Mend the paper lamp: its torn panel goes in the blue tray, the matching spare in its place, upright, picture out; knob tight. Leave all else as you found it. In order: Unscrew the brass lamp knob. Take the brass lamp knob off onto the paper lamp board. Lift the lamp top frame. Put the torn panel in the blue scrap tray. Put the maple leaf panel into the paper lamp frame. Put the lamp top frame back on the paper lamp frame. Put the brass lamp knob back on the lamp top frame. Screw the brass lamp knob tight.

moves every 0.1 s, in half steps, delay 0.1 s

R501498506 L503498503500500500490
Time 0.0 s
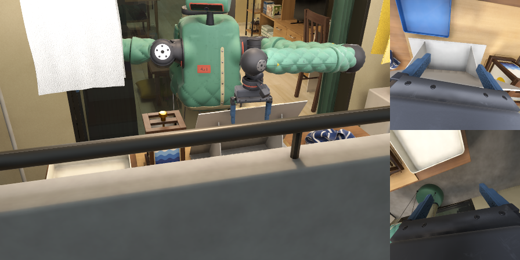C529 R372639582500600500401500489110e327619695 L548652544500600500401500489110e653616612

L501484496500504500500
L501462485500512500477
L491444479500536500500
L479438478500568500487
L462440484500590500500e444486470
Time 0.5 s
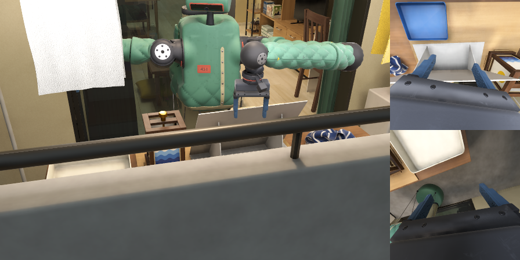C529 R373639582500600500401500489110e327619695 L546644540500600500400500508077e650614610

L449448491498594500486e441466474
L436460500498596500500e440456479
L430468508500596500490e435474474
L427476512500596500500e433498468
L427482514500598500500e434500470
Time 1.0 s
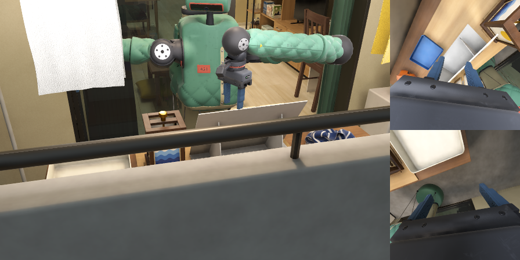C529 R372639582500600500401500489110e327619695 L530633539500600500443500582050e637605605

L428488518500596500500e436476480
L425492521500598502500e436482480
L425494523498596502500e435504474
L427500523498596500500e434522470
L427502523500596500500e432520472
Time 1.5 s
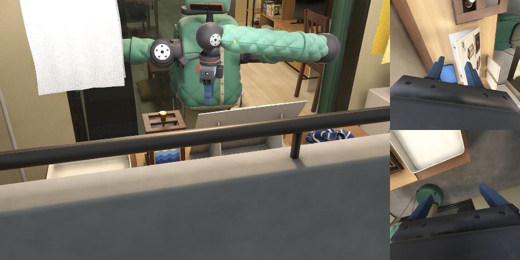C529 R372639582500600500401500489110e327619695 L510631544500600500529500596050e622602600

L430502524500594500500e433520474
L428506527500598502500e435494484
L429508529500596502500e438490487
L429508529500598500500e431504483
L430514528498596500500e432526479
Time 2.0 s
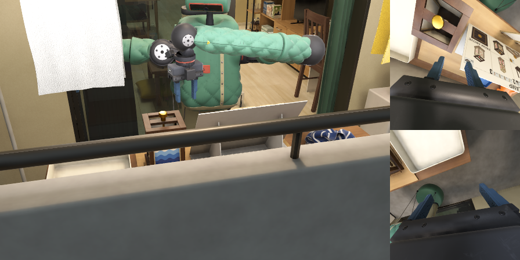C529 R372639582500600500401500489110e327619695 L490633551500600501593500538050e608602596

L430520528500598502500e432532479
L433522530500596502500e434536480
L445522527500584500500e441532485
L462518521498562500500e457526489
L479512515500538502500
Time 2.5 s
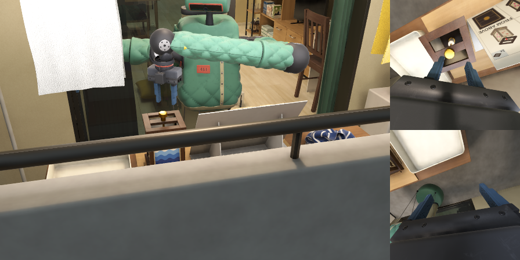C529 R372639582500600501401500489110e327619695 L473639557501600500590500457050e593608592

L494504508500516502500
hold
hold
hold
hold
hold
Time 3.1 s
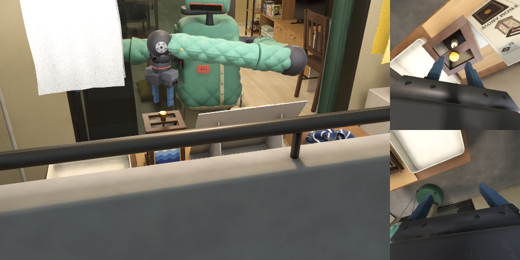C529 R372639582500600500401500489110e327619695 L471641559500600500584500447050e591611592

L503494505
hold
hold
hold
L500516502500500498495
L498534500500500498493
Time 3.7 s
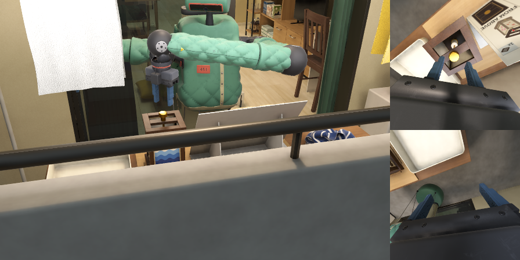C529 R373639582500600500401500489110e327619695 L471640559500600500585500447050e591610592

L496546501
L498546500
L500542502498500500500e492528494
L503532503e493518495
L503520503e491516496
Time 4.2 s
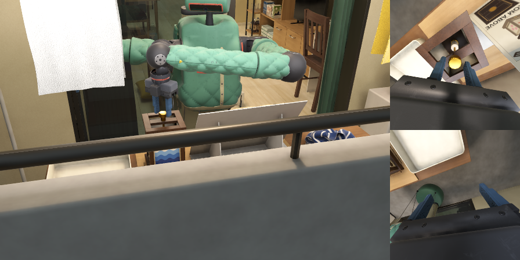C529 R372639582500600501401500489110e327619695 L470652558501600500585499447043e591617590

L501512504500500502477e489514496
hold
L502498502500500500500
hold
L502496502500492500500
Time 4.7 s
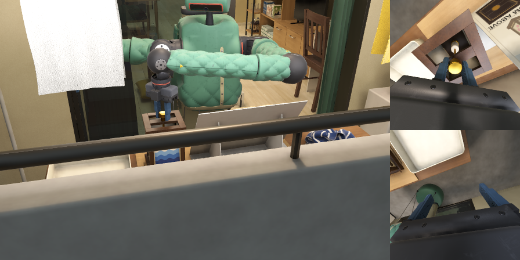C529 R373639582500600500401500489110e327619695 L470656559500600500585500447031e592618590

L502496502500454500500
L502496502500412500500e490494500
L502496502500392500500
L502496502500386500500e486484501
L502496502500388500500
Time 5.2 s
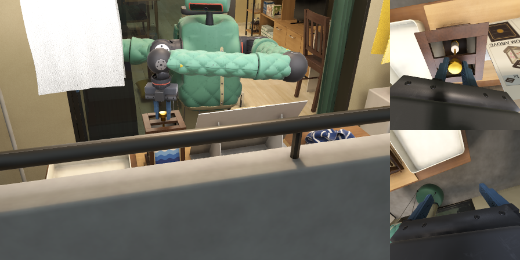C529 R372639582500600500401500489110e327619695 L470656559500600500600500497030e592616591

L502496502500390498500e486480503
L502496502500388498500
L502496502500386500500e488482503
L502496502500388500500
R501496504 L502496502500388500500e486480503
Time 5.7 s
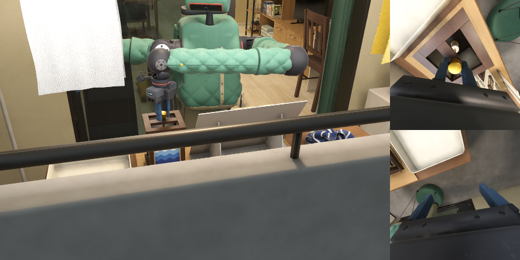C529 R373639582500600500401500489110e327619695 L470656558500600500553500585030e593610592

L502496502500386500500
L503496503500388500500e484480504
L503496503502388500500e485474505
L503496503502386500500
L502496502500388500500e483476506
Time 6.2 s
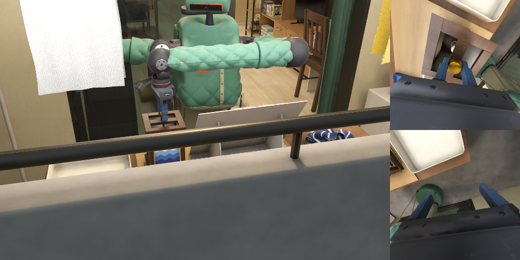C529 R372639582500600500401500489110e327619695 L470655558500600500454500589030e593602594

L502496502500388500500
L502496502500386500500e483474508
L502496502500388500500
L502496502500390500500e479470509
L502496502500388500500
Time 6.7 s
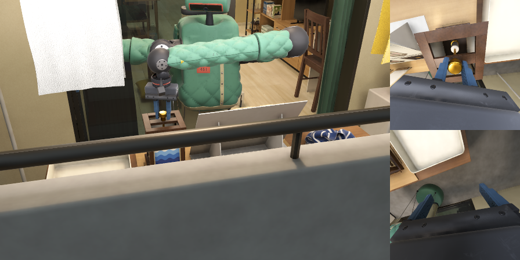C529 R372639582500600500401500489110e327619694 L470655558500600500400500505030e592594597

L502496502500386500500e476464512
L502496502500388500500
L502496502500386498500e471462515
L502496502500380498500
L502496502500390498500e467464516
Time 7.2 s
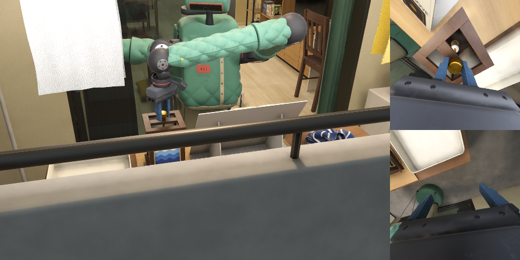C529 R372639582500600500401500489110e327619695 L470655558499600500446500416030e589582601

L502496502500432500500
L502496502500474500500
hold
hold
L502496502500502500513
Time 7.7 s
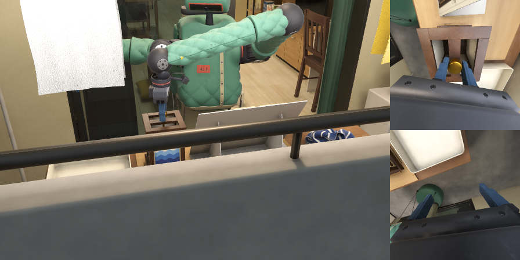C529 R372639582500600500401500489110e327619694 L470655558500600500497500400030e587576605

hold
hold
hold
L501496504500508500500
L501496504500548500500
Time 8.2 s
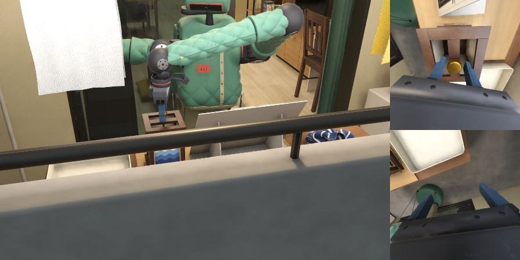C529 R372639582500600500401500489110e327619694 L470655558500600500496500400043e587576604

L501498504500590500500e499546476
L503500503500612500500
L503496503498614500500e501554475
L503498503500616500500e497554476
L501496504500618500500
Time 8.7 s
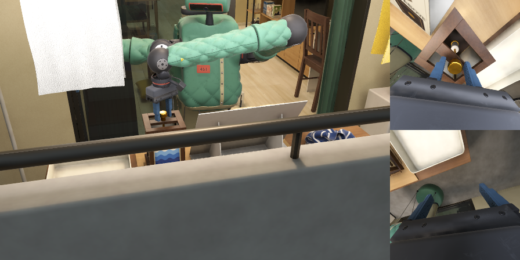C529 R373639582500600500401500489110e327619695 L470655558500600500421499439043e590585600

L500496502500616500500e493550479
L502498502500616500500
L501498504500614500500e490546482
L503498503500616500500
L503496503500618500500e488542484
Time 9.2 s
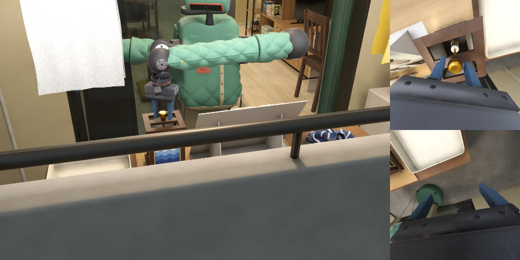C529 R372639582500600500401500489110e327619695 L470655559500600500408500539043e592596596

L502498502500618500500
L500498502500612500500e485538487
L501498504500612500500
L503496503500610500500e486528491
L502496502500610500500
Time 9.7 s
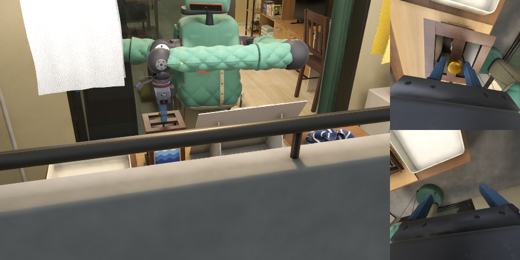C529 R372639582500600500401500489110e327619695 L470655559500600501490499599043e593605593

L502496502500608500500
L503498503500610500500e486532491
L501498504498612500500
L501498504498608500500e486526493
L500496502500610500500
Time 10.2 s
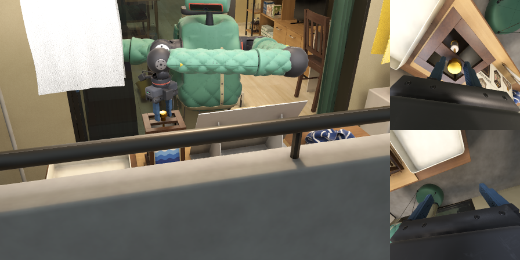C529 R372639582500600500401500489110e327619695 L470655559501600500579500561043e592612591

L502496502500612500500e484522493
L503498503500586500477
L503496503500540500500
hold
hold
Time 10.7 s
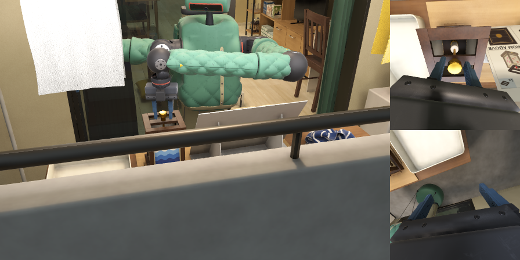C529 R372639582500600500401500489110e327619695 L470655559501600500600499496033e592616591

hold
hold
L502496502500476500500
L502496502498432500500e490494500
L502496502498400500500
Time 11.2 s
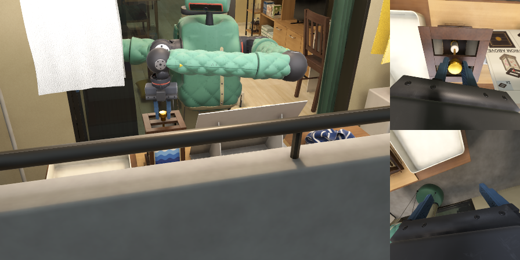C529 R372639582500600500401500489110e327619695 L470655559501600500598499519030e592615591

L502496502500392500500e490486502
L502496502500390500500
L503496503500392500500e488484503
L503496503498392500500
L503496503500390500500e491480504
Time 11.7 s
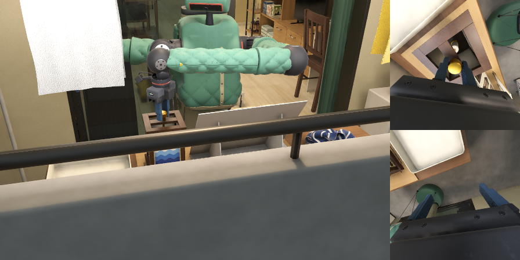C529 R372639582500600500401500489110e327619695 L470655559500600501546499589030e592611592

L503496503500388500500
L503496503500390500500e489478505
L503496503500388500500
L503496503500390498500e485478505
L503496503500390498500
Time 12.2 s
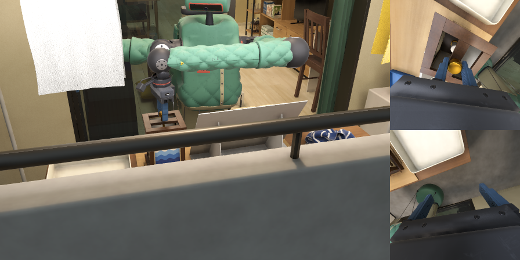C529 R372639582500600500401500489110e327619695 L470655558499600501448499586030e593604594

L503496503500386498500e483470508
L503496503500386500500
L501496504500384500500e481470508
L501496504500386498500
L501496504500384498500e476466512
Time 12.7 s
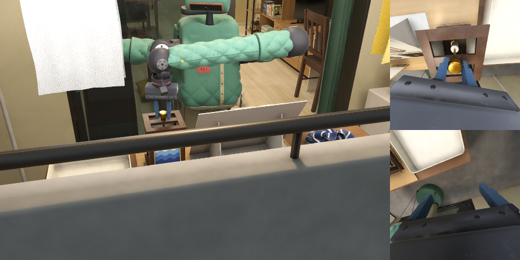C529 R373639582500600500401500489110e327619695 L470655558499600500400499497030e592595596

L501496504500384500500
L501496504500386500500e474464512
L501496504500382500500
L501496504500382498500e469460515
L501496504500388500500e467460518
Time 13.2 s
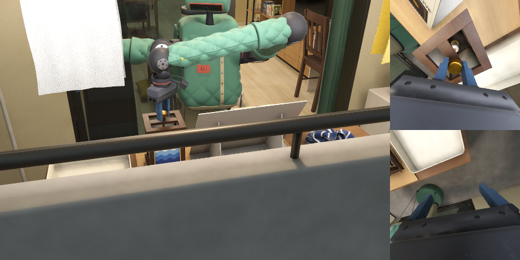C529 R373639582500600500401500489110e327619695 L470655558499600499455499411030e590583601

L501496504500428500500
L501496504500472500500
hold
hold
L501496504500500500513
hold
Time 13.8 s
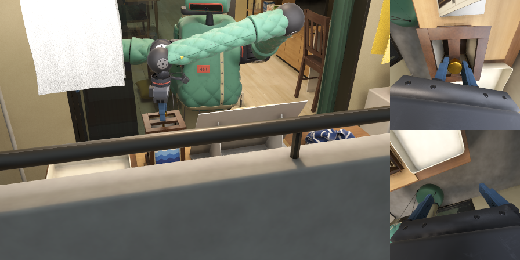C529 R372639582500600500401500489110e327619694 L470655558500600499496499400030e587576605

hold
hold
L502498502500506500500
L504498501500544500500
L502498502500588500500e501550475
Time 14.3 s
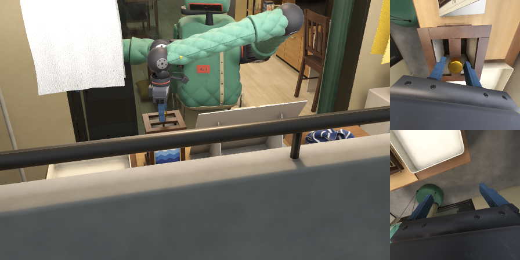C529 R372639582500600500401500489110e327619695 L470655559500600499495499400043e587576604

L502498502500610500500
L500496502500614500500e500556473
L503496503500614500500e497552476
L501498504500616500500
L501498504500616500500e493552479
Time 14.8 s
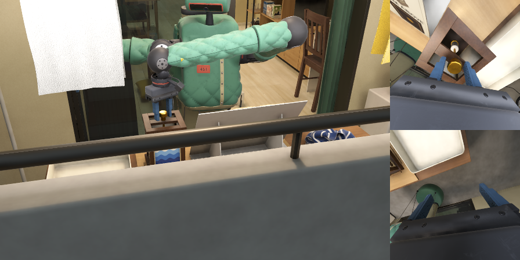C529 R372639582500600500401500489110e327619694 L470655558500600499410499456043e591591598

L502498502500614500500
L503496503500614500500e490544482
L503498503500616500500
L503496503500614500500e486540485
L502498502500610500500
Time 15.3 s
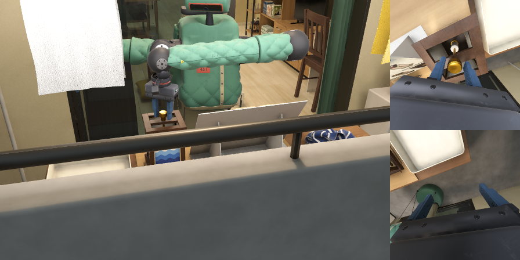C529 R372639582500600500401500489110e327619695 L470655559499600500412499548043e593599595

L502496502500612500500e487534489
L500498502500612500500
L503498503498608500500e485532489
L503498503498608500500
L503496503500610500500e486530491
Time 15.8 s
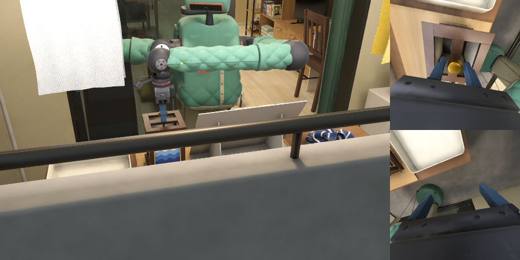C529 R372639582500600500401500489110e327619695 L470655559500600501496499600043e593607593

L502498502500610500500
L500496502500612500500e482528492
L503498503500610500500
L500496502498610500500e484522493
L502498502498608500500
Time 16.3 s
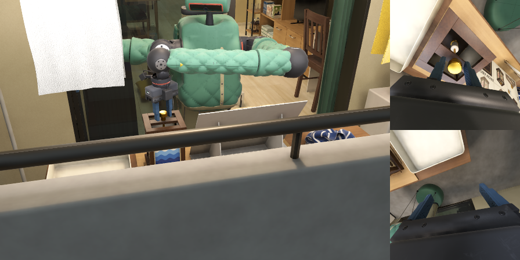C529 R372639582500600500401500489110e327619695 L470655559500600501583499556043e592613591

L503496503500592500477
L503498503500550500500
hold
L503498503500502500500
L503498503500484500500
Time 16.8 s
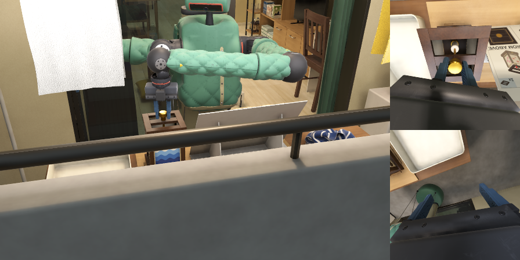C529 R372639582500600500401500489110e327619695 L470655558501600500600499496030e592617590

L503496503500440500500e488492501
L503496503500404500500
L503496503500392500500e490484502
L503496503500388500500
L503496503500388500500e488482503
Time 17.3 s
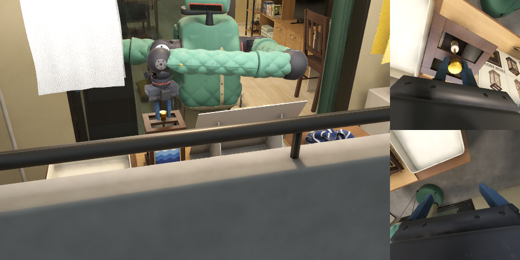C529 R372639582500600500401500489110e327619695 L470655559500600500586499551030e592613591

L503496503500388500500
L503496503500388500500e486480503
L503496503500386498500
L503496503500386498500e484478504
L503496503500390500500
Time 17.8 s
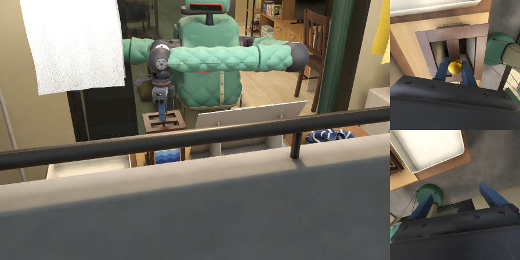C529 R372639582500600500401500489110e327619695 L470655559500600500500500600030e593607593

L503496503500388500500e487478505
L503496503500390500500
L503496503500388500500e483474506
L503496503500384500500
L503496503500382500500e481468508
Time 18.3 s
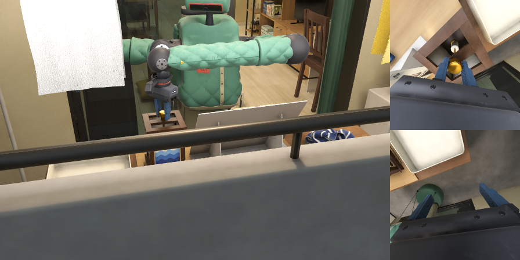C529 R372639582500600500401500489110e327619695 L470655559500600500415499553030e593599595

L502496502500386500500
L503496503500382500500e478464511
L503496503500382500500
L502496502500386500500e476468512
L503496503500384500500
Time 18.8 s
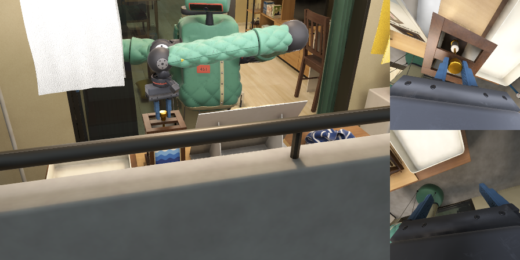C529 R372639582500600500401500489110e327619695 L470655559499600500413499451030e591589599

L503496503500382500500e471462515
L503496503500384500500
L503496503500416498500
L503496503500466498500
L503496503500492500500
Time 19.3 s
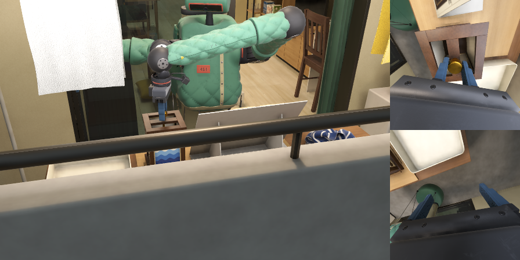C529 R372639582500600500401500489110e327619694 L470655559500600499493499400030e588578604

hold
L503496503500500500513
hold
hold
hold
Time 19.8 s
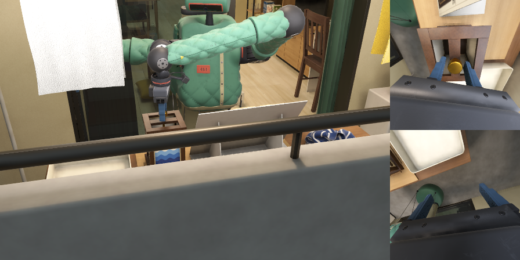C529 R372639582500600500401500489110e327619694 L470655559500600499496499400043e588578604

L502498502500502500500
L500498502500534500500e487520489
L500498502500580500500
L502498502500608500500e500554473
L502498502500616500500
L501496504500614500500e497552476
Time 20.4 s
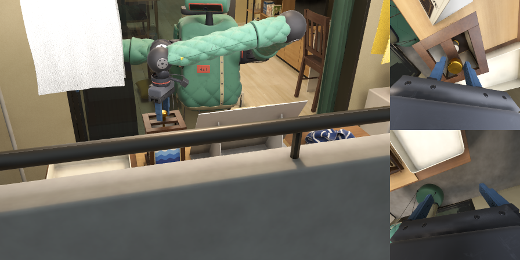C529 R372639582500600500401500489110e327619694 L470655558500600500449500414043e590583601

L501498504500616500500
L501496504500618500500e493550479
L502498502500614500500
L502496502500616500500e490544484
L502498502500616500500
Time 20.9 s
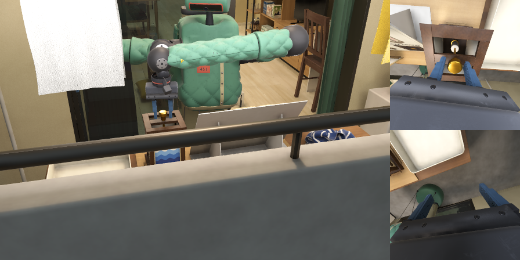C529 R372639582500600500401500489110e327619695 L470655559500600500400500503043e592595596

L503496503500616500500e489540486
L501498504500612500500
L503498503500608500500e487536487
L500498502500610500500
L502496502500610500500e485534489
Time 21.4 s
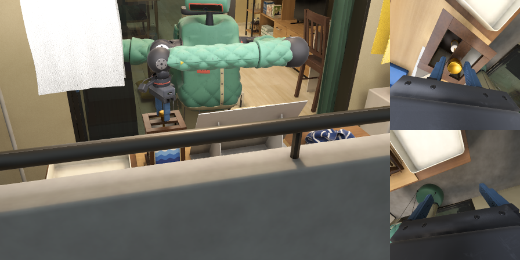C529 R372639582500600500401500489110e327619695 L470655559500600501452499588043e593604594

L501498504500610500500
L503498503500610500500e486530491
L500496502498610500500
L502496502498610500500e486526493
L503498503500610500500
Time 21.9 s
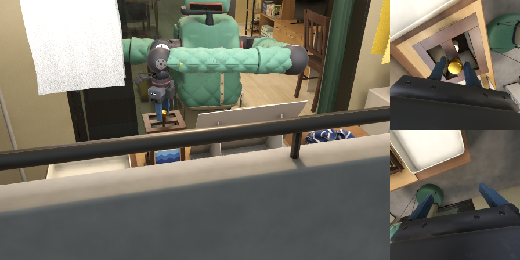C529 R372639582500600500401500489110e327619695 L470655558500600500550500587043e592611592

L502496502500610500500e486528493
L500498502500608500500
L501498504500602500477e487520495
L501496504500560500500
L503496503500522500500
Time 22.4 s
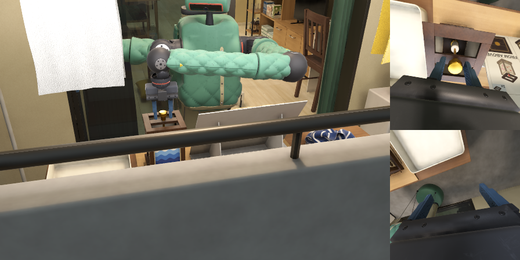C529 R372639582500600500401500489110e327619695 L470655559501600500600499506043e592616590

hold
hold
hold
L502498502500490500500
L502498502500450500500
L502498502500410500500e488490501
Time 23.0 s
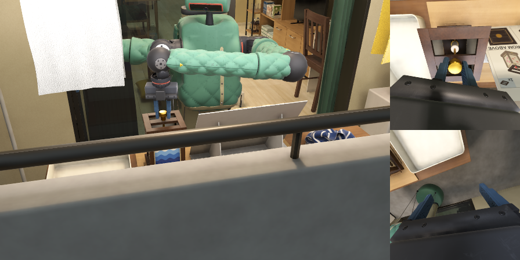C529 R372639582500600500401500489110e327619695 L470655559501600500600499499030e592616590

L502498502500394500500
L503498503500390500500
L503498503500392500500e490484502
L503498503500392500500
L503498503500392500500e484482502
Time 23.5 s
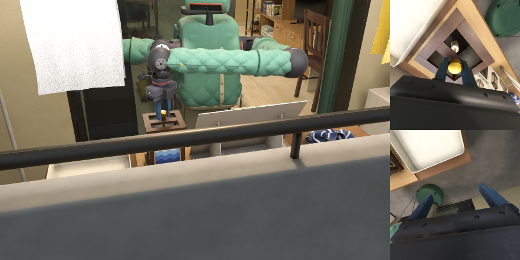C529 R372639582500600500401500489110e327619694 L470655559500600501561499579030e592612591

L503498503500390500500
L503498503500388500500e486480503
L503498503500386498500
L503498503500386500500e485476505
L501498504500384500500
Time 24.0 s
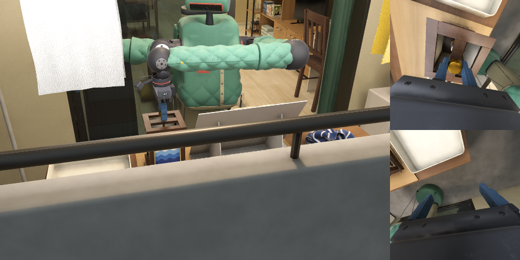C529 R372639582500600500401500489110e327619695 L470655559500600500464500593030e593605593

L503498503500384500500e483474506
L503498503500386500500
L503498503500384500500e481472506
L501498504500386500500
L501498504500384500500e477468509
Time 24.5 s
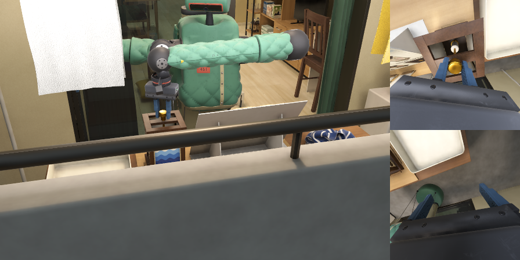C529 R372639582500600500401500489110e327619694 L470655558499600500401499514030e592596596

L501498504500386500500
L501498504500386500500e476466512
L503498503500384500500
L501496504500384500500e473464514
L500494502500386500500
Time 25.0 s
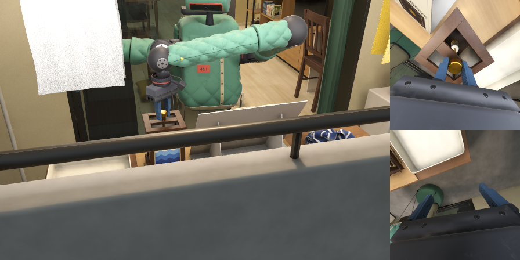C529 R372639582500600500401500489110e327619694 L470655559500600500440499420030e590585600

L502490502500386500500e469460517
L502488502500414500500e474470514
L503488503500458500500
hold
L502496502
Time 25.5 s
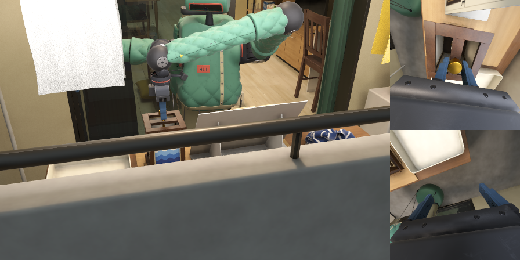C529 R372639582500600500401500489110e327619694 L470653559500600500517500401030e587575605

hold
hold
L501478504
R504498507e502492498 L504462507498502500500
R520498524e506458517 L512458524498516500500
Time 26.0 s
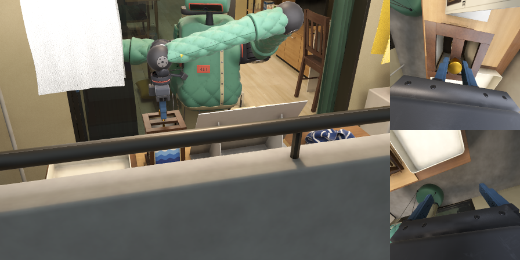C529 R372639582500600500401500489110e327619694 L470652559500600500517500401030e587575605

R542496542e506452527 L521466549500532500500
R572496545e504478507 L530476569500544500500
R593500538500502500500e502500481 L535486580500550500500
R599504529500512500500e505494468 L535502580502552500500
R599504523500522498493e513466468 L534514576502552500500
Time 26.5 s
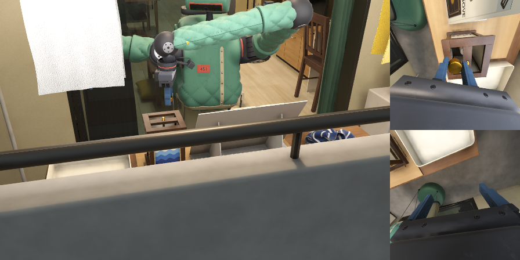C529 R387639590500600500401500489110e329610699 L476645572500600499487499401030e597571608

R600504516500532498500 L533526574502550500500
R599502512500540498482 L534532570502548500500
R603502509500544498500 L535546564500550500500
R605502503500546498489 L533558556500552500500e527544484
R610502496500550498500 L531572546502554500500e522552479
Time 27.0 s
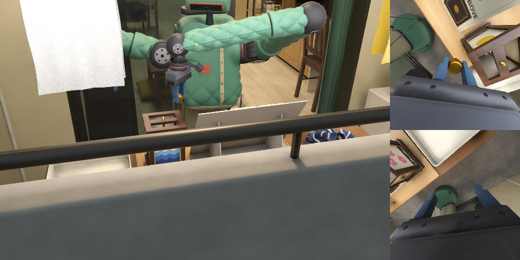C529 R412641593500600500402500519091e335591693 L485653590500600499443499418030e609577607

R610504489500550498488 L526578535502552500500e517562474
R607504482500548498500 L522582526500552500500e512566473
R605504474500548498488 L520584516500552500500e510568473
R601504467498550498500 L516584509500552500500e506570474
R599506457498548498494e597428414 L513586503500552502500e504570474
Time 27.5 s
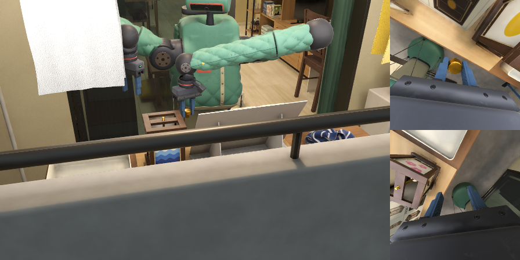C529 R441643589499600501420499560056e356560678 L492675598500600500411500455030e615591602

R592506446500548498500e573474397 L512586497500552500500
R585506433500548498500e549514382 L510586491500554500500
R569508423500548498500e535538381 L508580490500548500500
R561508414498550498500e542534388 L506570490498542500500
R546506422498544498500e536534406 L505550495498528500500
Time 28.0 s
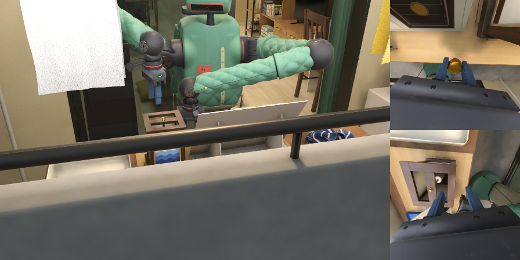C529 R463646572499600501454499589050e374553653 L495699596500600501400500501030e616608597

R533502437498534498500e526536424 L504532501
R516498463498520498500e513530450 L502516502
R507496486e508518472 L501510504500500500500
Re506510482 L500504502
hold
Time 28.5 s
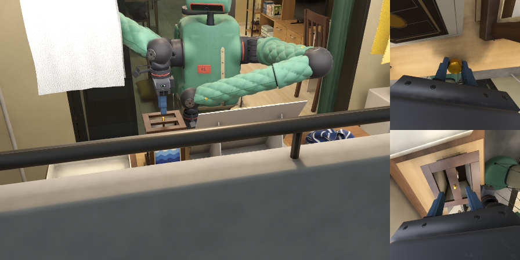C529 R470647558500600500478500597050e378559640 L495708595500600500401500514030e615614595

hold
hold
hold
hold
R501494504
hold
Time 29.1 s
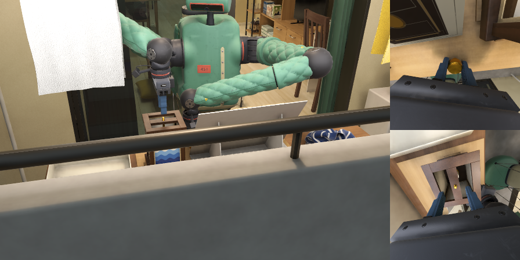C529 R470647558500600500478500597050e378559639 L495708595500600500401500514030e615614595

hold
R503496503
hold
R503504503500500502492
R505526503
R507546503
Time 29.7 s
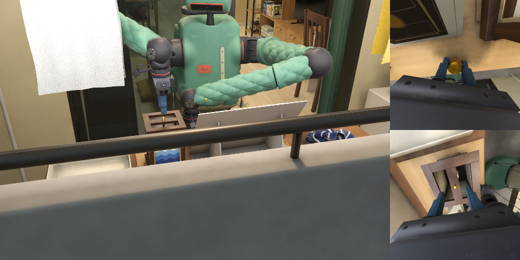C529 R470647559500600500478500597050e378559639 L495708595500600500401500514030e615614595

R505556503
R503550503
R501532504
R501514504500500500474 L501498504500500500520
R501502504
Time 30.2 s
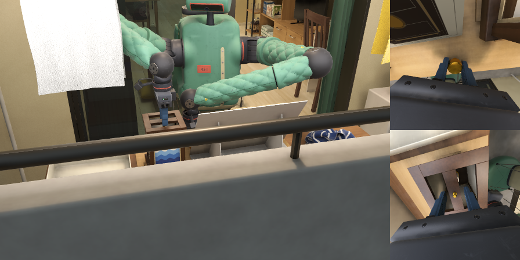C529 R471660559499600500478500597042e380561635 L495708595500600500401500514030e615614595

hold
hold
R502494502
R502478502
R502462502
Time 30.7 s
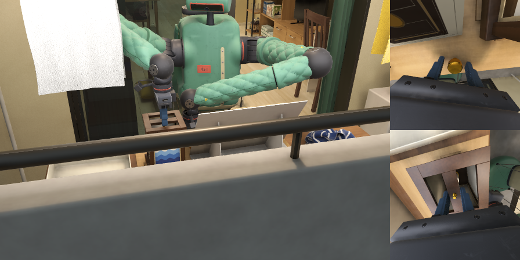C529 R471661559499600500478500597026e380561635 L495708595500600501401500514050e615614595

R501452504
R499452513
R489454541e476504522
R479454568
R466456584
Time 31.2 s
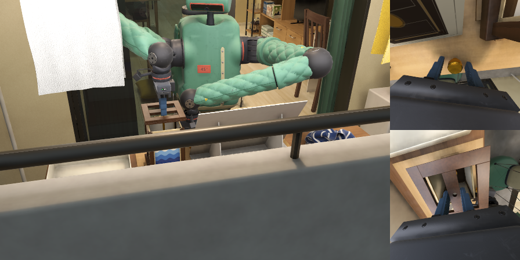C529 R470650562499600500478500597026e377559641 L495708595500600501401500514050e615614595

R455454590
R444460587
R434468579
R419478566
R407488552e418580562
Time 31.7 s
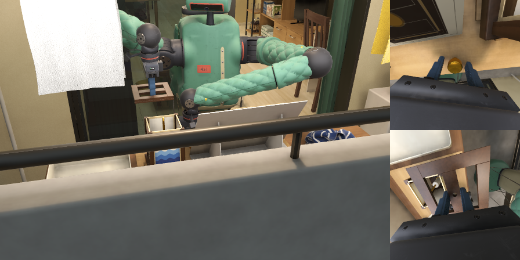C529 R457640584500600500478500597026e359564661 L495708595500600501401500514050e615614595

R399500535
R395510518
R398518501
R398524484
R405530468500500502500
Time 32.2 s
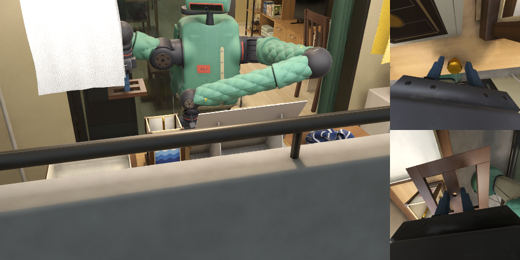C529 R431641592500600500477500597026e339589678 L495708595500600501401500514050e615614595

R418530457
R442524454
R468514460e506500480
R489504478
R497498495 L502492502
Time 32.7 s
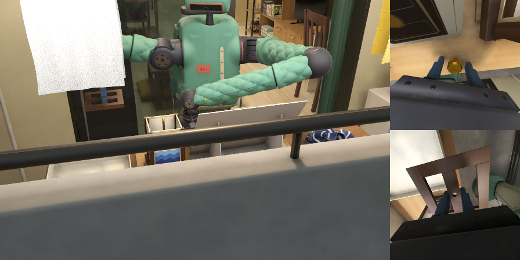C529 R412649581500600501477499597026e334602680 L495708595500600501401500514050e616614595

L500480502
L500470502
L501464504
L500454502500506500500
L500432500500522500500
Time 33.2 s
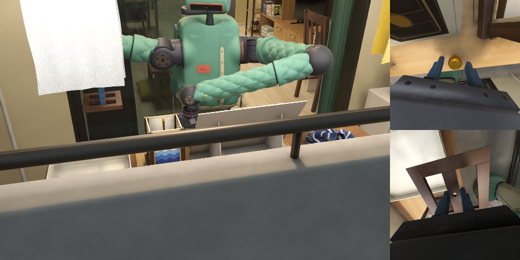C529 R411649581500600500477500597026e333603679 L495703595500600501401500514050e616612596

L498410498500538500500e504466509
L493398495500548500500e498464509
L488398492500548500494e495466507
L483398487500550500500e486474503
L477398481500552500487e480478501
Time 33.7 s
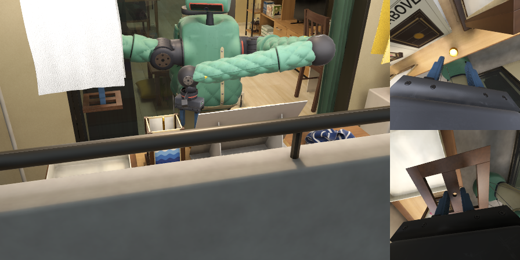C529 R411649581500600500477500597026e334603679 L493681594500600501411500546050e618602599

L467402473500550500500e466482495
L459410466500550500494e453488490
L448418461500550500500e440492487
L440432452500550500500e429500483
L432452446498550500500e417510480
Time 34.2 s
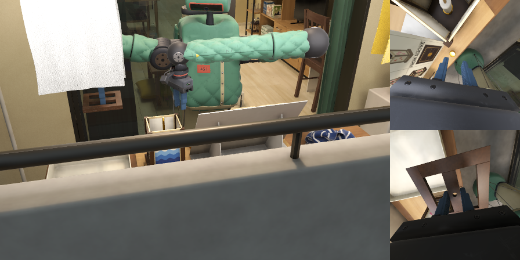C529 R411649580500600500477499597026e334602679 L483656586500600501442499581031e609596599

L432470446498548500500e417520478
L445494457498538500500e430526481
L462508470498528500500e449526485
L485510487e471520490
L500500498500504500500e485510495
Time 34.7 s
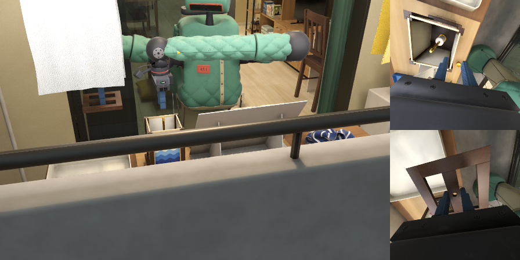C529 R411649580500600500477499597026e334602679 L467651573500600501476499597031e592599595

hold
hold
L501516504498498502493
L501536504
L503546503498500500492
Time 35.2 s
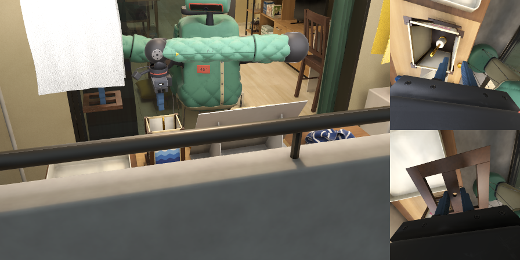C529 R411649581500600500477500597026e334602679 L467652573500600501478499597031e592600595

L502546502498500500500
L503542503
R503496503 L503532503e488520492
L501520504498500500494
L501510504
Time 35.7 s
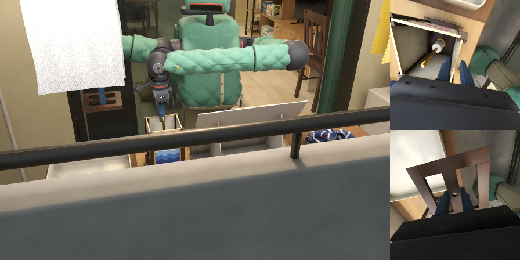C529 R411649580500600500477500597026e334602679 L467665573500600500477500597022e593606593

L502504502500500500500
hold
hold
L501496504500500500492
hold
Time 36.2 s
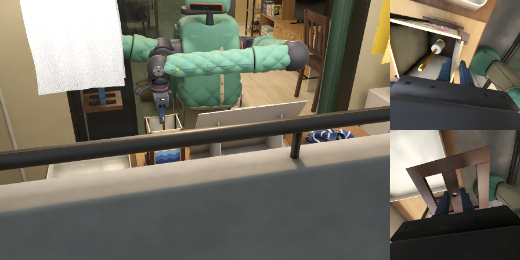C529 R411649580500600500477500597026e334602679 L467666573500600500477500597022e593606593

L503496503500500500494
hold
L502496502500500500497
hold
hold
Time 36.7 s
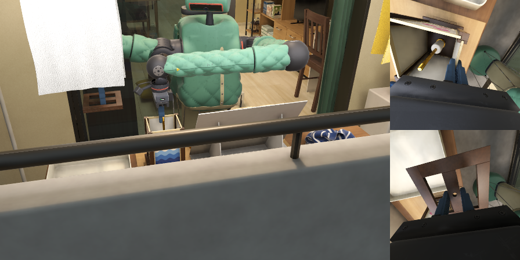C529 R411649580500600500477500597026e334602679 L467666573500600500477500597003e593606593

hold
L501484504
L501470504
L502450502
L502436502
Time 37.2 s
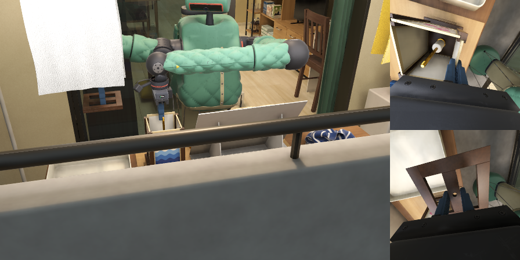C529 R411649580500600500477500597026e334602679 L467663573500600500477500597003e592605593

L502420502e488468509
L503416503e486462511
L501410504e486464511
L501412504e484468510
L500412502e482468510
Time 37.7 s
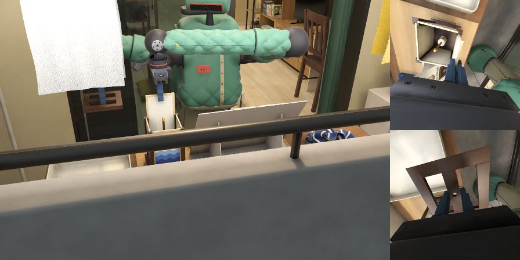C529 R411649580500600500477500597026e334602679 L467641573500600500477500597003e592595596

L502412502e482468510
L502410502e480468511
L503414497e478472511
L511432467e479484507
L519448432e477498499
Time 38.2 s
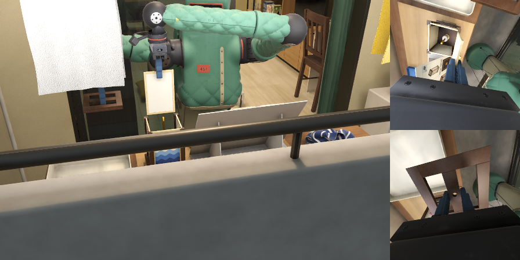C529 R411649581500600500477500597026e334602679 L467619572500600500477500597003e590585600

L531472409e480512492
L539490401e486520491
L546502405e490524490
L551506408498502500500e491526488
L558512413496512499500e499528488
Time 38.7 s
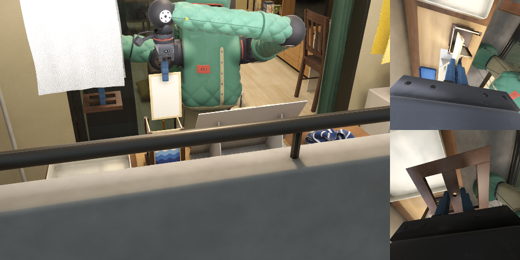C529 R411649580500600500477499597026e334602679 L476615547500600501478499597003e589586600

L567516417492522500500e509530488
L575520424490534500500e522532489
L581522430487542499500e533534491
L585524442487544499500e546538494
L592528453488544501500e556538495
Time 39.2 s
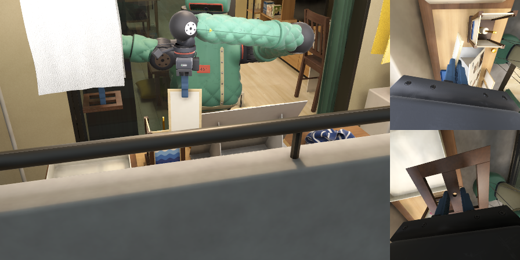C529 R411649580500600500477500597026e334602679 L494620525499600493505507600003e597592598

L592530465488544503500e567542499
L597532474488544503500e577544503
L595532487491544504500e580546509
L599536492491544504500e585550514
L597536501491544506500e586554517
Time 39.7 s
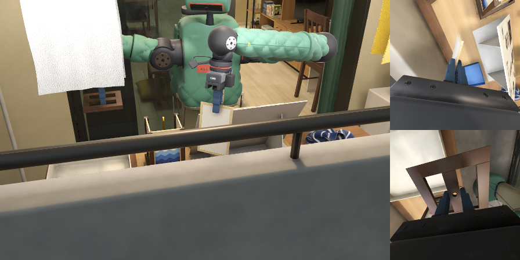C529 R411649580500600500477500597026e333603679 L519630516492599485544517588003e620601600

L596538507491544506500e587558521
L595538511491544506500e586558528
L594542516492544508500e585564530
L591542522494544510500e579564533
L592544524496544509500e576562538
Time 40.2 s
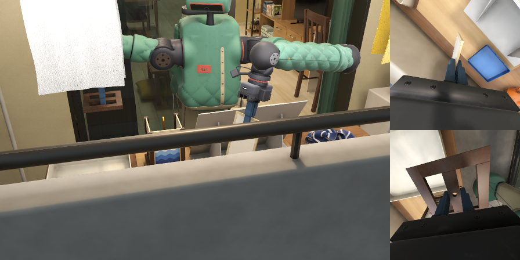C529 R411649580500600500477500597026e333603680 L544641518479596483574527561003e646615608

L588542525496544509500e568562538
L588546527496542509500e562562537
L589550529496540509500e558562540
L584548528496536509500e555556543
L569542523497522505500
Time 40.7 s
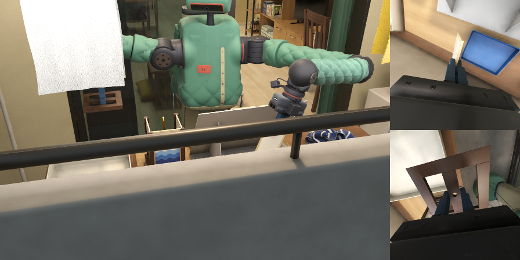C529 R411649580500600500477500597026e333603680 L568654524465593490589536528003e668630620

L553530517500508502500
L527516510
L509504504
hold
hold
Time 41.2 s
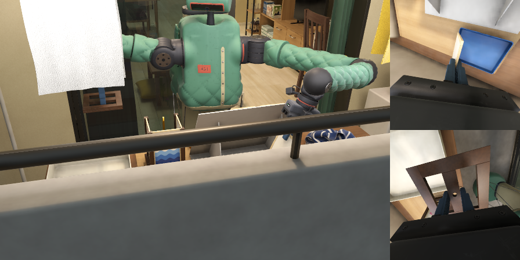C529 R411649580500600500477500597026e333603680 L577660526463593492590538522003e675636627

L502522502498502500500
L502548502498502498500
L502562502498500498500e500528500
L502556502e500522500
L503538503
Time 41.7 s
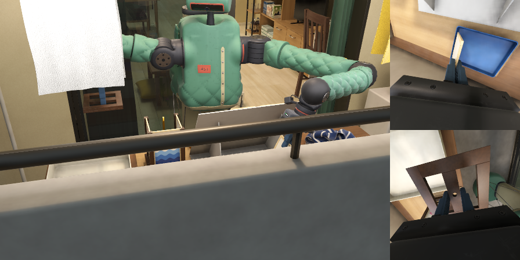C529 R412649580500600500477500597026e333603679 L577670526464593491591537521003e676640627

L501520504500500500540
L501506504500500500540
L502500502500500500540
L502496502500500500536
hold
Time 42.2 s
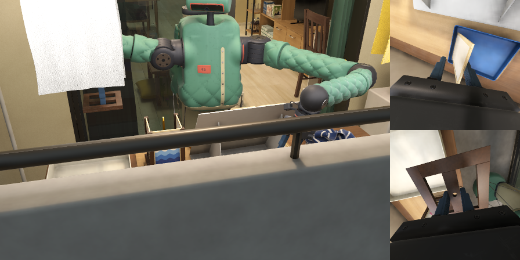C529 R411649580500600500477500597026e333604680 L577675526464593491591537521053e677642628

hold
L503500503
L514516507
L529534510
L542544513
L548546514
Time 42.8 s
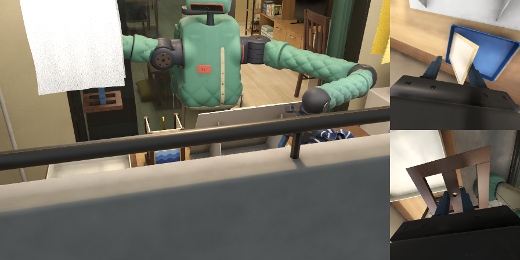C529 R411649580500600500477500597026e333603680 L580679527464593491591537521060e679644630

L550552513
L546556512e518528525
L538558512e512524518
L529554510e507522511
L522546507e504522507
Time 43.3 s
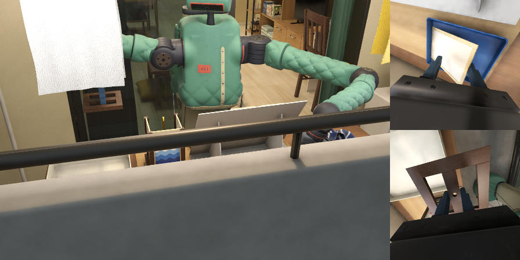C529 R411649580500600500477500597026e333604680 L592695530464593491591537520060e686652638

L515536505
L511530504
L507522505
L510506506
L513488505
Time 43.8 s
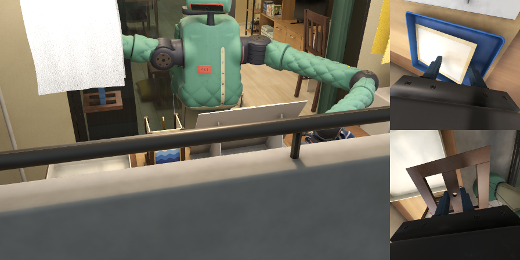C529 R411649580500600500477500597026e333604680 L595704530464593491591537521060e687655640

L513474505
L511466504
L509452504
L507434503500498500500e496472491
L505414503502486498500e499458494
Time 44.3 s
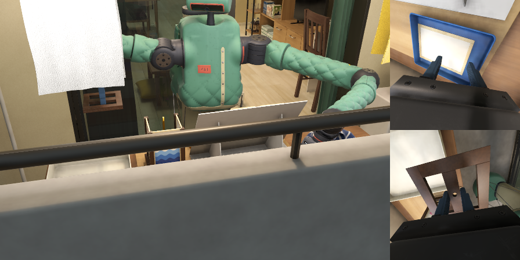C529 R411649580500600500477500597026e333604680 L598697531464593491591537521060e688653641

L503396505501472494500
L503382512502464491500
L500378516505460493500
L499376525506460492500e492436492
L497378533506460490495e490430492
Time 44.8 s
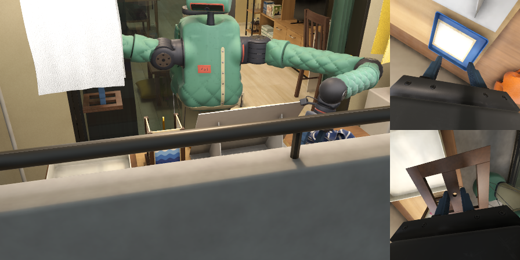C529 R411649580500600500477500597026e333604680 L598670533472595485584532543060e688639641

L494386546506460492500e494436499
L491392559506460492492
L489398576506458492495
L483412590509460494492
L480434603509460496500
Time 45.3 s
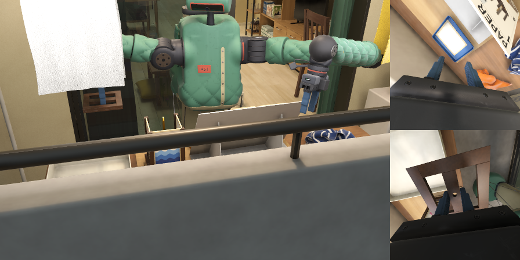C529 R411649580500600500477500597026e333603680 L596641546486597482564523574050e689622644

L477454616511460495494e507462523
L478480620511460495500e510472524
L475496625511460495494e512480526
L473518625512460497500e514492526
L476534622512460499500e514498526
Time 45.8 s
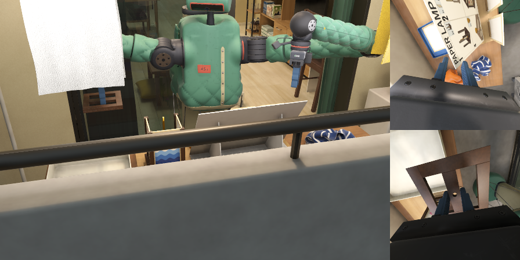C529 R411649580500600500477500597026e333603679 L591631576496599486533514593032e692613652

L477552614512460499500
L477566608513460501500
L480582595513460501500
L485590579511462502497
L490582554509468502497e510528506
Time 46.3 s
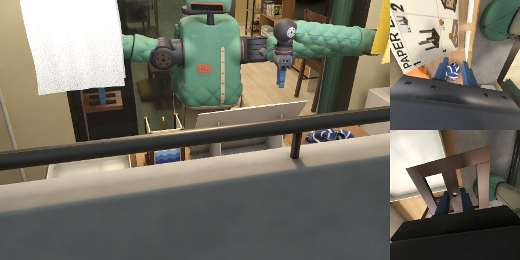C529 R411649580500600500477500597026e333603679 L585645605501600495496505600032e697615659

L494564530507478503500e504520501
L499534513504490501500
hold
L500498502
hold
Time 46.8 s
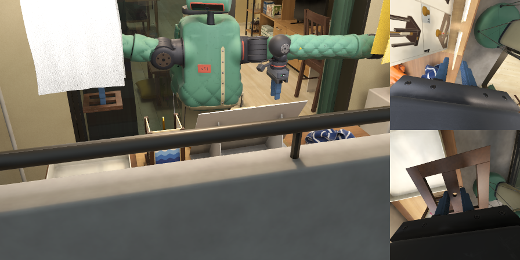C529 R411649580500600500477500597026e333603679 L583659612501600500479500598029e698619660

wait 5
L502500502
hold
hold
hold
L495514505500498502495
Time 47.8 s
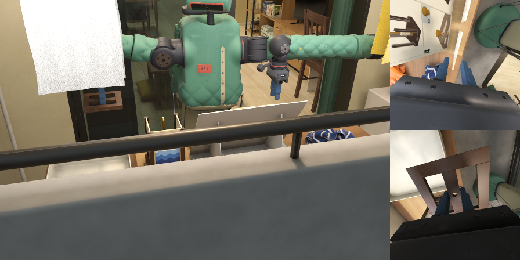C529 R411649580500600500477500597026e333603679 L583659612501600500479500598029e698619660

L491532506500498502493
L491546506
L493546506500498500500
L497542505
L501534504
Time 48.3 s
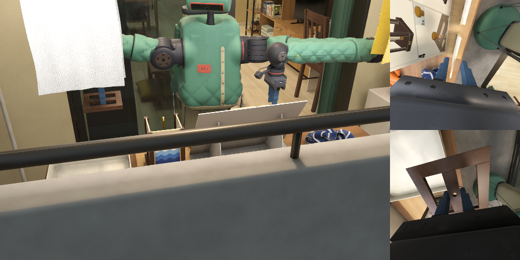C529 R411649580500600500477500597026e333603679 L581668612500600500478500597026e698623658

L503522503
L501512504
L500502502
hold
L502498502498500500492
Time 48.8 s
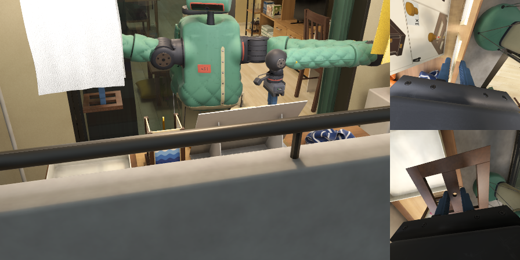C529 R411649580500600500477500597026e333603679 L581674613500600500477500597022e698626658

hold
L502498502500500502500
L502498502500500502494
L502498502500500500500
L501498504500500500497
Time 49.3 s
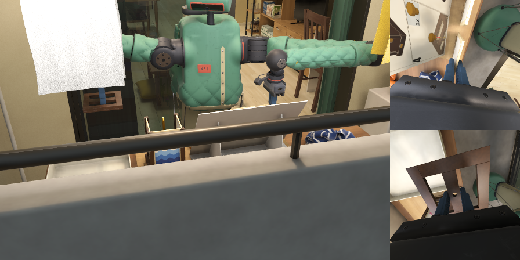C529 R411649580500600500477500597026e333603679 L581674613499600500477500597006e699627659

hold
hold
L502494502
L502482502500500500497e497490497
L502466502e495480497
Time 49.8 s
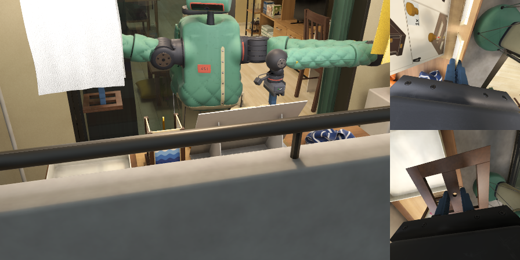C529 R411649580500600500477500597026e333603679 L581674613499600500477499597003e699626659

L500448502
L500436498
L498428472
L491428443
L472430430e458462440
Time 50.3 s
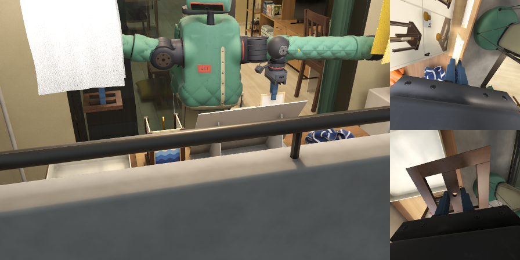C529 R411649581500600500478500597026e333603679 L581658609499600500477500597003e697620657

L452432433
L435434441
L425440451
L419444459e425460423
L412448463e419458424
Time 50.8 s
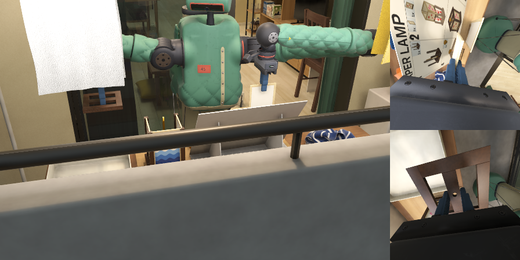C529 R411649580500600500477499597026e333603679 L564642592500600501477499597003e682609640

L406452466498500500500e413460425
L407458470e413466432
L404460473e409470434
L400460474e403470436
L401462477e405472442
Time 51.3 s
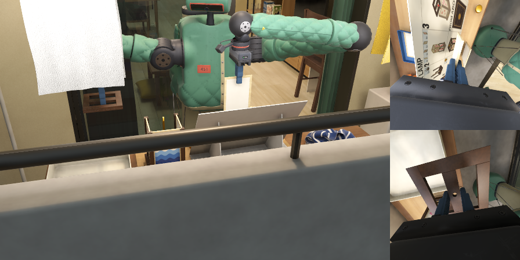C529 R411649580500600500477499597026e333603679 L538630583500600500477500597003e659598622

L399464478e399472445
L397468480e396476450
L396470483e395478454
L396470483e392480459
L394470483e391480463
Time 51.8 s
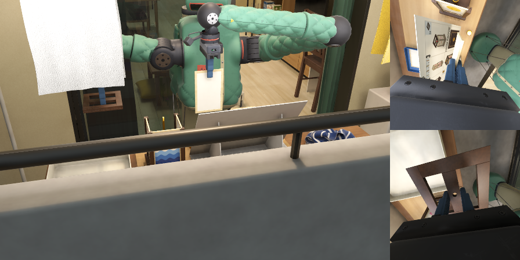C529 R411649580500600500477499597026e333603679 L510622578500600500477500597003e634589610

L394476485e388484466
L393478487e386488468
L395482489e388492474
L397486490e388494478
L406498493e395502481
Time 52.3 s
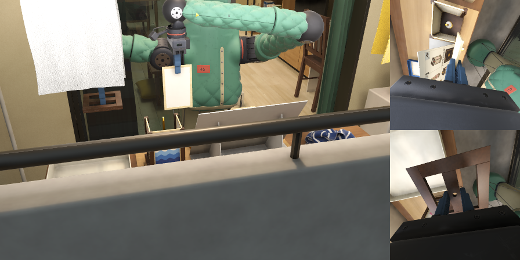C529 R411649580500600500477499597026e334602679 L481617574500600500477500597003e606583603

L425512494e416510484
L458522497
L488520501
L503512503
hold
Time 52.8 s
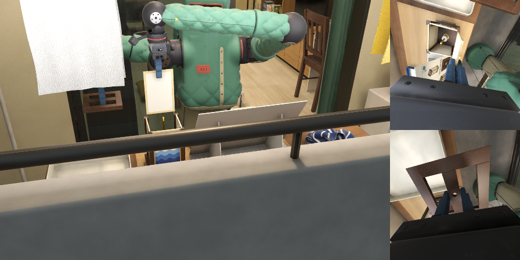C529 R411649580500600500477500597026e334602679 L467621573500600500477500597003e590584601

hold
hold
hold
hold
L504496501
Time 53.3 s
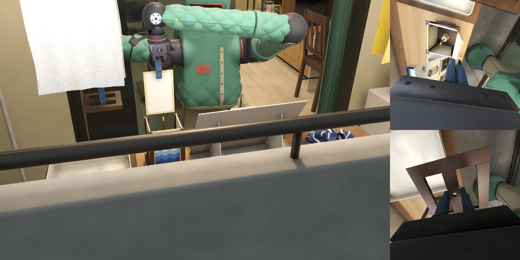C529 R411649580500600500478500597026e334602679 L467621573500600500477500597003e590584601

hold
L503496503
L503496503
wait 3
L501498504500498500500
L501500504
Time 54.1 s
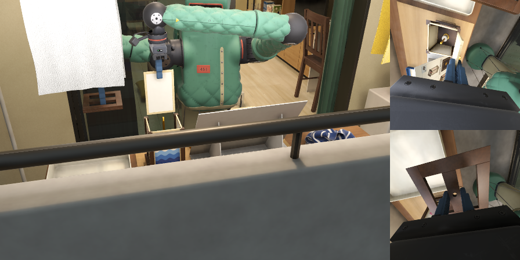C529 R411649580500600500477500597026e334602679 L467621573500600500477500597003e590584601

L501504504
L502506502
L502506502
L503506503
L503508503
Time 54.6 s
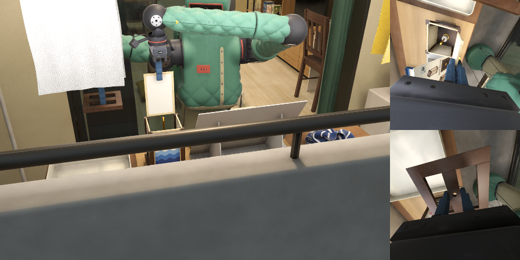C529 R411649580500600500477500597026e334602679 L467623573500600500476500597003e590585600

L503508503
L503508503
hold
L500500502
hold
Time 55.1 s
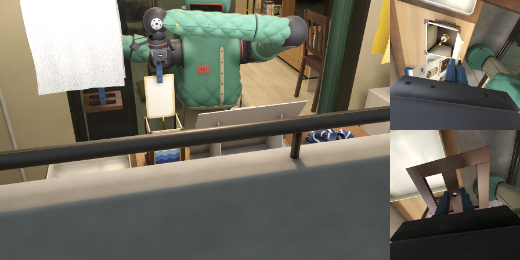C529 R411649580500600500477500597026e334602679 L467625573500600500477500597003e591586600

hold
L503496503
L503508503
L503530503
L503550503e495530487
L502560502e495532487
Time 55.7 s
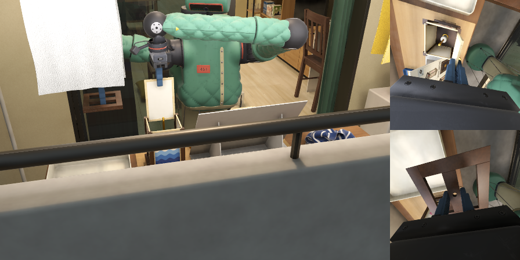C529 R411649580500600500477500597026e334602679 L467630573500600500477500597003e591588599

L501564504e495536485
L501568504e494542483
L503564503e494544483
L503566503e495542485
L502566502e493542485
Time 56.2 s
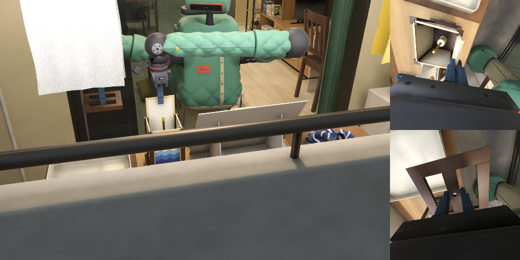C529 R411649580500600500477500597026e334602679 L467648573500600500477500597003e592596596

L500566502e493544485
L501560504e493540487
L503544503e491532490
L503528503e492526492
L503518503e490518494
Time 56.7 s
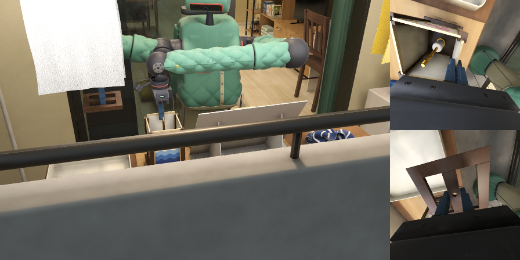C529 R411649580500600500477500597026e334602679 L467664573500600500477500597003e592604593

L501508504500500500522
hold
L500498502
hold
hold
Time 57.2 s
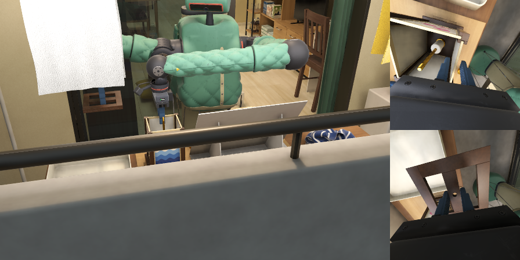C529 R411649580500600500477500597026e334602679 L467666573500600500477500597025e592605593

hold
L503488503
L503476503
L503462503
L502454502
L513448511500490500500
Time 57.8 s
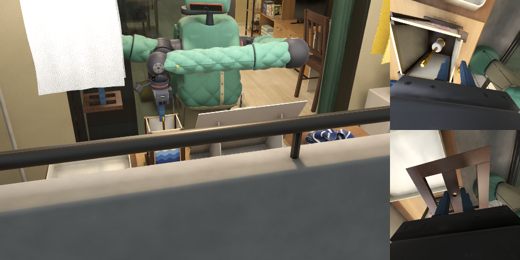C529 R411649580500600500477500597026e334602679 L467661573500600500477500597025e593602594

L536448531500472500500e525468513
L558460548500458500500e550464520
L573490559500450500500e564476520
L573526559500450500508
L568550556500448500500
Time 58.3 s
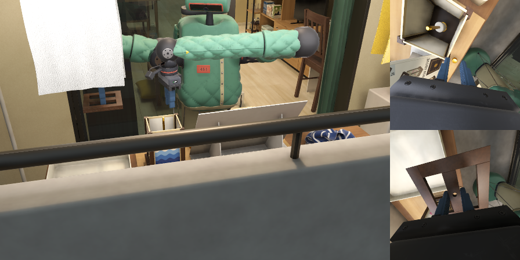C529 R411649581500600500477500597026e334602679 L478653581500600500452500588025e604595598

L554570547500450500515
L543584537502452500500e531524499
L531568528502462500500
L516530515500482500500
hold
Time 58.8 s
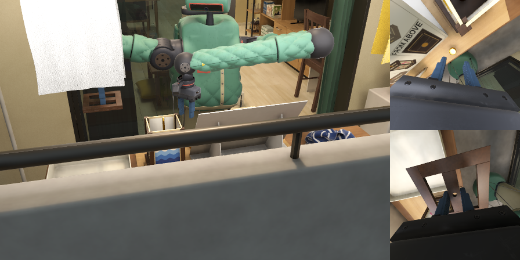C529 R411649580500600500478500597026e334602679 L491671592500600500419500559040e616597600

L503498503500500500500
hold
hold
L510538508500478500508
L518580514500458500510
L516598515500452500500e495540485
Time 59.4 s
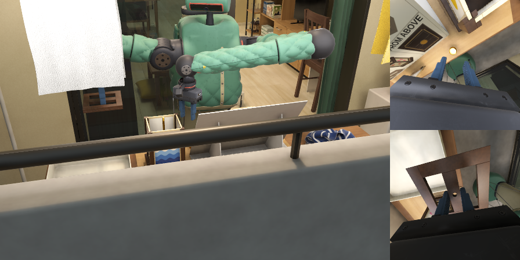C529 R411649580500600500477500597026e334602679 L493675593500600500414500551040e617599600

L513594511500452500500e486538485
L508580508500460500500e489534486
L503558505500472500500
L501528504500486500500
hold
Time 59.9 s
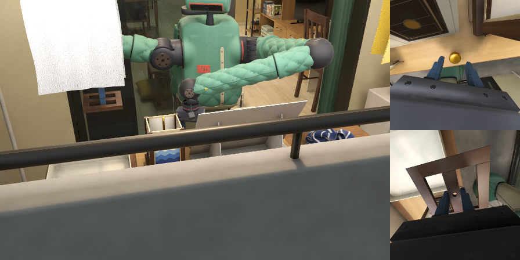C529 R411649580500600500477500597026e334603679 L495698595500600500401500516050e616607597

hold
L502496502498500502500
hold
R505496505 L500496502500500500500
R522492514
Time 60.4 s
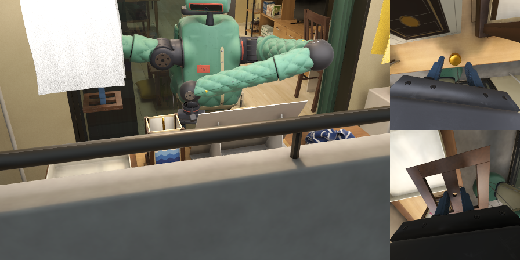C529 R411649580500600500477500597026e334602679 L495700595500600500401500513050e616607597

R545488525
R569486534
R586486536
R595486532
R599488523
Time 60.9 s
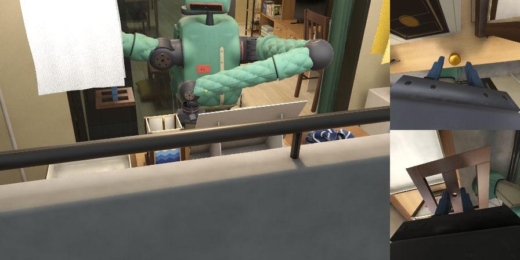C529 R425647586499600500477500597026e338592677 L495699595500600500401500514050e616607597

R599492510e557424446
R600494498
R596498480
R591500465
R584504446
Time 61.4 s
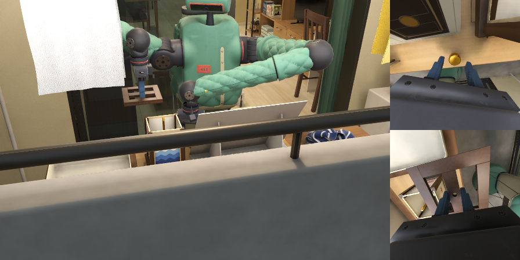C529 R450646586499600501478499597026e354570664 L495699595500600500401500514050e616607597

R571508433
R558510423
R547512420e563494418
R534512425
R523512437
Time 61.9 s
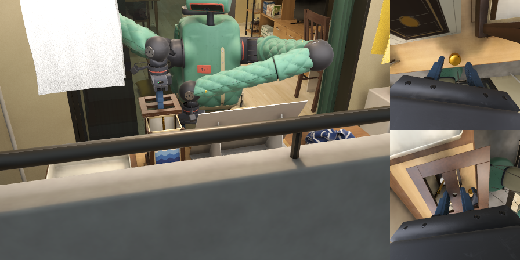C529 R468649568499600501477499597026e373560644 L495699595500600500401500514050e615607597

R512510464
R506512488
hold
R501500504
L502498502
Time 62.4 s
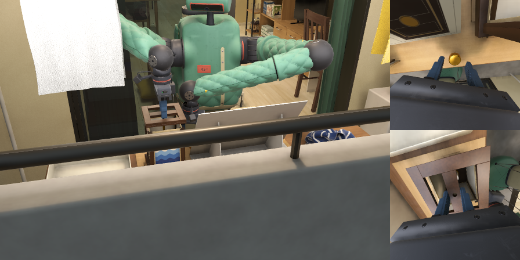C529 R471653559500600500477500597026e379560637 L495699595500600500401500514050e615607597

hold
hold
hold
hold
L498498502
hold
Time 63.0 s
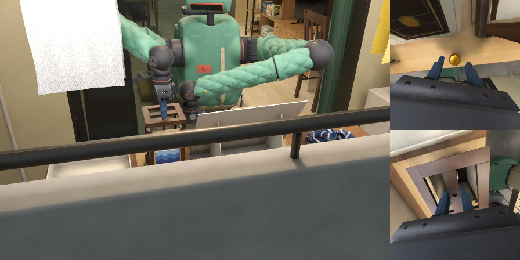C529 R471653559500600500477500597026e378560637 L495700595500600500401500514050e615607597

hold
hold
L502500502500500500493
R502498502 L502504502
R502500502 L502506502
R500504502 L502508502
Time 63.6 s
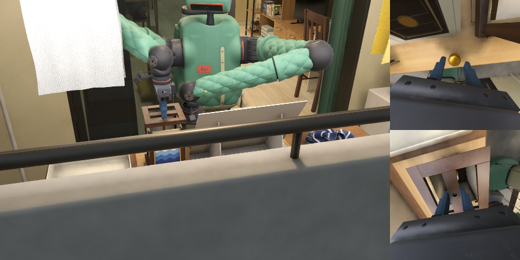C529 R471653559500600500477500597026e379560637 L495700595500600500401500514043e615608597

R501506504 L502510502
R501506504 L502510502
R502506502 L502508502
R502506502 L502508502
R502506502 L502508502
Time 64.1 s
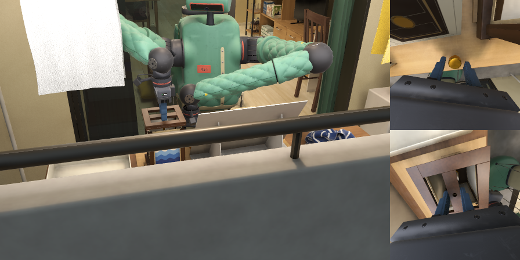C529 R471655559500600500477500597026e379561636 L495703595500600500401500514043e615610596

R501506504 L502510502
R501506504 L500508502
R500506502 L500508502
R500506502 L502508502
R502506502 L503508503
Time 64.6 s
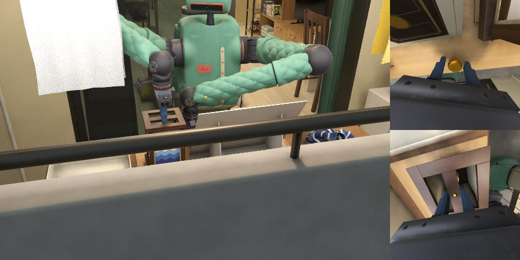C529 R471658559500600500477500597026e379561635 L495706595500600500401500514043e615611595

R503506503 L501506504
R503506503
hold
R500500502 L502496502
R500498502
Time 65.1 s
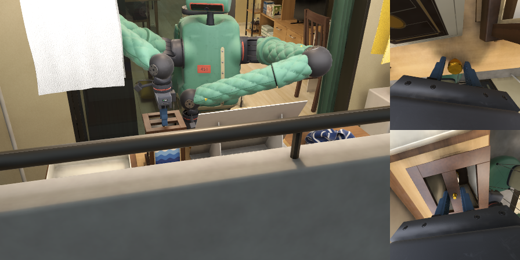C529 R471661559500600500477500597026e379562635 L495708595500600500401500514043e615613595

hold
hold
R502498502500500500516 L500498502500500500477
hold
hold
hold
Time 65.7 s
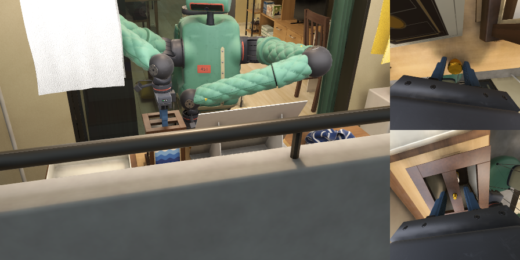C529 R471661558500600500477500597042e379562634 L495708595500600500401500514031e615613595

R501496504
hold
R501488504
R502474502
R502462502 L502490502
R503456503 L502480502
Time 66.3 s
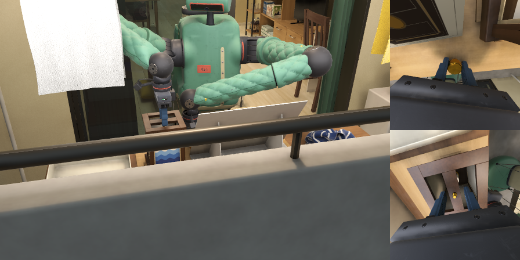C529 R471659559500600500477499597042e379561635 L495708595500600500401500514030e615613595

R497456521 L500472502
R487456550e474504529 L500466502e498486502
R474456574 L499452506498490500500e497474507
R462456585 L495432515498472500500e500464510
R450456587 L494414518500458500500e499456513
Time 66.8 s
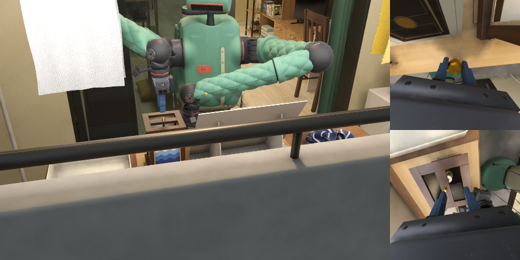C529 R468648567500600500477500597042e373560645 L495701595500600500401500511030e615608597

R441462581 L493404516502452500500e500446516
R427470568 L492398510500448500500
R414478556 L487398505500448500500
R405490542 L483402498500450500500
R399500527 L481402490500450500500e480442521
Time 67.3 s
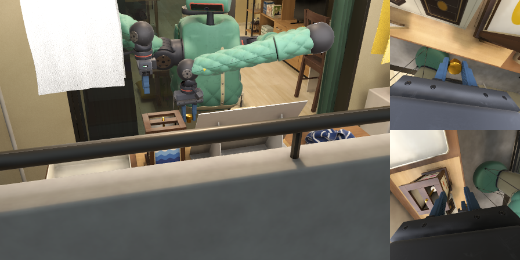C529 R450639587500600500477500597042e353570667 L493676598500600500406500467030e615591602

R396508511 L479402478500448500500e474442520
R395514499 L474408467500448500500e467450516
R398520486 L471420453500448500500e459462509
R400528475 L465430438500448500500e450468505
R414528474 L463448428498450500500e442480499
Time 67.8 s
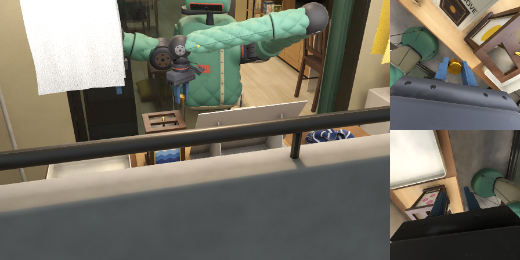C529 R423642589501600500477500597042e335596680 L486652590501600500432500427030e609575608

R434522478 L461462421498448500500e437488494
R458512487 L463480416498448500500e432498489
R482504494 L464492412498448500500e427506484
L470508421498452500500e430516481
L475520434498460500500e438522481
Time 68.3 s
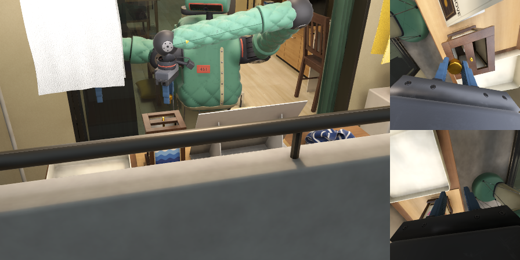C529 R407648585500600501477500597042e331611683 L474644569501600501474501404030e594571608

R501496504 L484526456498472500500
L494526481498486500500
L502520500
hold
L503500503
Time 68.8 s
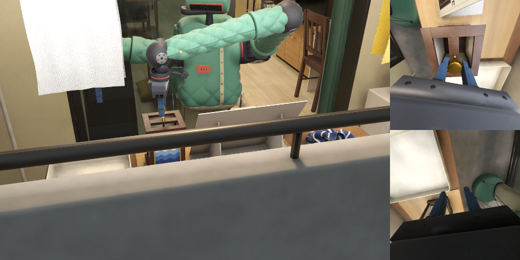C529 R407648585500600500477500597042e331611683 L470650558501600500495500400030e587574606

hold
hold
hold
L503498505
L503502505
L503504503
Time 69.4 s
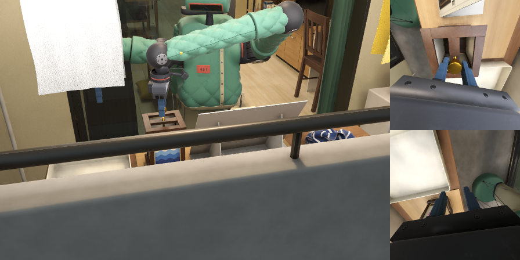C529 R407648585500600500477500597042e331611683 L470651559500600500495500400030e587574606

L502506502500508500500
L502506502500524500500
L503506503500534500500
L503506503500536500500e493526485
L500508502500538500500
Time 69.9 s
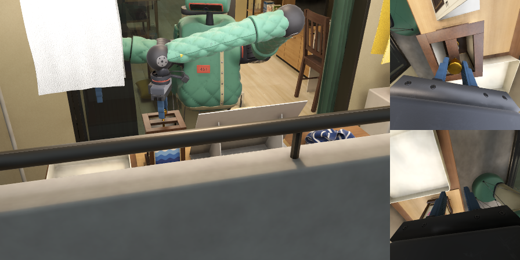C529 R407648585500600500477500597042e331611683 L471653559501600500478500403030e588577604

L500504502500538502500
L500502502500528502500
L501500504500514500500
hold
hold
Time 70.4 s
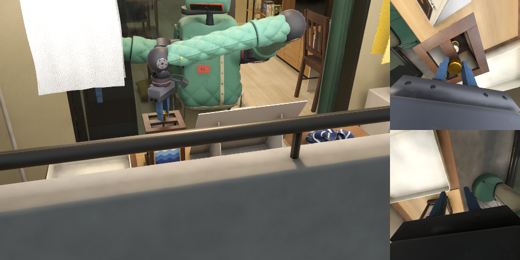C529 R407648585500600500477500597042e331611683 L471655558501600500455500411030e589581602

hold
L501500504500548500500e493526487
L501500504500594500500
L501500504500614502500e501554475
L501500504500614502500
L499500506500616500500e497554478
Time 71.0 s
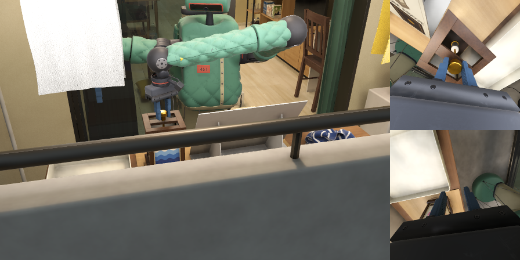C529 R407648584500600500477500597042e331611683 L470655558500600500415500447030e590587599

L501500506500616500500
L501500506500616502500e494548481
L501500506502616500500
L501500506500616500500e490546484
L503498505502614500500
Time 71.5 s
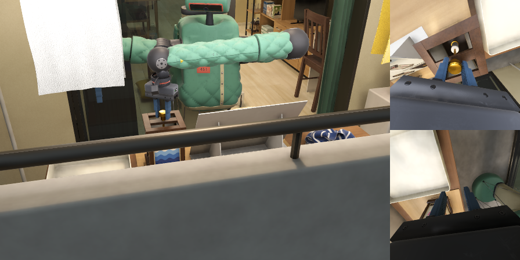C529 R407648585500600500477500597042e331611683 L470655558500600499413500549030e592597596

L503498505502616500500e491544486
L503498505500616500500
L503498503500616500500e489538488
L505498503502612500500
L505498503500612500500e485534489
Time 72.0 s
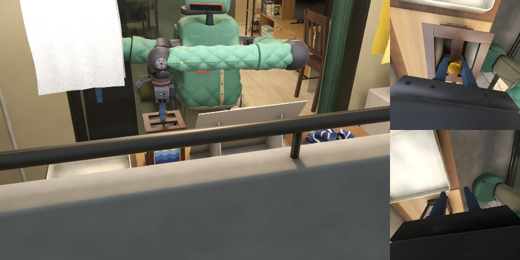C529 R407648585500600500477500597042e331611683 L470655559499600500510500600030e593608592

L505498503500610500500
L504498501500608500500e488528492
L504498501500610500500
L504498501500610498500e484526493
L504498501500608498500
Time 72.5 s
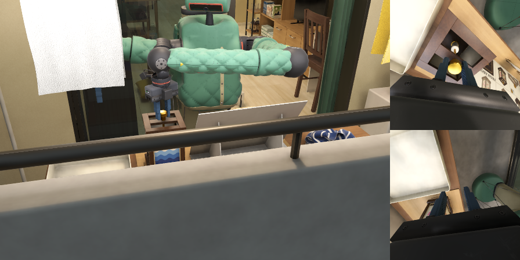C529 R407648585500600500477500597042e331611683 L470655559499600501585500552030e592613591

L502498502500608500500e484524493
L502498502500608500500
L502498502498610500500e487520495
L502498502498588500500
L502498500500546500500
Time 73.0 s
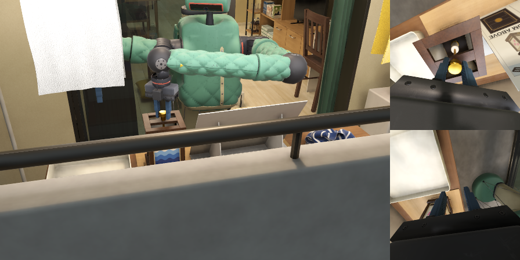C529 R407648585500600500477500597042e331611683 L470655559500600501590500456030e592618590

L500498502500514500500
L500498502
hold
L500498502500500500513
hold
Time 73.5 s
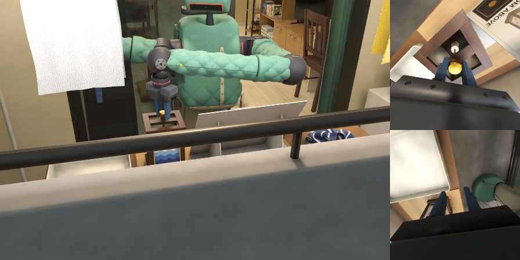C529 R407648585500600500477500597042e331611683 L470655559500600501579500438030e592619590

hold
hold
L503496503498478500500
L503496503498436500500e492496500
L502496502500402500500
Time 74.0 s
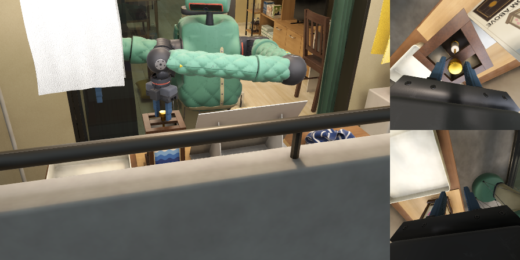C529 R407648585500600500477500597042e331611683 L470655559500600500582500443043e592619590

L500496502500392500500e490484502
L500498502500392500500
L503496503500390500500
L503496503500390500500e492488502
L502496502500388500500
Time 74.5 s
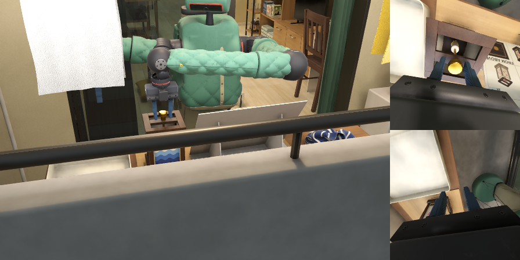C529 R407648585500600500477500597042e331611683 L470655559500600501594500534043e592615591

L500496502500392500500e488482503
L500496502500392500500
L503496503500390500500e491480504
L503498503500392500500
L502494502500390500500e489480505
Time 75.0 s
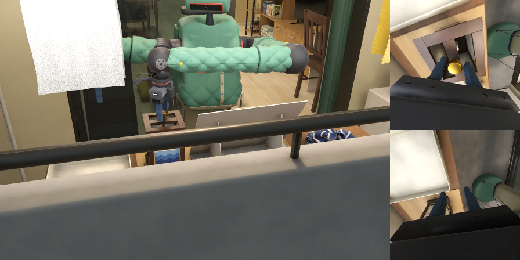C529 R407648585500600500477500597042e331611683 L470655559500600501520500598043e593608592

L502496502500390500500
L502496502500390500500e487478505
L503498503500386500500
L501496504500388500500e485476505
L502496502500386500500
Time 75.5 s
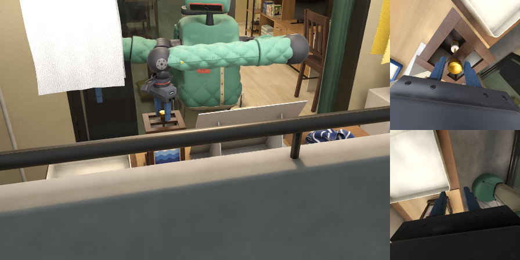C529 R407648585500600500477500597042e331611683 L470655559500600500426500567043e592600595

L500496502498384500500e481470508
L503498503500386500500
L501496504500384500500e480468511
L502496502500384500500
L501496504498386500477e478466513
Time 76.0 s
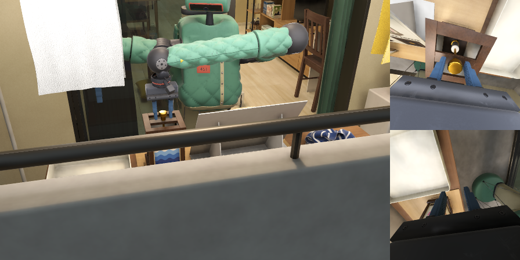C529 R407648585500600500477500597042e331611683 L470655558500600500405500468043e591590598

L503496503500418500500
L502496502500464500500
L502498502
hold
L502498502500534500500
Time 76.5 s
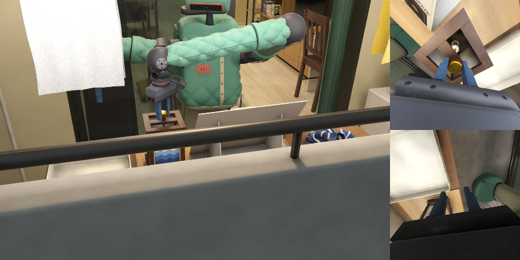C529 R407648585500600500477500597042e331611683 L470655559501600500439500421030e589584601

L502498502500580500500e496540482
L502498502500610502500
L502498502500616502500e499550480
L502498502500618500500
L500498502498618500500e492546481
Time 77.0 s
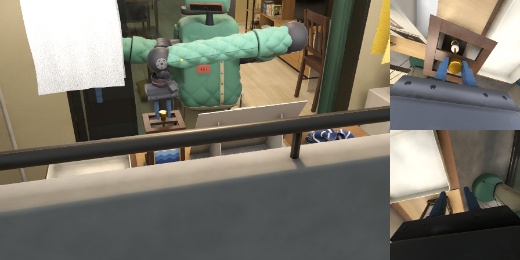C529 R407648585500600500477500597042e331611683 L470655559500600500402500478030e591592598

L500498502498618502500
L500498502500616502500e492546483
L502498502500616500500
L500498502500614502500e491544486
L500498502500610502500
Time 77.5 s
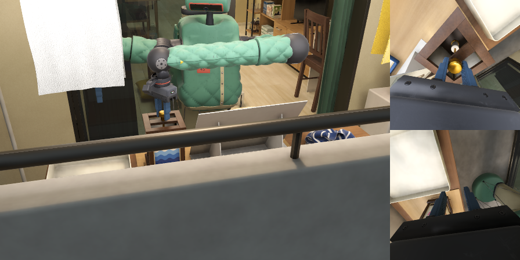C529 R407648585500600500477500597042e331611683 L470655559500600500435500576030e592601594

L501498504500612500500e487536489
L501498504500612500500
L501498504500612502500e490534490
L501498504500610502500
L501498504500610500500e486532491
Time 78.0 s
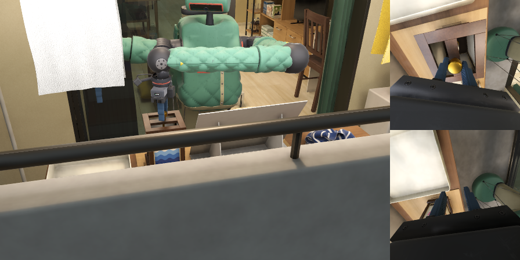C529 R407648584500600500477500597042e331611683 L470655558500600500531500595030e593609592

L501498504500610500500
L501498504500610500500e486528493
L501498504500612500500
L501498504500612500500e484526493
L501498504500610500500
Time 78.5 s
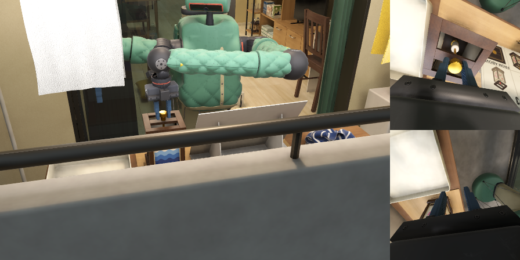C529 R407648585500600500477500597042e331611683 L470655558500600500597500524030e592615591

L503498503500608500500e484524493
L503498503500604500500
L503498503500564500500
L503498503500526500500
hold
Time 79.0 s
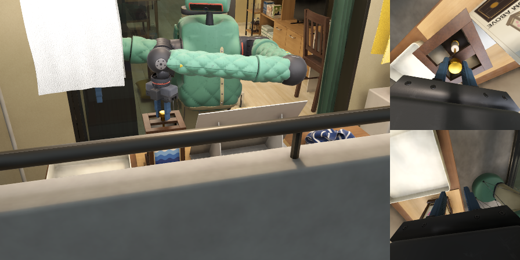C529 R407648585500600500477500597042e331611683 L470655558500600500580500440030e592619590

hold
L503496503500500500500
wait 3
L503496503500498500513
hold
hold
L503496503500500500500
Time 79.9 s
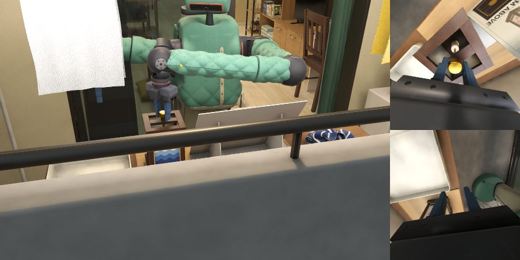C529 R407648585500600500477500597042e331611683 L470655558500600500578500438043e592620590

L500498502500496500500
L500498502500464500500
L500498502500422500500e487498499
L503498503500398500500
L503496503500394500500e492486502
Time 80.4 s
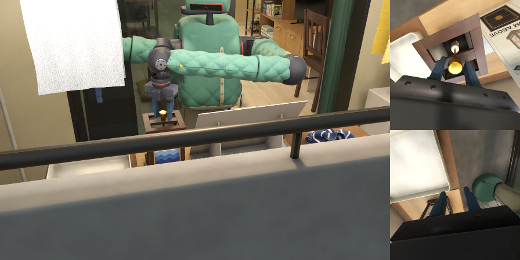C529 R407648584500600500477500597042e331611683 L470655558500600500596500471043e592619590

L503496503500390500500
L500496502500388500500e490486502
L500498502500388500500
L502496502500388500500e490484502
L503496503500390500500
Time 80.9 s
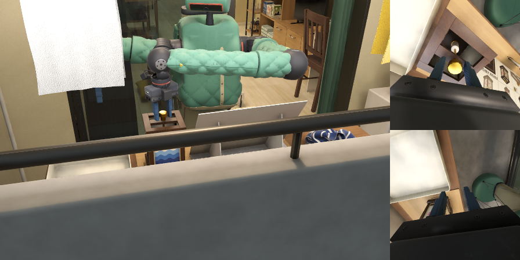C529 R407648585500600500477500597042e331611683 L470655559500600500575500566043e592614591

L503496503500392500500e490484502
L502496502500390500500
L502496502500388500500e488482503
L500498502500390500500
L500496502500392500500e487478505
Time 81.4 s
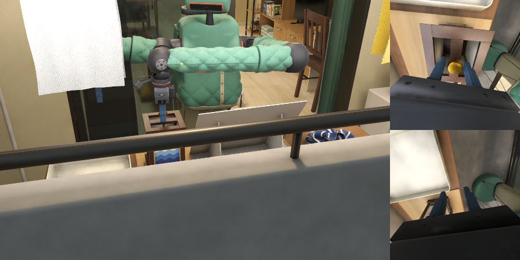C529 R407648585500600500477500597042e331611683 L470655558500600500473500596043e592607593

L503498503500390500500
L503496503500388500500e487478505
L502496502500388500500
L500496502498390500500e485478505
L502496502498386500500e485472507
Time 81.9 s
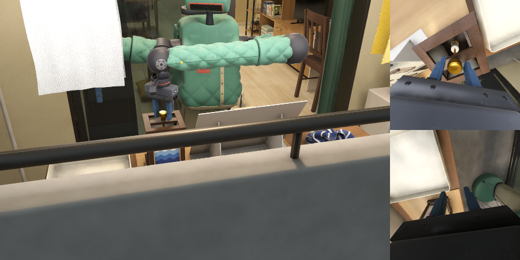C529 R407648585500600500477500597042e331611683 L470655558500600500407500537043e592600594

L501494504500384502500
L503496503500386500500e481472508
L503498503500386500500
L502496502500388500477e478468511
L500498502500428500500
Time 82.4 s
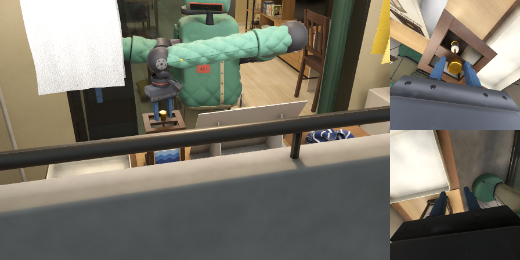C529 R407648585500600500477500597042e331611683 L470655558500600500429500430043e590588599

hold
hold
L502496502
hold
L502496502498506500500
L502496502498544500500
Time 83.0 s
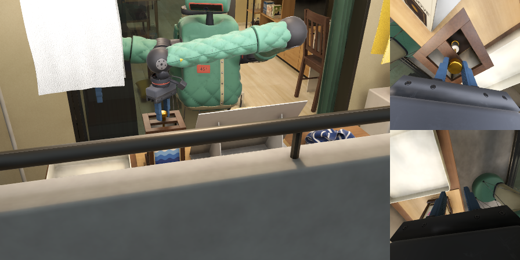C529 R407648585500600500477500597042e331611683 L470655559501600500438500421030e590587599

L502496502500588502500e498544482
L502496502500610502500
L500496502500614500500e496548482
L500496502498612500500
L500496502500612502500e495544485
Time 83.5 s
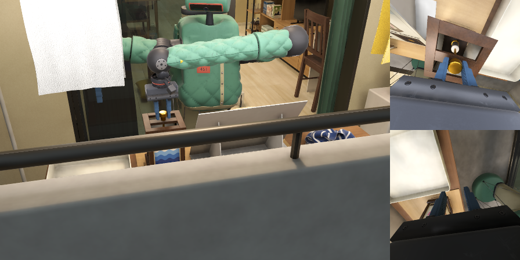C529 R407648584500600500477500597042e331611683 L470655559500600500401500483030e591595596

L500496502500612502500
L500496502500614502500e491540486
L502496502500612502500
L502496502500610502500e491540488
L500496502500610502500
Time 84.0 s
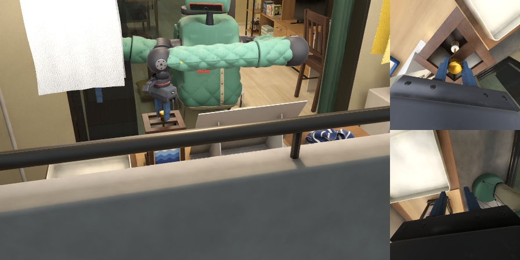C529 R407648585500600500477500597042e331611683 L470655558500600500436500577030e592603594

L500496502500612502500e490534490
L501498504500610502500
L503498503500612500500
L502496502500614500500e486532491
L502496502500610500500
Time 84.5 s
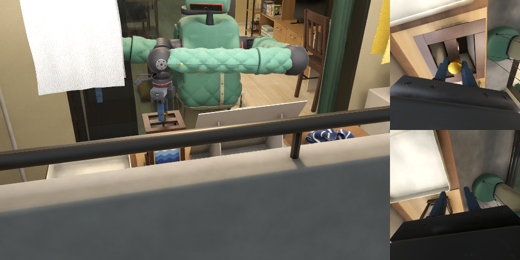C529 R407648585500600500477500597042e331611683 L470655558500600500533500594030e593611592

L503496503500612500500e486526493
L501496504500612500500
L503496503500612500500e484524493
L503496503500614500500
L503496503500614500500e487522495
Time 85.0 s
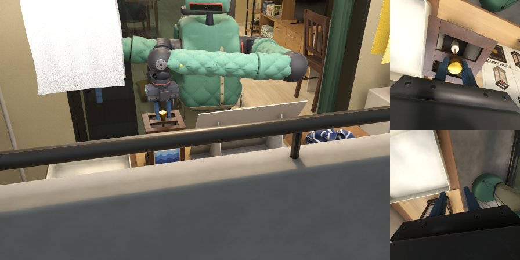C529 R407648585500600500477500597042e331611683 L470655558500600500598500521030e592617590

L502496502500610500500
L503496503500608500500e485520495
L503496503500570500500
L502496502500526500500
hold
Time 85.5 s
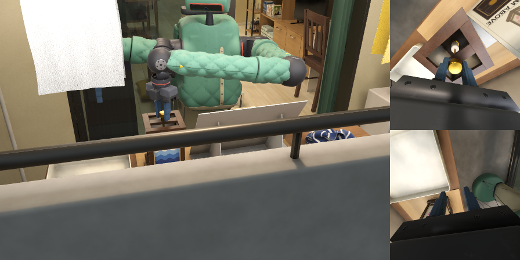C529 R407648585500600500477500597042e331611683 L470655559500600500576500435030e592620590

hold
L503496503500500500513
hold
hold
hold
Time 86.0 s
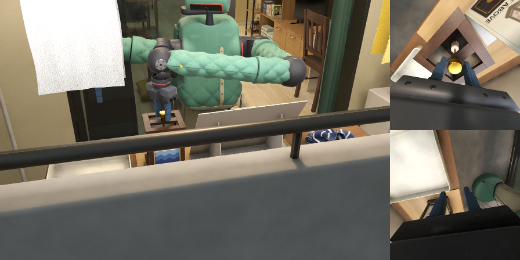C529 R407648585500600500477500597042e331611683 L470655558500600500574500433043e592621590

L500498502500494500500
L500498502500458500500
L500498502500416500500e490492500
L503496503500394500500
L503494503500390500500
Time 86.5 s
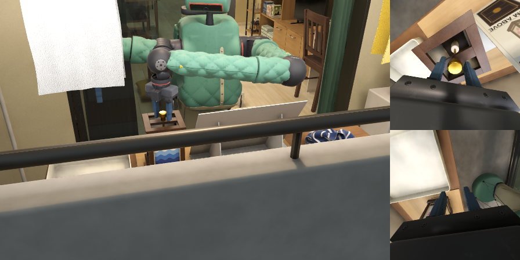C529 R407648584500600500477500597042e331611683 L470656558500600501591500459043e592619590

L501496504500390500500e488488501
L500498502500388500500
L502498502500390500500e492486502
L502496502500390500500
L503494503500388500500e490484502
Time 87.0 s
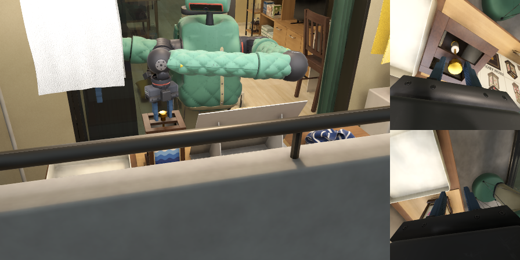C529 R407648585500600500477500597042e331611683 L470656558500600501583500555043e592615591

L501498504500392500500
L502496502500390500500e488482503
L502496502500388500500
L503496503500390500500e488482503
L501498504500390500500
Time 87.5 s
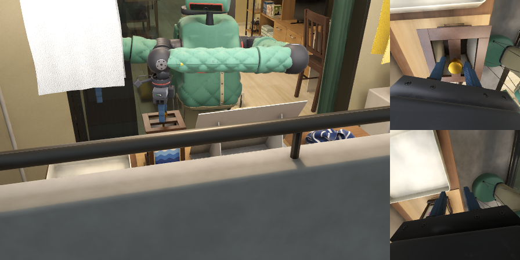C529 R407648585500600500477500597042e331611683 L470655558500600500496500600043e593609592

L502496502500392500500e487478505
L502498502500390500500
L502494502500390500500e485476505
L501496504500388500500
L501496504500386500500e485474507
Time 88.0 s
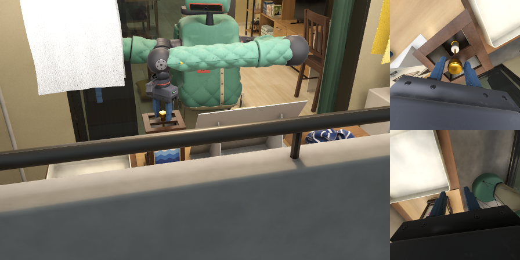C529 R407648585500600500477500597042e331611683 L470656558500600500412500548043e592601594

L503496503498384500500
L502496502498386500500e483472508
L500496502500384502500
L501496504500398502477e481476508
L503496503500438500500
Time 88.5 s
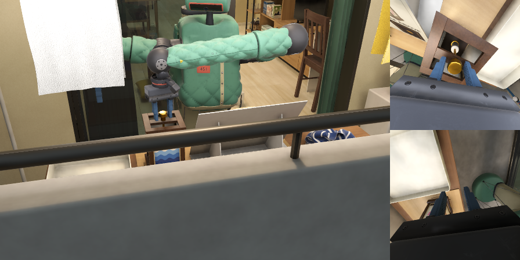C529 R407648585500600500477500597042e331611683 L470655558500600500416500446043e591592597

hold
hold
hold
hold
L502498502500510500500
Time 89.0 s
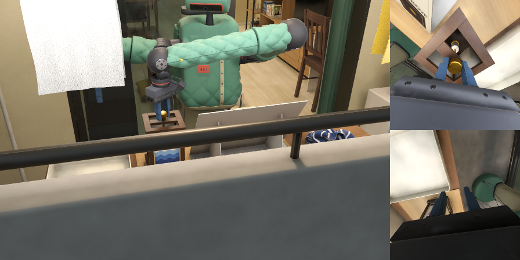C529 R407648585500600500477500597042e331611683 L470655559500600500433500426030e590588599

L500498502500552500500
L500498502500592500500e494542483
L500498502500610500500
L500498502500616500500e494546483
L500498502500618502500
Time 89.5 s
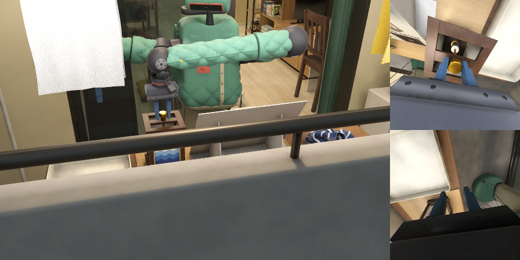C529 R407648585500600500477500597042e331611683 L470655559500600499401500483030e591594597

L500498502500616502500e492544483
L500498502500616500500
L500498502500616500500e489542486
L500498502500614502500
L500498502500614502500e489538488
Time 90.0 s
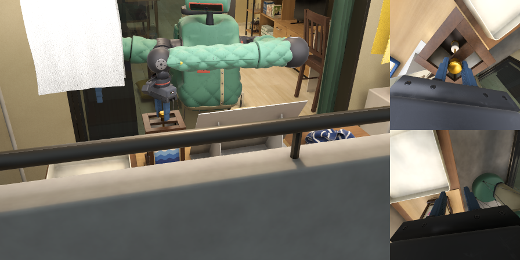C529 R407648585500600500477500597042e331611683 L470655559500600500437500577030e592603594

L500498502500614502500
L500498502500610500500e488534491
L500498502500610500500
L500498502500610500500e488532492
L503498503500610500500
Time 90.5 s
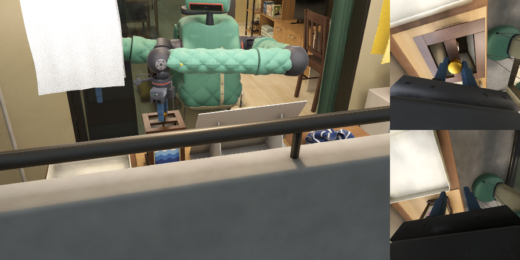C529 R407648585500600500477500597042e331611683 L470655559500600500534500594030e592611592

L503498503502612500500e486528493
L501498504502612500500
L501498504502608500500e484526493
L501498504500608500500
L503498503500612500500e487520495
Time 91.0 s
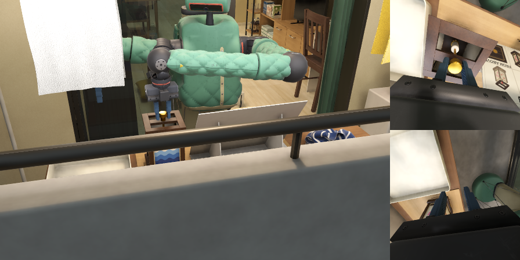C529 R407648585500600500477500597042e331611683 L470655559500600500598500521030e592616590

L503498503500612500500
L503498503500610500500
L502498502500610500500e485520495
L502498502500594500500
L503498503500552500500
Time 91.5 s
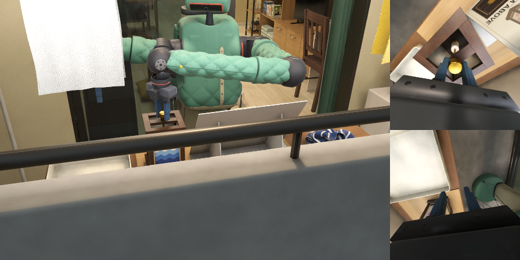C529 R407648585500600500477500597042e331611683 L470656559500600500570500429030e591621590

L503498503500518500500
hold
hold
L500498502500502500520
hold
hold
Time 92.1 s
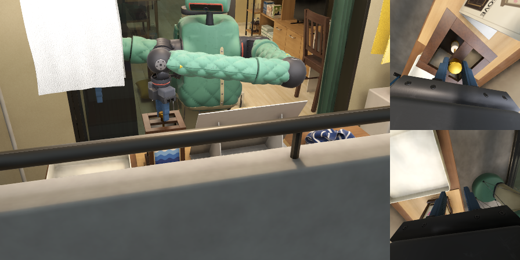C529 R407648585500600500477500597042e331611683 L470656559500600500560500420039e591622590

L502498502500502500500
L503492503
L503478503
L501464504
L501458504
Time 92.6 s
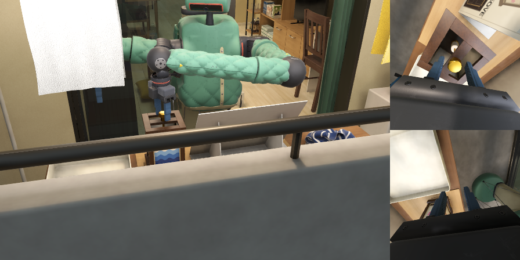C529 R407648585500600500477500597042e331611683 L470653558500600500559500419050e591621590

L509458510
L527456527e513478505
L543458546
L557464561e550476511
L563468568e562454521
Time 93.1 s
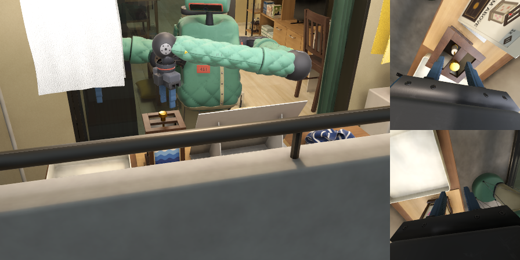C529 R407648585500600500477500597042e331611683 L476643565500600500559500419050e596615591

L565472569e563456523
L565474571
L563478568
L560480564
L547484553
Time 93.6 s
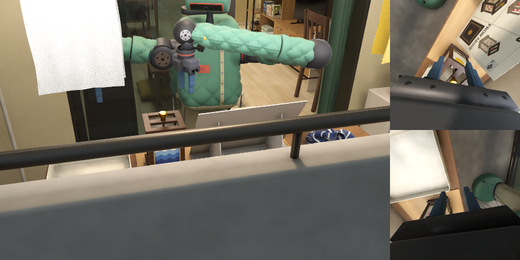C529 R407648585500600500477500597042e330611683 L493637583500600500559500419050e615607597

L531490536e522500507
L514494517e507498503
hold
hold
hold
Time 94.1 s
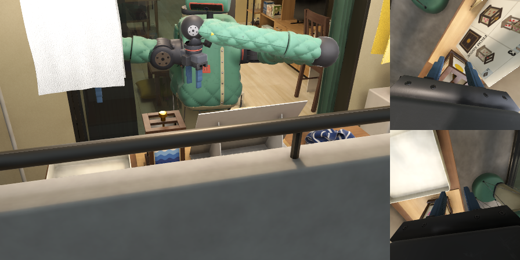C529 R407648585500600500477500597042e330611683 L499635588500600500559500419050e622605599

hold
L503496503
L503496503
hold
hold
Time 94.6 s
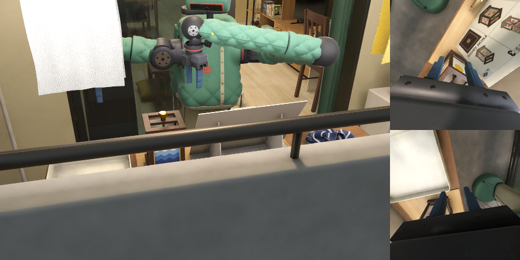C529 R407648585500600500477500597042e331611683 L499635588500600500559500419050e622605599

hold
hold
hold
hold
hold
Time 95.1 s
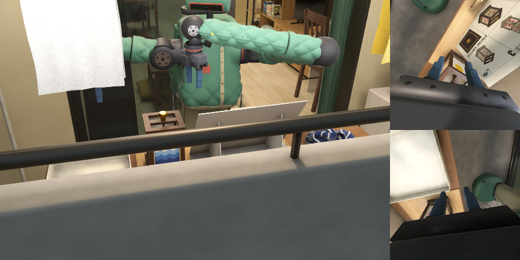C529 R407648585500600500477500597042e331611683 L499635588500600500559500419050e622605599

done
